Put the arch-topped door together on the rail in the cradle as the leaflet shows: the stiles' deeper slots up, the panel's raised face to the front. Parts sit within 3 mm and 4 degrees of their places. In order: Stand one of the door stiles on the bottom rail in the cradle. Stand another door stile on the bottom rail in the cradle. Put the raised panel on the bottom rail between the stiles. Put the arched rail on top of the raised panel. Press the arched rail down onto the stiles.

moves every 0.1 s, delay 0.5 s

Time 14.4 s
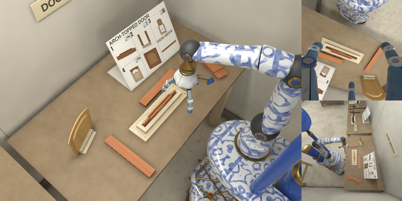C557 R532736414499600500429500430142t500418647i571541647m429541647e607662382

hold
B500501500
B499505500
B499511500
B498516500
B498521500
B497525500
B497530500
B496534500
B496538500
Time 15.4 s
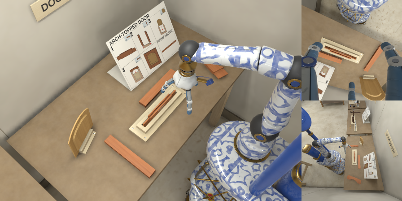C557 R530736411499600500429500430142t500418647i571541647m429541647e604662378

B495542500
B495545500
B495547500
B495548500
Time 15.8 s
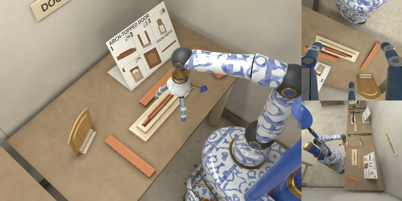C557 R524736404499600500429500430142t500418647i571541647m429541647e598662372

B494550500
B494551500
B494551500
B495550500
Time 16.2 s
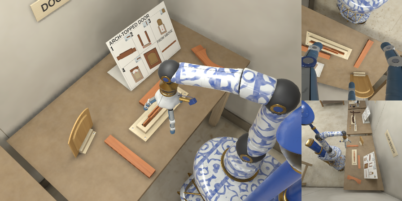C557 R513736390499600500429500430142t500418647i571541647m429541647e587662358

B495549500
B495548500
B495546500
B495543500
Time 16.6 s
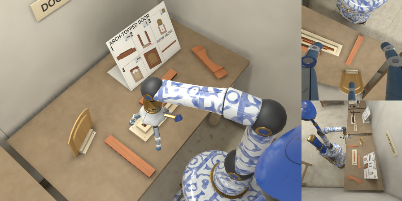C557 R499736373499600500429500430142t500418647i571541647m429541647e574662341

B495539500
B496536500
B497532500
B497528500
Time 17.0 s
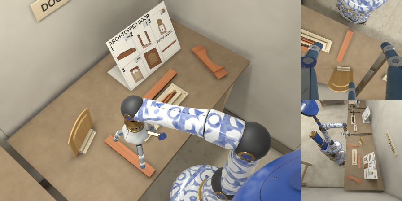C557 R486736357499600500429500430142t500418647i571541647m429541647e560662325

B497523500
B498518500
B499513500
B499508500
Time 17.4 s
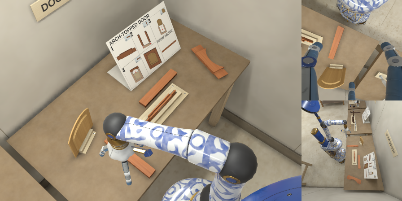C557 R475736343499600500429500430142t500418647i571541647m429541647e549662311

hold
hold
hold
hold
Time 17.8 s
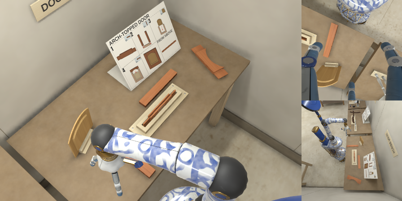C557 R468736335499600501429500430142t500418647i571541647m429541647e542662303

hold
hold
R499515508500505498500t500504500i497498500m503498500
R498531517501510496500t500509500i492495500m508495500
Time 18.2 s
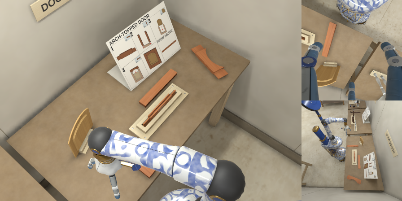C557 R467736334499600500429500430142t500418647i571541647m429541647e541662301

R495546520501515496500t500512500i490494500m510494500
R493554518502518496500t500510500i491495500m509495500
R491558518504520498500t500508500i491495500m509495500
R490558518505520500500t500506500i491495500m509495500
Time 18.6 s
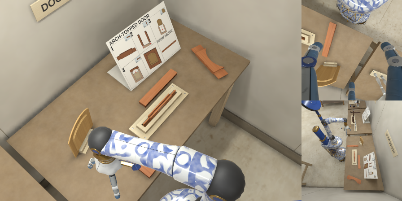C557 R467737334500600501428500431142t500418647i571541647m429541647e541662301

R491557517506520500500t500505500i491495500m509495500
R491555516506519500500t500506500i491495500m509495500
R492545513505515501500t500507500i491495500m509495500
R494532509504511501500t500507500i497498500m503498500
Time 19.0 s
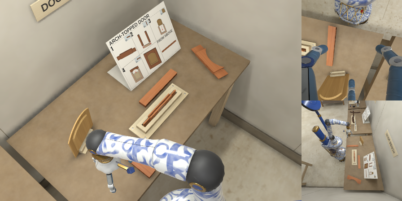C557 R465757342507600502414507449122t500431647i560534647m440534647e531664308

R497516505503506501500t500508500i496498500m504498500
R498505501t500508500
Rt500504500i488493499m512493499
Rt500497500i499499500m501499500
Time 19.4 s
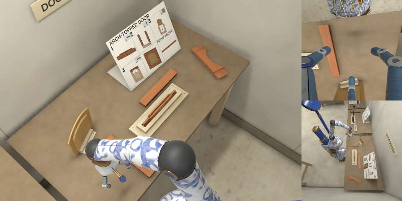C557 R460783350509599507403510478098t500440647i548528647m452528647e513671319

Rt500501500i501500500
R500498500m496502500
R500494500e500494499
R500487500e499487500
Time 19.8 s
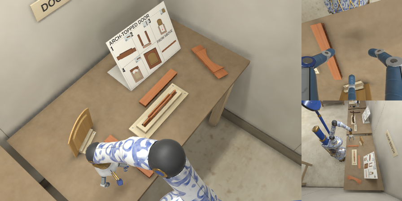C557 R460788351509599509402510484087t500448647i544526647m456526647e510673320

R501481500e499481500
R501476500e501478499
R500473500e503477499
R500475500e502478500
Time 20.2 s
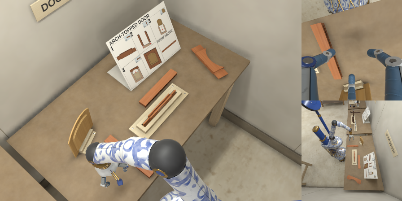C557 R460787351509599509402510484084t500449647i543525647m457525647e510672319

R500478501e500479500
R500480500e499480500
R500480500e499480500
R500480500e499480500
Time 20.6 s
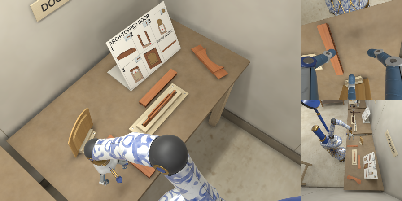C557 R460778351509599509402510483084t500450647i543525647m457525647e510665319

R500479500e500480500
R500479500e500480500
R500480500e500480501
R500480500e499480501
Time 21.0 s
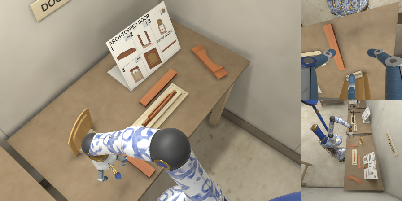C557 R460767351509599509402510484084t500450647i543525647m457525647e511653319

R500483500e497481501
R500489500e496485502
hold
hold
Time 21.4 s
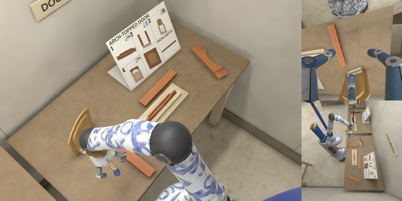C557 R460759351509599509402510484084t500450647i543525647m457525647e511647319

hold
hold
hold
R503505504500509500500
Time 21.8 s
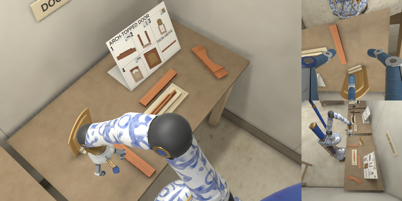C557 R460754351509599509402510484084t500450647i543525647m457525647e510639319

R505512509500519500500
R506517514500528501500
R507520516500533501500
R509521516500535501500
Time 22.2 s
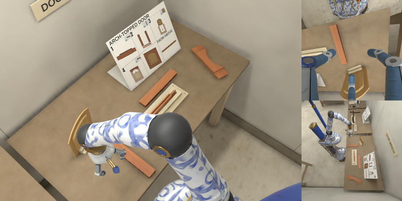C557 R460754351509599509402510484084t500450647i543525647m457525647e510639319

R508522517500536501500
R508521517500536502500
R507520516501535502500
R507519515501535503500
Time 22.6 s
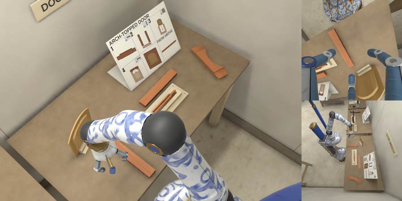C557 R462759356510599506402509515084t500450647i543525647m457525647e507641322

R507520516502535503500
R508522516502535503500
R507524514502535503500
R508525514502535502500
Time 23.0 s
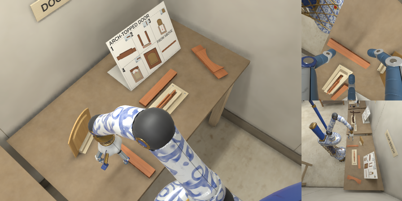C557 R466770363510600500427507568084t500450647i543525647m457525647e500647328

R509526514502535501500
R509528514502535501500
R509529514502535502500
R509529514501535502500
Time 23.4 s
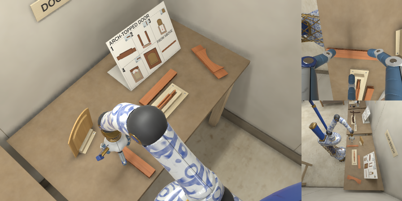C557 R468780370505600498472503596084t500450647i543525647m457525647e496652333

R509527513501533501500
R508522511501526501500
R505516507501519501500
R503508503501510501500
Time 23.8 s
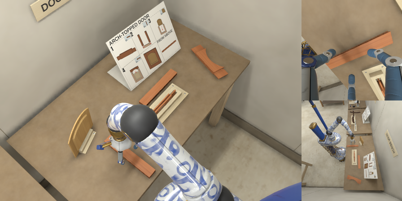C557 R472792376502600499525501597084t500450647i543525647m457525647e491660339

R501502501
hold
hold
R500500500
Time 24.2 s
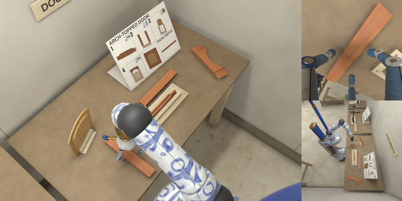C557 R475802381500600499561500579084t500450647i543525647m457525647e489668344

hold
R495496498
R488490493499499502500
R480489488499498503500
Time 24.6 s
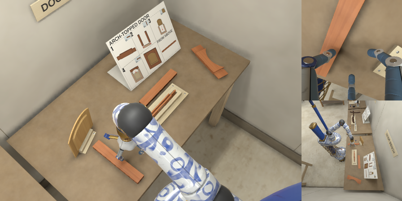C557 R476802381500600500563500578084t500450647i543525647m457525647e489668345

R474494485500498502500
R475503486501499499500
R482512489501501497500
R491513493
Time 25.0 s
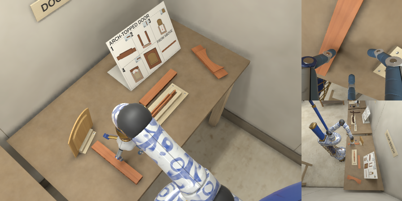C557 R473800380499600500562501578084t500450647i543525647m457525647e489667343

R497506498500500499500
hold
hold
hold
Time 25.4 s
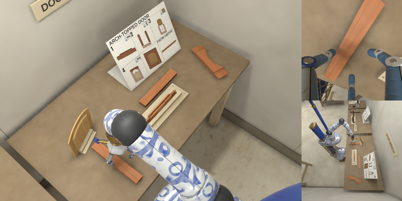C557 R464800375498600500561501579084t500450647i543525647m457525647e485667338

R498506501
R497513502500501500500t500502500i498499500m502499500
R498516502t500505499i494497499m506496499
R500515500t500502500i498499500m502499500
R500511500t500504499i495497499m505497499
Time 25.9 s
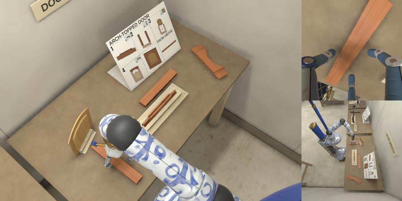C557 R463803374500600500562500579084t500450647i543525647m457525647e482671337

R500507500t500514498i484491497m516491497
Rt500504500i495497500m505498500
Rt500498501i503502501m497502501
R500500500t500494501i509505502m490505502
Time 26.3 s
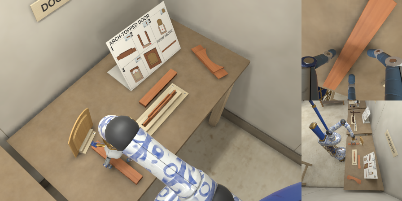C557 R462808375500600500562500578078t500452647i541523646m460523646e480676339

Rt500500501i501500501m505497501
Rt500501500i499500500m510494500
Rt500501500i499500500
Rt500507499i492495498m507496498
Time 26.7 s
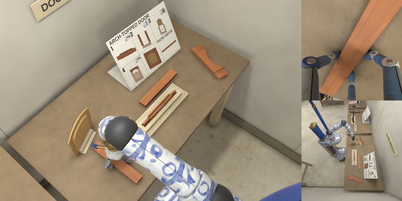C557 R462811374500600500562500578059t500460646i531518645m469518645e480677339

Rt500522494i475485491m521488490
Rt500534487i461477480m533481479
Rt500534485i464479479m534478476
Rt500537484i476480485m525476481
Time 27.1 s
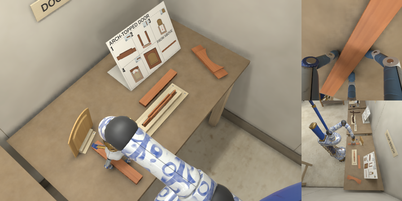C557 R462811374500600500562500578065t500457647i536521647m469518647e480677339

Rt500538483i488479490m513475488
Rt500537484i485480487m514479488
Ri484480486m514479487
hold
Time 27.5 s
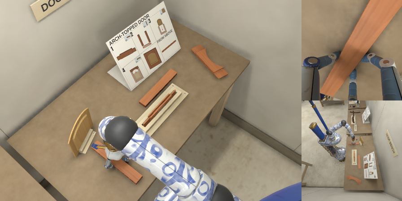C557 R462811374500600500562500578037t500462646i515516641m488516640e480677340

hold
R500490500
R501481501
R506472508498500503500
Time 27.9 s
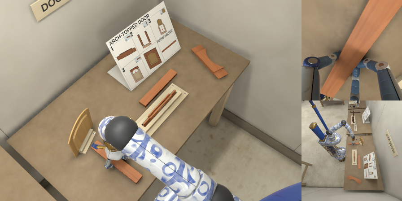C557 R462811374500600500562500578031t500463646i508516640m496516638e480677340

R512466517497500506500t500536485m514478486
R521465527496500509500
R527468535495500511500
R530471539495501514500
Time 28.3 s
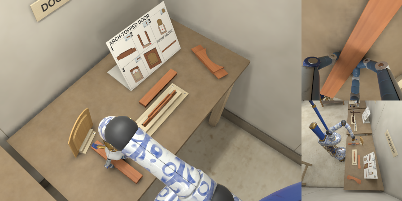C557 R462808375500600500562500578031t500463646i508516640m496516638e480674338

R530473541496501515500
R531474540498501516500
R532475540500501517500
R532476540503502518500t500535486i485480486m513478486e552497518
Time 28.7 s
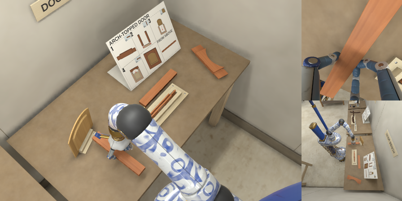C557 R468795383490599496562509578031t500463646i508516640m496516639e496663348

R532478539506502519500
R532480538509503519500
R533481538511503519500
R532482537513504520500
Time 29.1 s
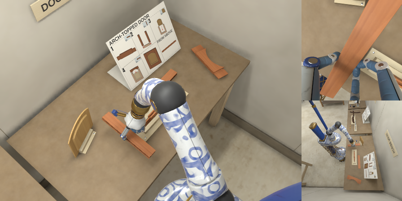C557 R479785397472596492559524577031t500463646i508516640m496516639e514659358

R531483536516505520500
R532483536518505519500
R532484535519506518500
R531485535520507517500
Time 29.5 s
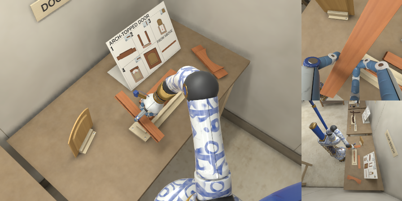C557 R492775414448585500554533578031t500463646i508516640m496515639e537659365

R531485535520507517500
R531485535521508516500
R531485535522508516500
R530485535522508515500
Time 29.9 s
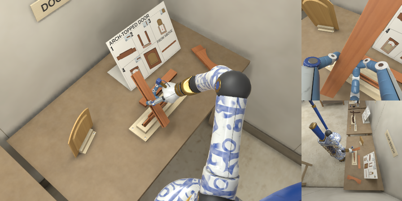C557 R505767430427566520549530582031t500463646i508516640m496515639e560663368

R529486534521509514500
R523490527517508512500
R516493519512505509500
R507496509507503505500
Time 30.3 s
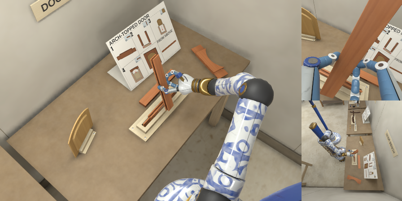C557 R518760446418538543552517584031t500463646i508516640m496515639e578674368

R502499503t500534487i486481487m512478486
hold
hold
hold
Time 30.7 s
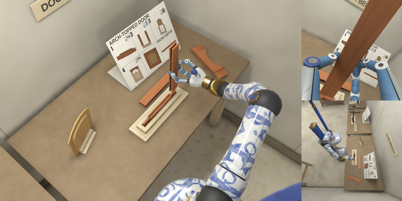C557 R530754460419507558559503581031t500463646i508516640m496515639e589690369

hold
R499500499
R498499499
hold
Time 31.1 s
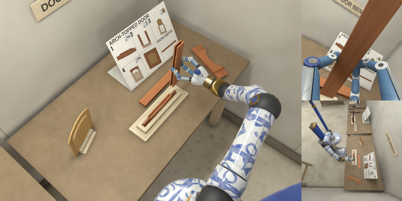C557 R532752463420500560560501580031t500462646i508516640m496515638e590694370

hold
hold
R503510496500499500500
R505520493501499499500
R504520495
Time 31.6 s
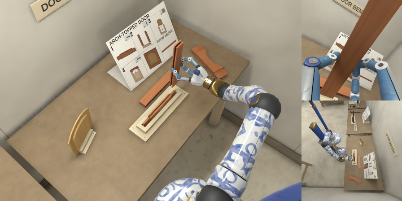C557 R531752463420500560560501580031t500462646i508516640m496515638e590694370

R501516498
R499514500
R500514500
R500513500
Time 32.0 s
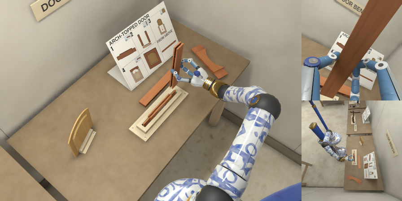C557 R532757461420500560560500580031t500462646i508516640m496515638e591697370

R499512501
R497511502
R496511503
R494511502t500533487i487481487m511477486
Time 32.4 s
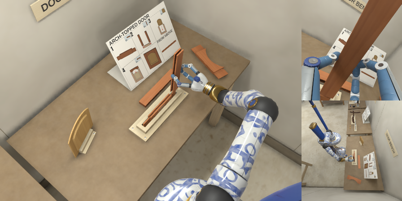C557 R533763461420500559559500580031t500462646i508516640m496515638e591702371

R494512501
R498512499
R502513497t500534487i486481487m512477486
R503513498
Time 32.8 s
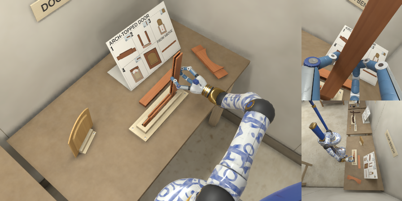C557 R532768462420500559559500580031t500462646i508516640m496515638e590706372

R502513499t500535486i485480486m512476485
R500512500
R500509500
R500505500
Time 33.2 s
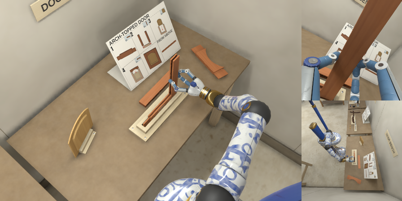C557 R530773462420500559559500580031t500462646i508515640m496515638e589710373

hold
hold
R500500500
hold
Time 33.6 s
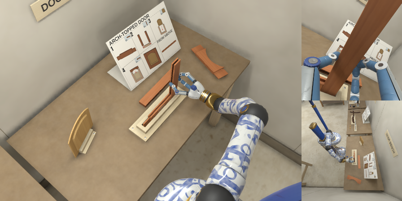C557 R531779461419500559559500581031t500462646i508515640m496515638e588716374

hold
hold
hold
hold
hold
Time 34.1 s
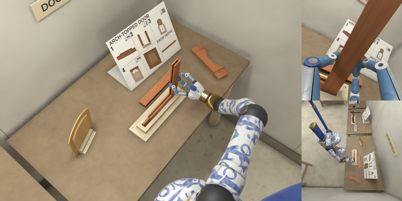C557 R531779461420500559559500580031t500462646i508515640m496515638e588716374

hold
Rt500525492i489487491m511485489
Rt500508499i498496498m502495498
Rt500499500i501500500m499500500
Rt500499500i502501500m498500500
Rt500499499i502501500m497500500
Rt500499499i502501500m497500500
Rt500495500i511503503m488503503
Rt500488500i523507505m472512506
Ri523506506m465510507
Rt500496500i518504504m477504505
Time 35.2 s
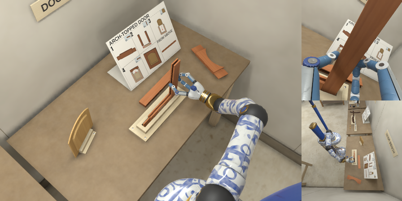C557 R531779461420500559559500580036t500459647i510517640m494516638e588716374

Rt500502500i510501502m490499502
Rt500505500i506500500
Rt500505500i503500500m500498500
Rt500504500i502500500
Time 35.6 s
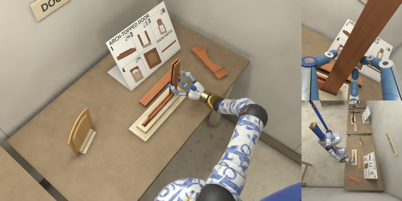C557 R531779461420500559559500580058t500451646i524521644m478522643e588716374

hold
hold
hold
hold
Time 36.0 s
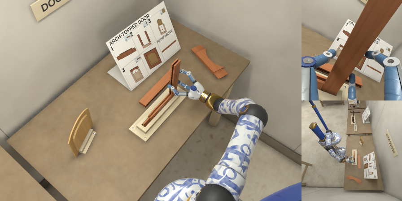C557 R531779461420500559559500580075t500452646i538523646m461523646e588716374

hold
R501499500
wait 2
R501500499i501500500m499500500
R506500495t500496500i505502500m496503500
R513500489
R520499484t500496500i504502500m497502500
R526498482498500499500
R535501491489499497500
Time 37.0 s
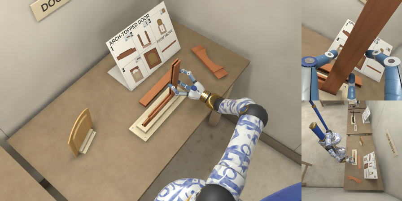C557 R531779461420500559559500580074t500454646i538523647m461522646e588716373

R540504504479499495500
R536508513474499492500
R528508517474499491500
R516507516478499491500
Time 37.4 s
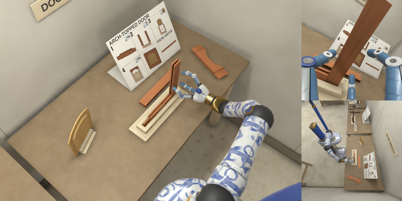C557 R538779456420500560560500580083t500451646i543524647m457525646e592714371

R506505511484500492500
R501503506492500495500
hold
hold
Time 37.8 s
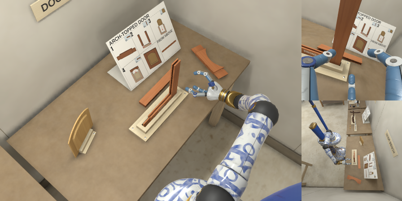C557 R554782458420525555560519578083t500450646i543525647m457525646e593706370

R500499500
hold
B506496500
B516490500
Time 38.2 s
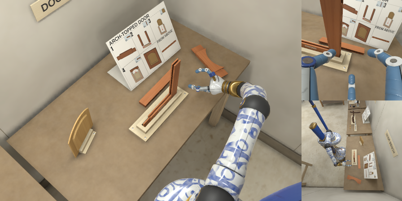C557 R557784462423542548562528574083t500450646i543525647m457525646e586703374

B527483500
B533479500
B535477500
B534479500
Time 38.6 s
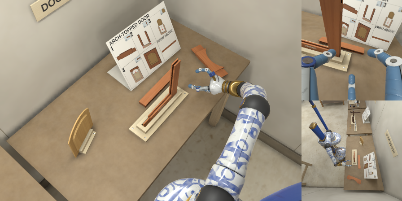C557 R557783462423542549562527574083t500450646i543525647m457525646e586703375

B528483500
B518488500
hold
hold
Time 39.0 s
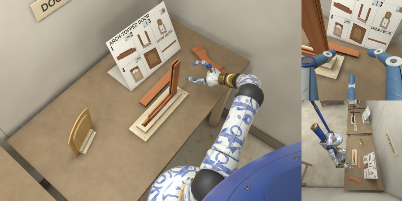C557 R554784476423542549562528574083t500450646i543525647m457525646e583703386

hold
hold
hold
hold
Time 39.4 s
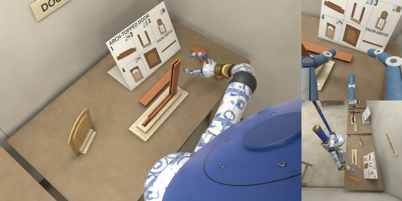C557 R552784488423542548562528574083t500450646i543525647m457525646e581703400

hold
R498503504493499496500
R494507508486498492500
R486510512481499488500
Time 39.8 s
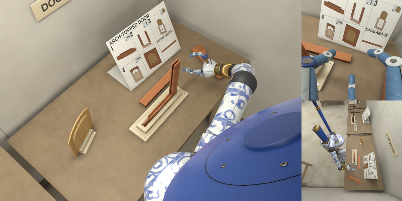C557 R552784488423542549562528574083t500450646i543525647m457525646e581703400

R480512513478499484500
R472512510478500481500
R466512507479503479500
R463512503481506477500
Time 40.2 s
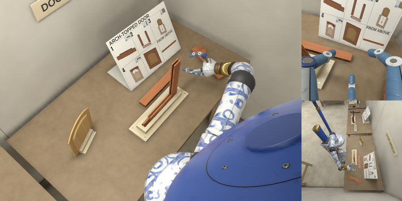C557 R551785489424548545562530572083t500450646i543525647m457525646e579703401

R461512500483508476500
R461511498486509475500
R464510497488510476500
R471508497492508480500
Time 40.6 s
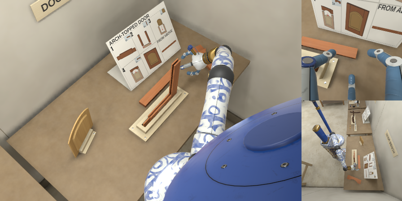C557 R542790493439575525570535562083t500450646i543525647m457525646e562705407

R479506498495506485500
R489503499
hold
R500500499
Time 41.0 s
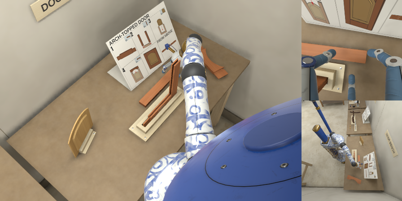C557 R527795492471595511586521546083t500450646i543525647m457525646e539705410

hold
R499500500500500499500
hold
R500500500500500500500
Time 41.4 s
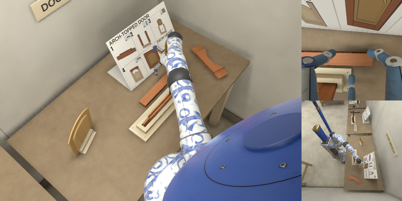C557 R520797492488599507592508538083t500450646i543525647m457525646e526711410

hold
hold
R501499500
hold
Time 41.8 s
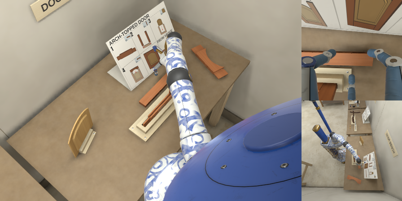C557 R519797492489599507592507539083t500450646i543525647m457525646e526711409

R501500500
hold
hold
hold
R493496498500509498500
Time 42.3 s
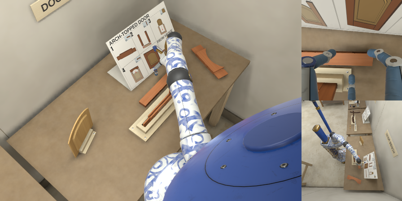C557 R520797492489599507592508539083t500450646i543525647m457525646e526711410

R486492496501519495500
R480489492502526494500
R480489488501531494500
R485494481497534496500
R491502475494535499500
R500514473493535501500
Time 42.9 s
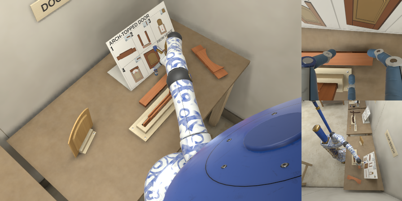C557 R518796491491599508595506530083t500450646i543525647m457525646e521707408

R506521475493533502500
R507521481495527502500
R506516487497520502500
R504509493498510501500
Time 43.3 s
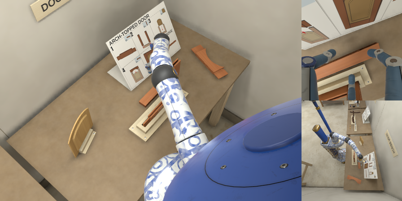C557 R511793485502600509599500483083t500450646i543525647m457525646e509700404

R502503498499503500500
hold
hold
hold
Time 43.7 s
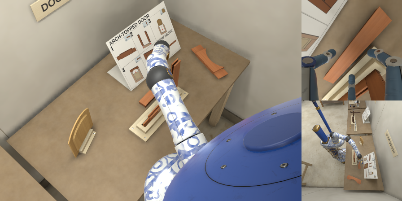C557 R514801475501600501582500442083t500450646i543525647m457525646e507701403

hold
R498506499e497505499
R497512498500499500500i499500500m501500500e496510500
R498515498t500505500i494497500m506497500
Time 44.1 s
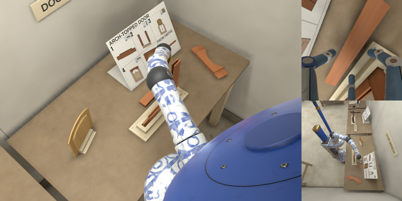C557 R514803474500600500578500438083t500450646i543525647m457525646e507701403

R500515499t500502500i498499500m502499500
R500512500t500505500i494496500m506496500
R499510499t500515498i483489497m518490497
Rt500526494i470482491m530482490
R499509500t500535488i457475480m543475479
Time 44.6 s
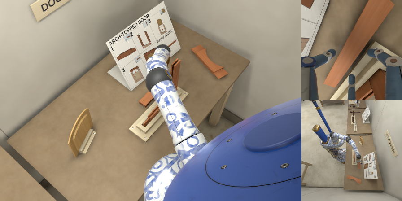C557 R513805474500600500579500438083t500450646i543525647m457525646e507704403

Rt500532487i465477481m533478480
Rt500537483i477476485m524476484
Rt500539483i493478495m508477494
Rt500537484i499478497m502477497
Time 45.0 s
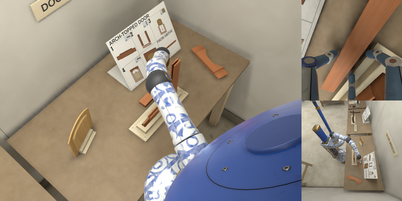C557 R514808474502600500579499438065t500461646i538522645m466520645e506707403

Ri498476495m502475495
Ri498475493m502474492
R499501500t500538483i499474493m501473492
R499494500i501474493m500473492
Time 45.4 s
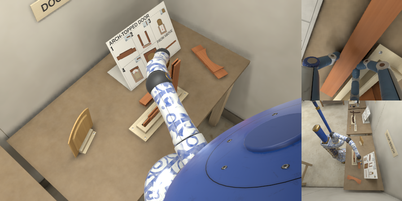C557 R513810474500600500579500438031t500462645i507515636m494515636e507707404

R498484500t500539482i502475494m498473493
R494470498501496501500i503475494m497473493
R489460494503491502500t500539483i484482486m514482486
R480460488506484505500
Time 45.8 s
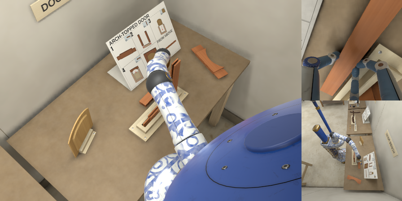C557 R514810474500600500579500438032t500461646i508515640m493515639e507707404

R473465483509478507500
R471469479511476509500i487481488m513481488
R474472478511476510500
R480473476510477512500
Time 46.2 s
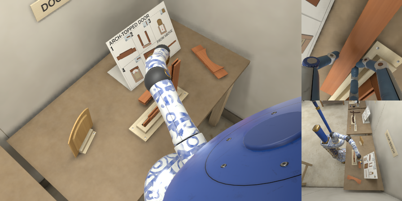C557 R512801473499600502581502442031t500460646i508513640m493513639e506701402

R486474475510478514500
R492475475510481515500
R496477476510483515500i488480487m512480487
R499478477510485515500
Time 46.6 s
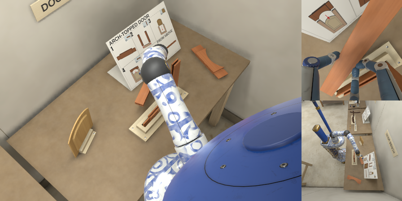C557 R500787466485598513594518471031t500461646i506515639m494514639e504679394

R501479478511486515500e542485493
R503481478512487516500e538489493
R505482477513488516500e536493494
R507482477515489515500
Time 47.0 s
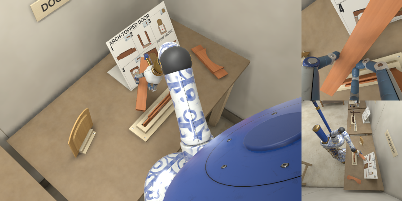C557 R494775454459589521591540508031t500461646i506515639m494514639e523658388

R507483478518489515500
R506485478520491514500
R506486479523492513500
R506487479525494511500i489479487m511480488
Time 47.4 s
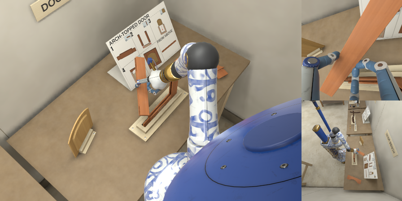C557 R494768445440576524579552531031t500461646i506515639m494514638e536653386

R506488480527496509500
R506489481529497508500
R506491481530498507500
R505492482530501506500
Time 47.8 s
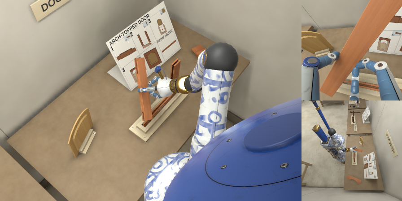C557 R496761435423555532562554556031t500461646i506515639m494514638e548651383

R504492483530502505500
R504494486525502503500
R503496490518502503500
R501498494509501502500
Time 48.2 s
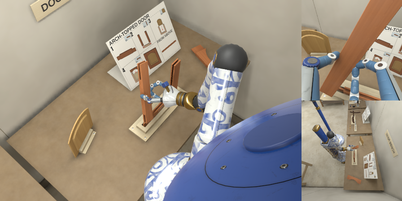C557 R498755426415530544553533578031t500461646i506514639m494514638e556655386

hold
Rt500539483i490478488m510479489
hold
hold
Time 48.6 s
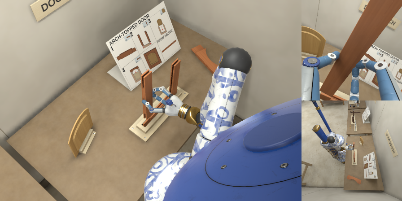C557 R500751419416504554554501584031t500461646i506514639m494514638e565669394

hold
hold
R499500500
hold
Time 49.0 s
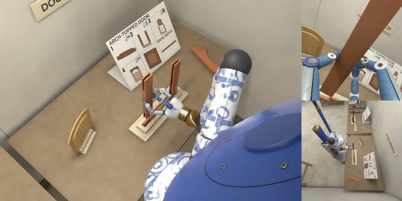C557 R500751419416502554554500584031t500461646i506514639m494514638e565670395

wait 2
R498516500502498500500
R497531500502497500500
R498529501501498501500
R499519500
R499513500
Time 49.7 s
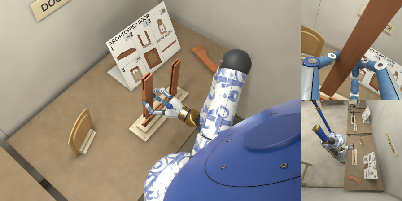C557 R500751419416502554554500584031t500461646i506514639m494514638e565670395

R499511501i491478489
R498511502
R497511503
R496512505e500512504
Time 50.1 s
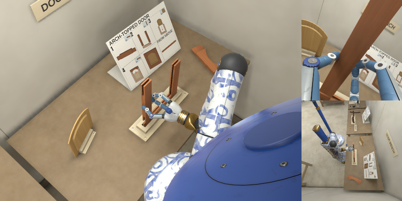C557 R499761419414501551551499586031t500461646i506514639m494514638e566681400

R497512506e502512503
R501512503
R503512499m509479490
R503513498
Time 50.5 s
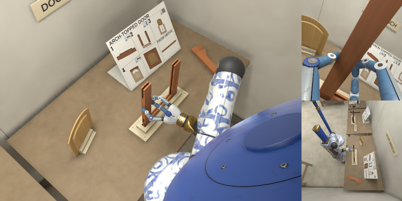C557 R498766419414501551551498586031t500461646i506514639m494514638e566687403

R501514498
R500512499
R500509500
hold
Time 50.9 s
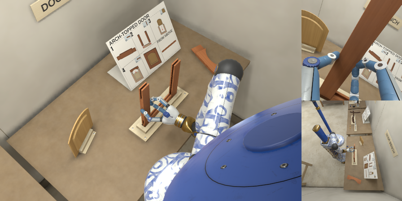C557 R497772421414501551551499586031t500460646i506514639m494514638e567694404

R500501500500501499500
Ri492477489
hold
hold
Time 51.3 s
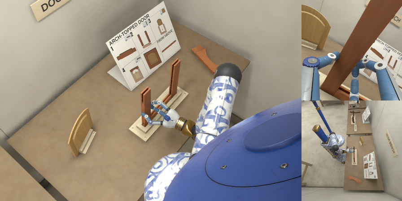C557 R498777420414501551551499586031t500461646i506514639m494514639e567699405

hold
R500501500
R500503500
hold
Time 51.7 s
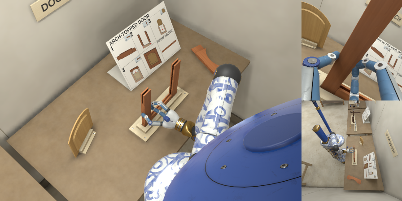C557 R498778420414501551551498586031t500460646i506514639m494514639e567700405

hold
R500500500
hold
hold
Ri493477489m508479490
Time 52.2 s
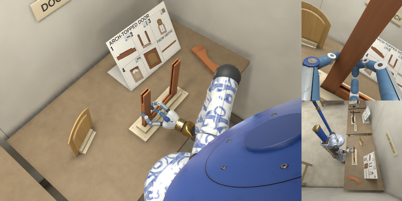C557 R498779420414501551551499586031t500460646i507514639m494514639e567701405

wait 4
Rt500538484i492479490m508481491
Rt500519495i495491496m505493496
Rt500499500i500499500m501500500
Ri501500500m499500500
Rt500499500i501500500m498500500
Rt500499500i502500500
Rt500498499i503501500m497501500
Rt500492500i520508505m480508505
Rt500490500i526508506m473508507
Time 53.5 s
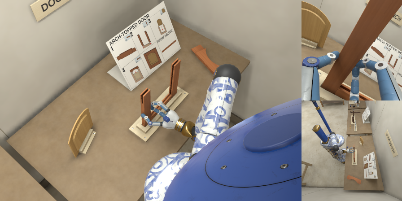C557 R498779420414501551551498586034t500457647i508515640m494515639e567700405

Rt500493500i524506505m475506506
Rt500499500i515502503m484503503
Rt500503500m492501501
Rt500505500i504500501
Rt500505500m497500500
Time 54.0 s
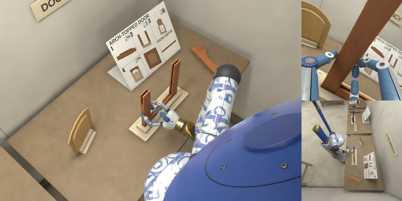C557 R498779420414501552551498586049t500452646i518519642m484518642e567700405

Rt500505500
hold
hold
hold
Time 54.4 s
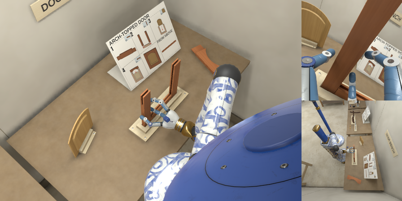C557 R498779420414501552551498586075t500449647i537522646m464523646e567700405

R507499495t500497500i504502500m497502500
R515499488500499500500t500495500i505503500m496503501
R523498481500498500500
R523496476500495499500t500504500i497498500m503498500
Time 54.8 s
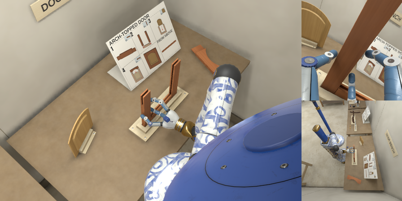C557 R498779420414501551551498586074t500455647i538522647m461522646e567700405

R511491471501484495500t500511500i490495500m509494500
R496486467502471492500t500512500i490494500m510494500
R482483468504465492500t500512500i489494500m510494500
R474480470505465492500t500512500i489494500m511494500
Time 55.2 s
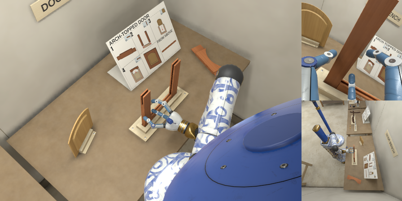C557 R504779415414502550550498586082t500451647i542524647m458525647e570700404

R468477471506467491500i492496500m508495500
R463474472507469489500t500509497i488493496m512493496
R459473475507471486500t500502500i498499500m502499500
R456473478508474483500t500503500i496497499m504498499
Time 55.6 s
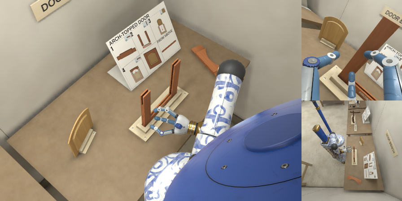C557 R505774403403508525524493597062t500461647i534520647m466520647e568692403

R453476484510477480500t500513496i485491493m516491493
R451479489512479479500t500500501i500500501m500500501
R449483495514480479500t500506498i493496498m507496498
R447487501516482480500t500493503i508505504m491505504
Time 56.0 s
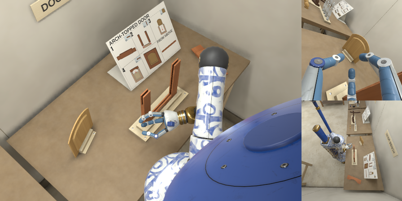C557 R489763389406526476472484595035t500474645i521513645m478513645e543666397

R446491507518484481500i506503502
R446495511519485482500
R447499514519486482500
R447501516520487483500
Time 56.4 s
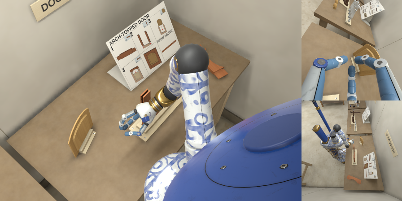C557 R469755383430557457438483577025t500478645i517510644m483510644e524647376

R448503517520487483500e451519483
R451505517519487483500
R461505514515490486500
R474505511511493490500
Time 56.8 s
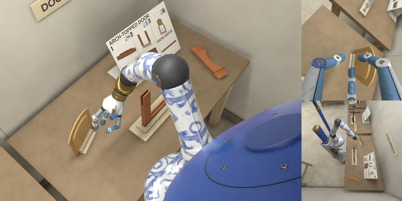C557 R446753388460583463418485555035t500474647i522513646m478513646e508645365

R488503506506496495500
hold
R501501501
hold
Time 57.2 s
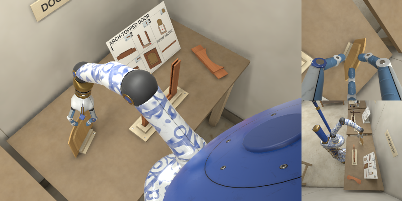C557 R427754394484597480407492537036t500474647i523513646m477513646e492652360

R500501501
R499503505
R498507508500500501500
R497519506
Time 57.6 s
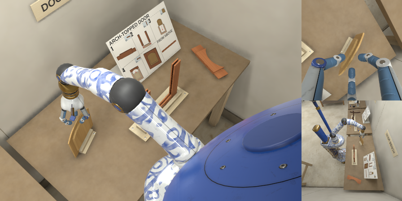C557 R423755397491599486405496532036t500474647i523513646m477513646e484658358

R498530502t500502500i498499500m502499500
R499534501t500505498i495498498m505497498
R499529501t500503500i499499500m501499500
R500519501t500504499i496498499m504498499
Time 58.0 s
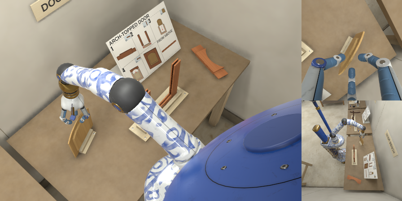C557 R422756398491599486405496532036t500474647i523513646m477513646e484659359

R500510500t500512495i485492493m515492493
Rt500501500i500500501m500500501
Rt500507497i491495496m509495496
Rt500510496i491493495m509493495
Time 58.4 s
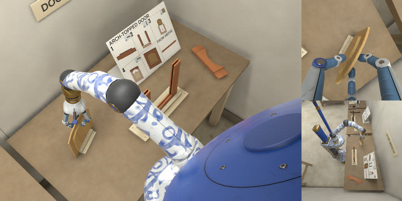C557 R421770399490599486405495532029t500478646i520511645m480511646e480666363

Rt500520489i477486484m523486484
Rt500527483i473483477m527483477
Rt500527482i479484480m521484480
Rt500529481i479483481m521483481
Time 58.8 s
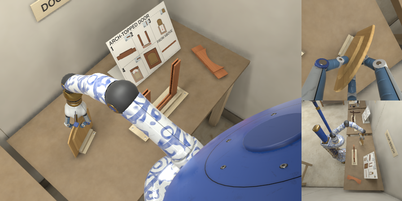C557 R421772400490599486405495532018t500482645i514509644m486509644e480668363

Rt500528482i477483478m524483478
hold
Rt500527483
Ri476482478
R501499500
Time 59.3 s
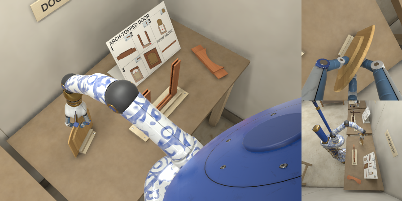C557 R421772399490599486405495532006t500485644i505507640m494507640e480668363

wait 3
R501489500
R501478499
R501466498
R499458497500501500500
R493450491499504499500m524482477
R487446484498506498500
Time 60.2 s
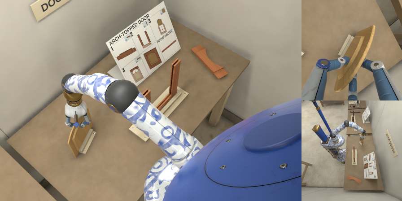C557 R421772399490599486405495532006t500485644i505507641m494507641e480667363

R482445479497507498500
R480446477497508499500
R480448475498508499500
R481447474500508499500
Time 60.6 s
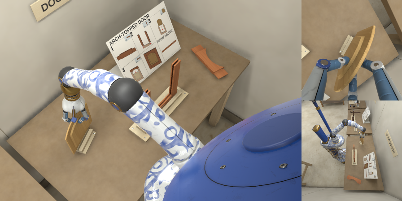C557 R421756398490599486406495534006t500485644i505507641m494507641e484659359

R482447474500509499500
R483447475499509499500
R484448476499509499500
R484451476500509499500
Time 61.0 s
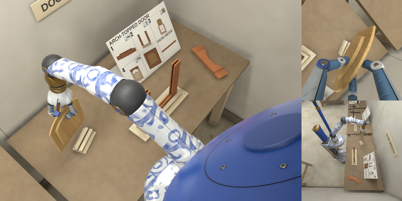C557 R414736390490598484410498543006t500485644i505507641m494507641e485656354

R487460481500507499500
R491472487499504499500
R496487494499502500500
R499497498
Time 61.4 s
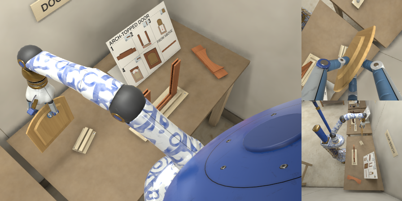C557 R405710378489598486417499556006t500485644i505507641m494507641e483655348

hold
hold
hold
hold
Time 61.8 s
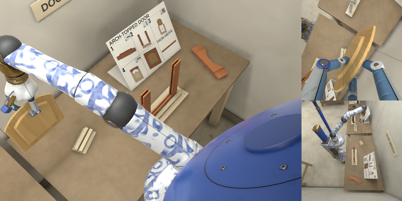C557 R401696371489599487422500563006t500485644i505507641m494507641e478660348

hold
hold
hold
R501499500 B500499500
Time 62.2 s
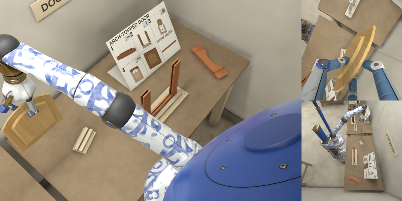C557 R400695370489598487422500563006t500485644i505507641m494507641e478660348

B499495500
B498489500
B496483500
B495477500
B494472500
B493467500
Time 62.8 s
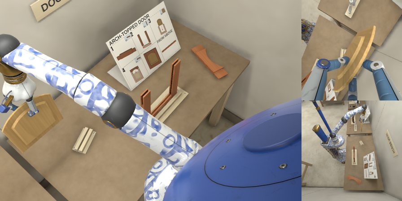C557 R401695370489598487422500563006t500485644i505507641m494507641e479660348

B492462500
B492457500
B491454500
B490450500
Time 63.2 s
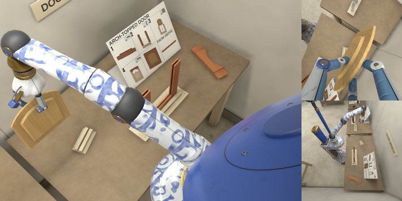C557 R409695376489598487422500563006t500485644i505507641m494507641e487660354

B489447500
B488444500
B488442500
B488441500
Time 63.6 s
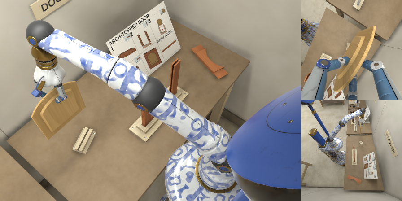C557 R422695384489598487422500563006t500485644i505507641m494507641e498660361

B488441500
B487440500
B488441500
B488442500
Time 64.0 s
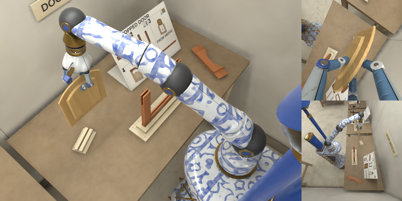C557 R445695399489598487422500563006t500485644i505507641m494507641e523660377

B488444500
B489446500
R501499500 B490449500
B490452500
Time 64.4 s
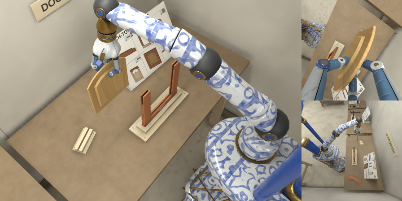C557 R467695413489598487422500563006t500485644i505507641m494507641e545660391

B491456500
B492460500
B493464500
B493470500
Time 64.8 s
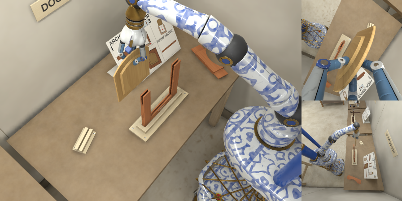C557 R487695426489598486422500563006t500485644i505507641m494507641e565660404

B495475500
B496481500
B497487500
B498493500
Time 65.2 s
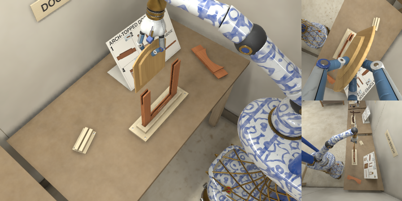C557 R502695436489598486422500563006t500485644i505507641m494507641e580660414

hold
hold
hold
hold
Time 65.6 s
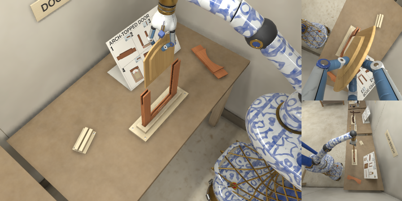C557 R510695441489598486422500563006t500485644i505507641m494507641e587660418

R501503500
R502508500501499501500
R504508500501498501500
R504506499
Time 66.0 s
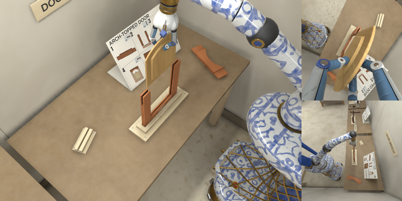C557 R510695441489598487422500563006t500485644i505507641m494507641e588660419

R502504499501499500500
hold
hold
hold
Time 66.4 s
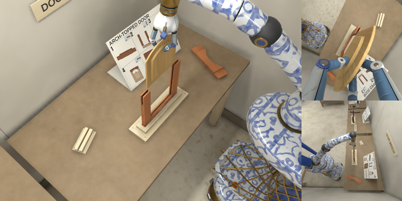C557 R511698441488598487422498562006t500485644i505507641m494507641e590657417

R500499501
R500499501499501501500
R500499501
R500499500500500500500
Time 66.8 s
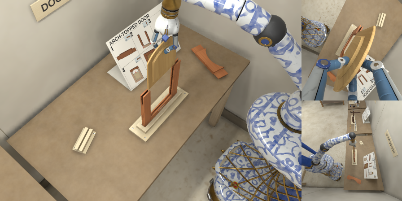C557 R511699441488599488421498561006t500485644i505507641m494507641e591655416

hold
R500499500
hold
hold
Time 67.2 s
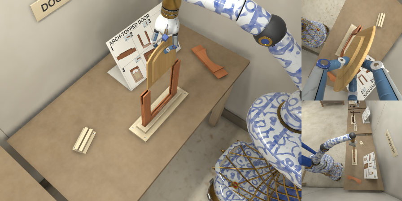C557 R511699441487598487422498562006t500485644i505507641m494507641e591655416

R501501499
R501503499
R501504500
R500506500
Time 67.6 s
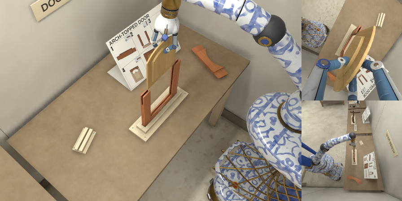C557 R511699441488598488421498562006t500485644i505507641m494507641e591656416

R500508500
R500507500
R501504500
R501501500
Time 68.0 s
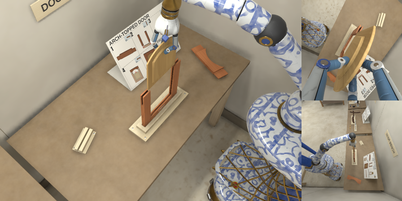C557 R511701441488598488421498562006t500485644i505507641m494507641e592655416

hold
hold
R502509502498500502500
R503520504496499504500
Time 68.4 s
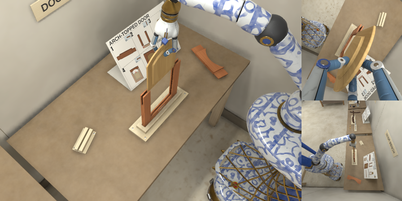C557 R511704441488598487421498562006t500485644i505507641m494507641e592655416

R504526505495499504500
R504526505495500504500
R503521503
R503515501499500501500
R503508502
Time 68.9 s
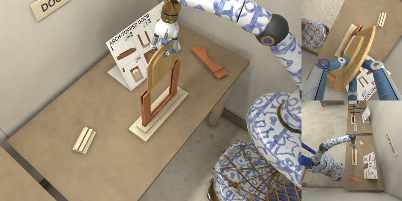C557 R512707441486598486421498562006t500485644i505507641m494507641e594653416

R504503505
R503504504
R500507500501500499500
R496509495504500497500
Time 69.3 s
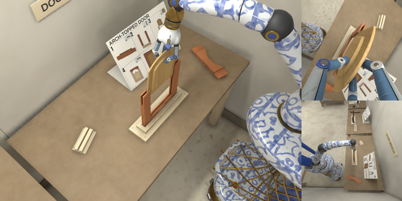C557 R513718443482596480421498561006t500485644i505507641m494507641e596652418

R494507492506500496500
R495503493504500497500
hold
hold
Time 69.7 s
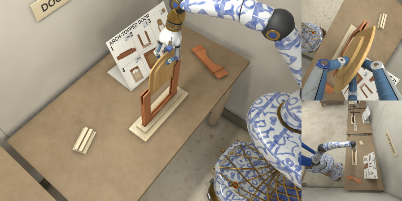C557 R514720444482596480421498561006t500485644i505507641m494507641e596651418

hold
R499512498501500499500
R498527497502500498500
R498537498
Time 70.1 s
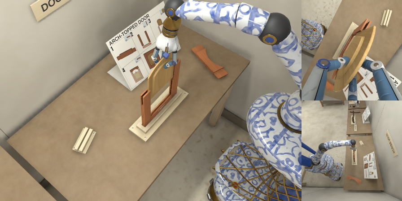C557 R512723442486598486421498561006t500485644i505507641m494507641e593653415

R500542499
R501544500
R500542500
R501536500
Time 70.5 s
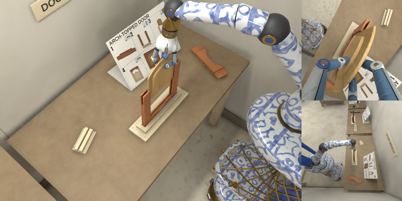C557 R512725442487598486421498561006t500485644i505507641m494507641e593654415

R501529500
R501520500
R501514500
R500509500
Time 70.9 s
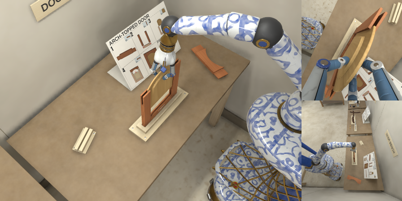C557 R511746441488599487421498561006t500485644i505507641m494507641e588659416

R500507500
R500506500
R501505500
hold
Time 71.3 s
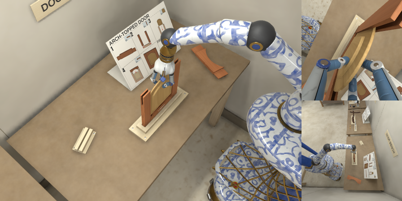C557 R511757441488599487421498561006t500485644i505507641m494507641e585662417

hold
R500501500
hold
R500499500
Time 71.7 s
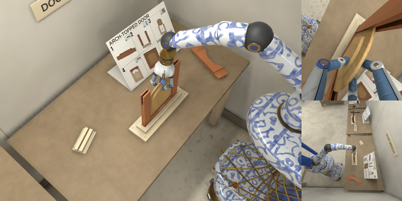C557 R511761441488598488421498561006t500485644i505507641m494507641e585664417

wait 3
R500500500t500523485i480484481m521484481
Rt500510495i491493493m510493493
Rt500499500i500500501m500500501
Rt500499500i502501500m498501500
Rt500499500i502501500m497501500
Rt500499499i503501499m497501499
hold
Rm499500500
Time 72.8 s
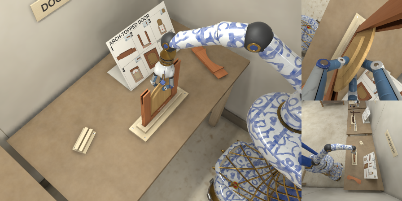C557 R511761441488598488421498561007t500484645i505508641m494507641e585664418

hold
Ri499500500m501500500
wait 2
R501491500t500495501i506502502m495502502
R501481500t500494502i510503504m491503504
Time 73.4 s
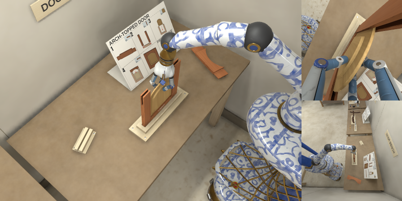C557 R511761441488598488421498561013t500482644i508510641m491509641e585664418

R500472500t500494502i511503504m489503504
R500466501i509502503m491502503
R502460503501499500500t500498501i506501502
R504456509501498501500t500496501i506502502m495502502
R511459523501495502500t500491500i509504501m491505501
R518467538501492502500t500486500i513507500m487507500
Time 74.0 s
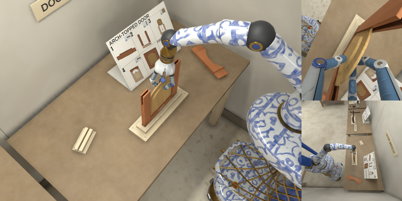C557 R511754441488598488421498561026t500476646i516512644m484511644e587661417

R524478548502490502500t500483500i515509500m484509500
R526489552502488503500t500485500i514508500m486508500
R528500552502488503500
R530510551502489501500
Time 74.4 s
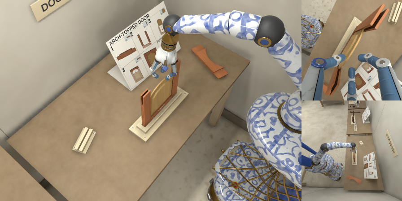C557 R513738444487598488419496559036t500473647i522513646m478513646e590656416

R530521547501490500500
R529529544501491499500
R530536540501490499500
R529539535501489498500
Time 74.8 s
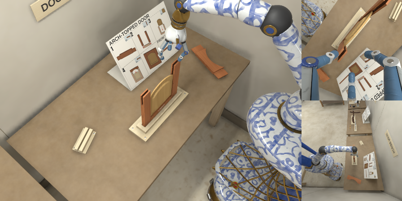C557 R523730465484598489411491545073t500455647i538522647m462522647e597653424

R529542531502488497500
R529544528504487497500
R530544526505485498500e500516517
R530544525505484497500e500517515
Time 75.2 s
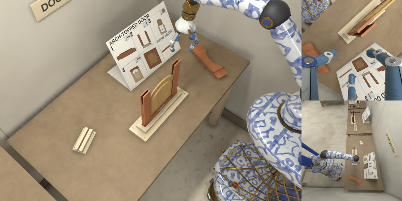C557 R537742487487598488405491529079t500452646i541524646m459524647e601659439

R529545524505482497500e500519516
R529545523506481497500
R530545522506480496500
R531545521506479495500
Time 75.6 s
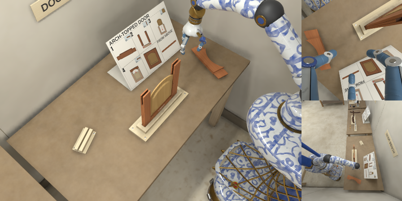C557 R550761499494599490401494509079t500452646i541524646m459524647e601667448

R530545521506478495500
R529542520505479495500
R523534516504483496500
R516524511504488497500
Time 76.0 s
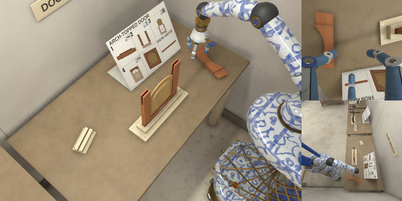C557 R563781510501600496402500480079t500452646i541524646m459524647e602676455

R508512505503494498500
R503504501
hold
hold
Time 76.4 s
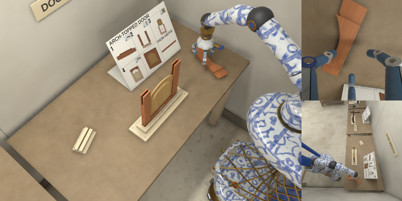C557 R575797518508600503411508454079t500452646i541524646m459524647e603684461

hold
hold
hold
R499499500
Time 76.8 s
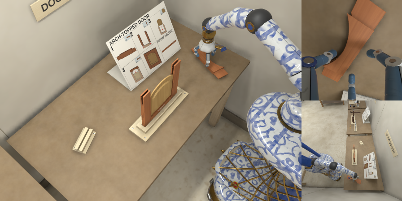C557 R578802520510599506416512448079t500452646i541524646m459524647e603688462

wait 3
R502505500
R504511499
R503516499t500504500i494497500m506497500
R502518499t500502500i498499500m502499500
R501515500t500505499i494496499m506496499
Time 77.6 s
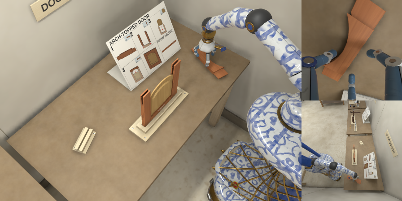C557 R577802520510599506416512448079t500452646i541524646m459524647e603687462

R500509501t500516497i481489495m519489495
Rt500503500i496498500m504497500
Rt500497501i504502501m496502501
Rt500497501i502501502m498501502
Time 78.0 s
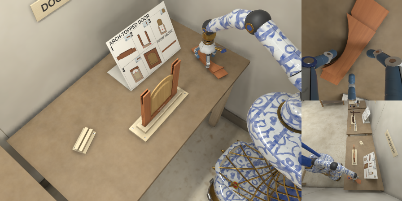C557 R578806520510599506416512448078t500453646i541523647m459523647e603690463

Rt500499501i494496501m506496501
Rt500500501i490494500m510494500
Rt500499500i490494500m510494500
Rt500508499i493496498m507496498
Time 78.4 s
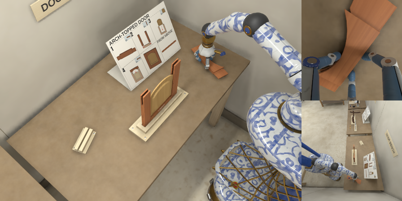C557 R579810520510599506416512448055t500462646i529517645m471517645e602693464

Rt500523493i479487489m522488489
Rt500535487i467481477m533481477
Rt500536484i467479474m533479474
Rt500538483i476479481m523479481
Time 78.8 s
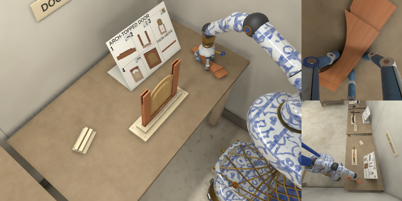C557 R579810520510599506416512448055t500459647i528516647m472516647e602693464

Rt500539482i486479487m514479487
Rt500538483i486478487m513478487
Ri487477486m513477486
hold
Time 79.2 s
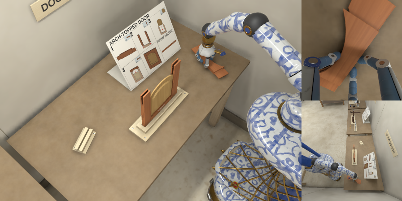C557 R579810520510599506416512448029t500463646i508513640m493513640e602693464

R500498500t500537483i488476485m512476485
R500490500
R499481498i489476486m511475486
R495470490501503503500
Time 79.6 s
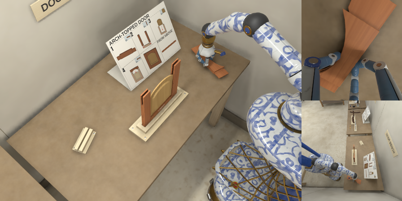C557 R579810520510599506416512448027t500463646i506513640m494513640e602693464

R491464479502507507500i490475486m510475486
R487462468502510511500m509475487
R483464461502513514500t500538482i491475487m508475487
R480466457502514515500
R480467456502515515500i492474488m507474488
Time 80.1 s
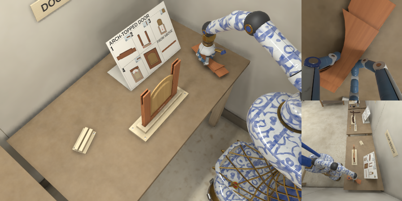C557 R578807520510599506416512448027t500463646i506512640m494513640e603690463

R480468456501515515500
R480469455500515515500i493474488m506474489
R479470456500515516500
R479470456501515516500i495473488m505473489
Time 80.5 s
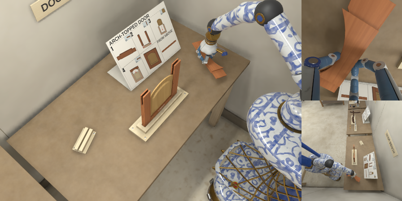C557 R572790505493599511407497463027t500463646i506512640m494512640e608665452

R479470456501515516500
R478471455501515516500i496473489m503473489
R477472456501514516500
R477473456502514517500e509488479
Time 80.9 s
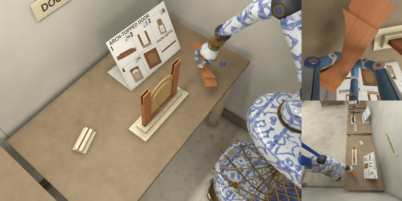C557 R563776486473595517404476484027t500463646i506512641m494512641e614650440

R476472457503514517500
R475472458503513517500
R472472459504512518500
R471471461505511519500
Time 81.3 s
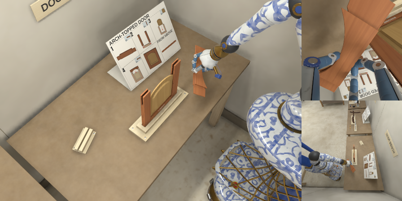C557 R553763467456585527412453505026t500462646i507511641m494511641e619641428

R471470463506509520500
R470468465506507520500
R469467467506505520500
R469467468507504520500
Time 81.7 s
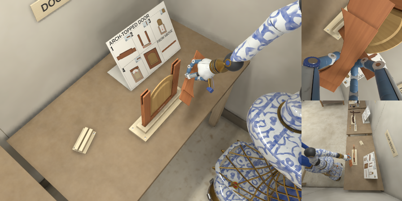C557 R543753451444573540427434517026t500462646i507511641m494511641e620638421

R468467469507503520500e475513494
R468468471506502520500t500540481i496474489m502474490
R474473477505501516500
R482481484504500512500
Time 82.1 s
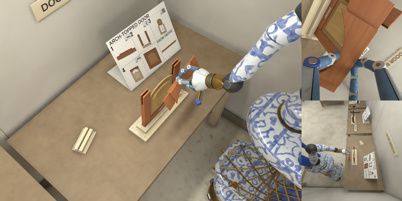C557 R530739436432551553451415520026t500462646i507511641m494511641e615638413

R491490492
hold
R500499500501500501500
hold
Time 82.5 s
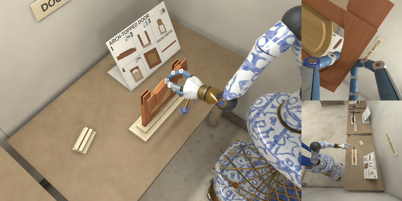C557 R515722421424522561482403513026t500461646i507511641m494511641e603644408

hold
hold
hold
R501501515500500501500
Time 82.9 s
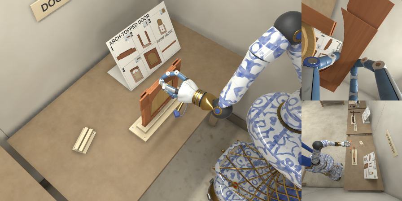C557 R511718418422515561489401510026t500461646i507511641m494511641e601645407

R502503530499500502500
R503504539499501503500
R503504540499501503500t500540480i497474490
R502503533499500503500
R502503524499500502500
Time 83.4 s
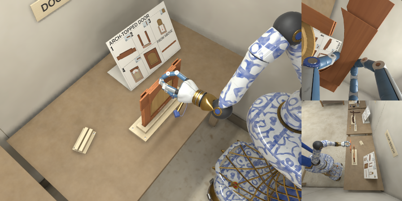C557 R511718418422514561490401510026t500461646i507511641m494511641e601645407

R501504512
R500506504
R500507501
R501507500
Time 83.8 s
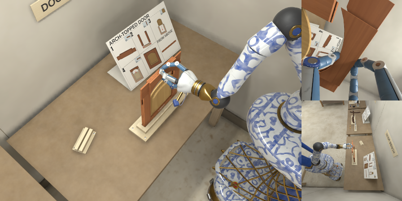C557 R512720435422511562494401511026t500461646i507511641m494511641e602645414

R502505501t500541480m501474491
R502504502
R502503502
R502502502
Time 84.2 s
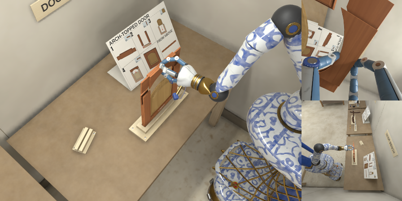C557 R512722439422511562496401512026t500461646i507511641m494511641e602646416

R501504501501501499500
R500506500
R499508499502500498500
R499509498503499497500
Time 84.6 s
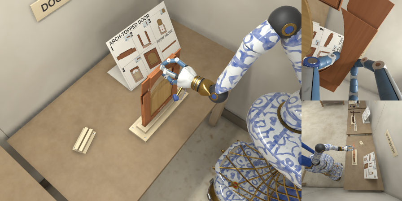C557 R513725440422511562496401512026t500461646i507511641m494511641e600648417

R499509498503500498500
R499509499502500498500
R500506499501500499500
hold
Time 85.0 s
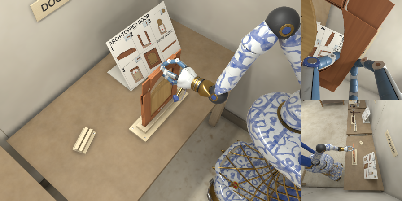C557 R513727440423511563495401511026t500461646i507511641m494511641e599649417

hold
R500499500
R500500500
R500504500499500498500
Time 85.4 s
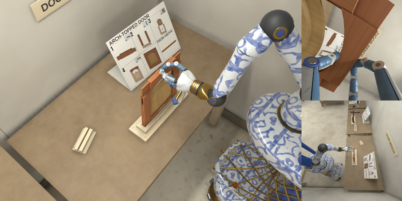C557 R513731440423511563491401507026t500461646i507511641m494511641e595652417

R500508500498500497500
R501510500496500496500
R501510499495500494500
R502511499494500493500
R502513500494500493500
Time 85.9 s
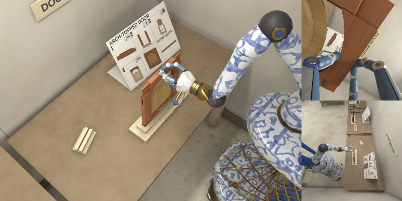C557 R513732439423512563490401507026t500461646i507511641m494511641e595652417

R502516500495500494500
R500512500e497505506
R501510500t500512498i478497486m522497486
R500509501t500509499i481497489m519497488
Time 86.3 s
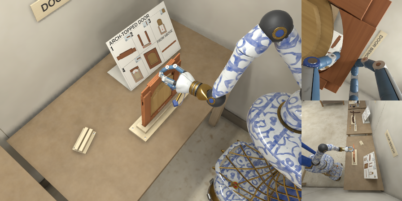C557 R513735439424519562485402511027t500462646i508511641m495512641e595652418

R499507500t500503502i490500495m511500495
R500505500t500494504i503505503m497505503
R501503500t500485507i518514508m482514508
Rt500479506i524517507m477517507
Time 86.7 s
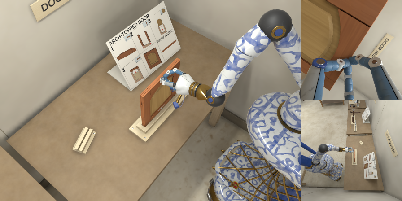C557 R513740439425526561479403516005t500488636i508495638m491494638e595653419

Rt500481503i522515505m477516505
Rt500489501m484511502
Rm488509501
Rt500497501m493505501
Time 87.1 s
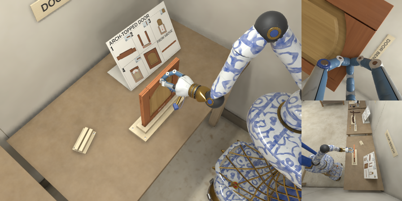C557 R513744439425526561479403516008t500484643i509503641m491503641e593655420

Rm500501500
Rt500499500m503498500
hold
hold
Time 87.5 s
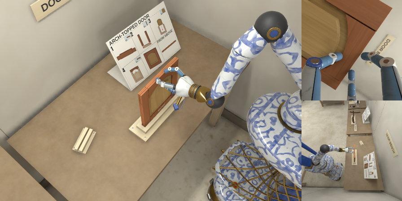C557 R513744439425526561479403516053t500466646i530517646m469517646e593655420

hold
R501498499t500496500i504502500m497502500
R502496498t500494500i505503500m495502500
R505495496
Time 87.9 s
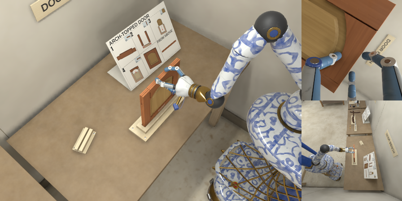C557 R513744439425526561479404516057t500464647i531518646m468519647e593655420

R509496492
R516494486m499501500
R523493481
R526491479
R525491480
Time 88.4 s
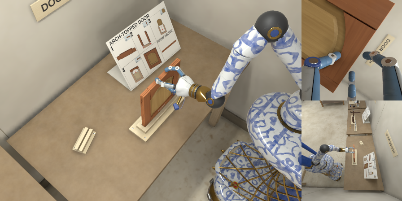C557 R514743439425526561479404516062t500461647i533520646m466520647e593654420

R519494484
R512497490
R505498496
hold
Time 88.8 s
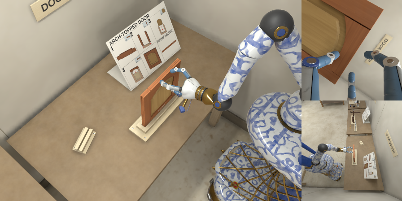C557 R522740432425526560479404516067t500458646i536521646m464521646e597649415

hold
hold
R500500500
hold
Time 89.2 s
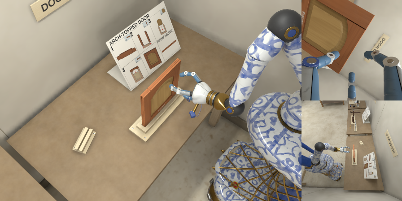C557 R529738426425526561479403516067t500458646i536521646m464521646e599647412

hold
hold
hold
hold
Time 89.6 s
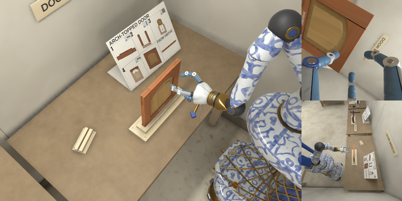C557 R529737426425526561479403516067t500458646i536521646m464521646e599647412

hold
hold
hold
hold
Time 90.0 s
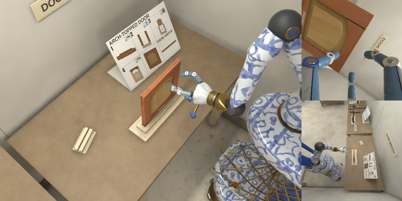C557 R529737426425526561479403516067t500458646i536521646m464521646e599647412

done
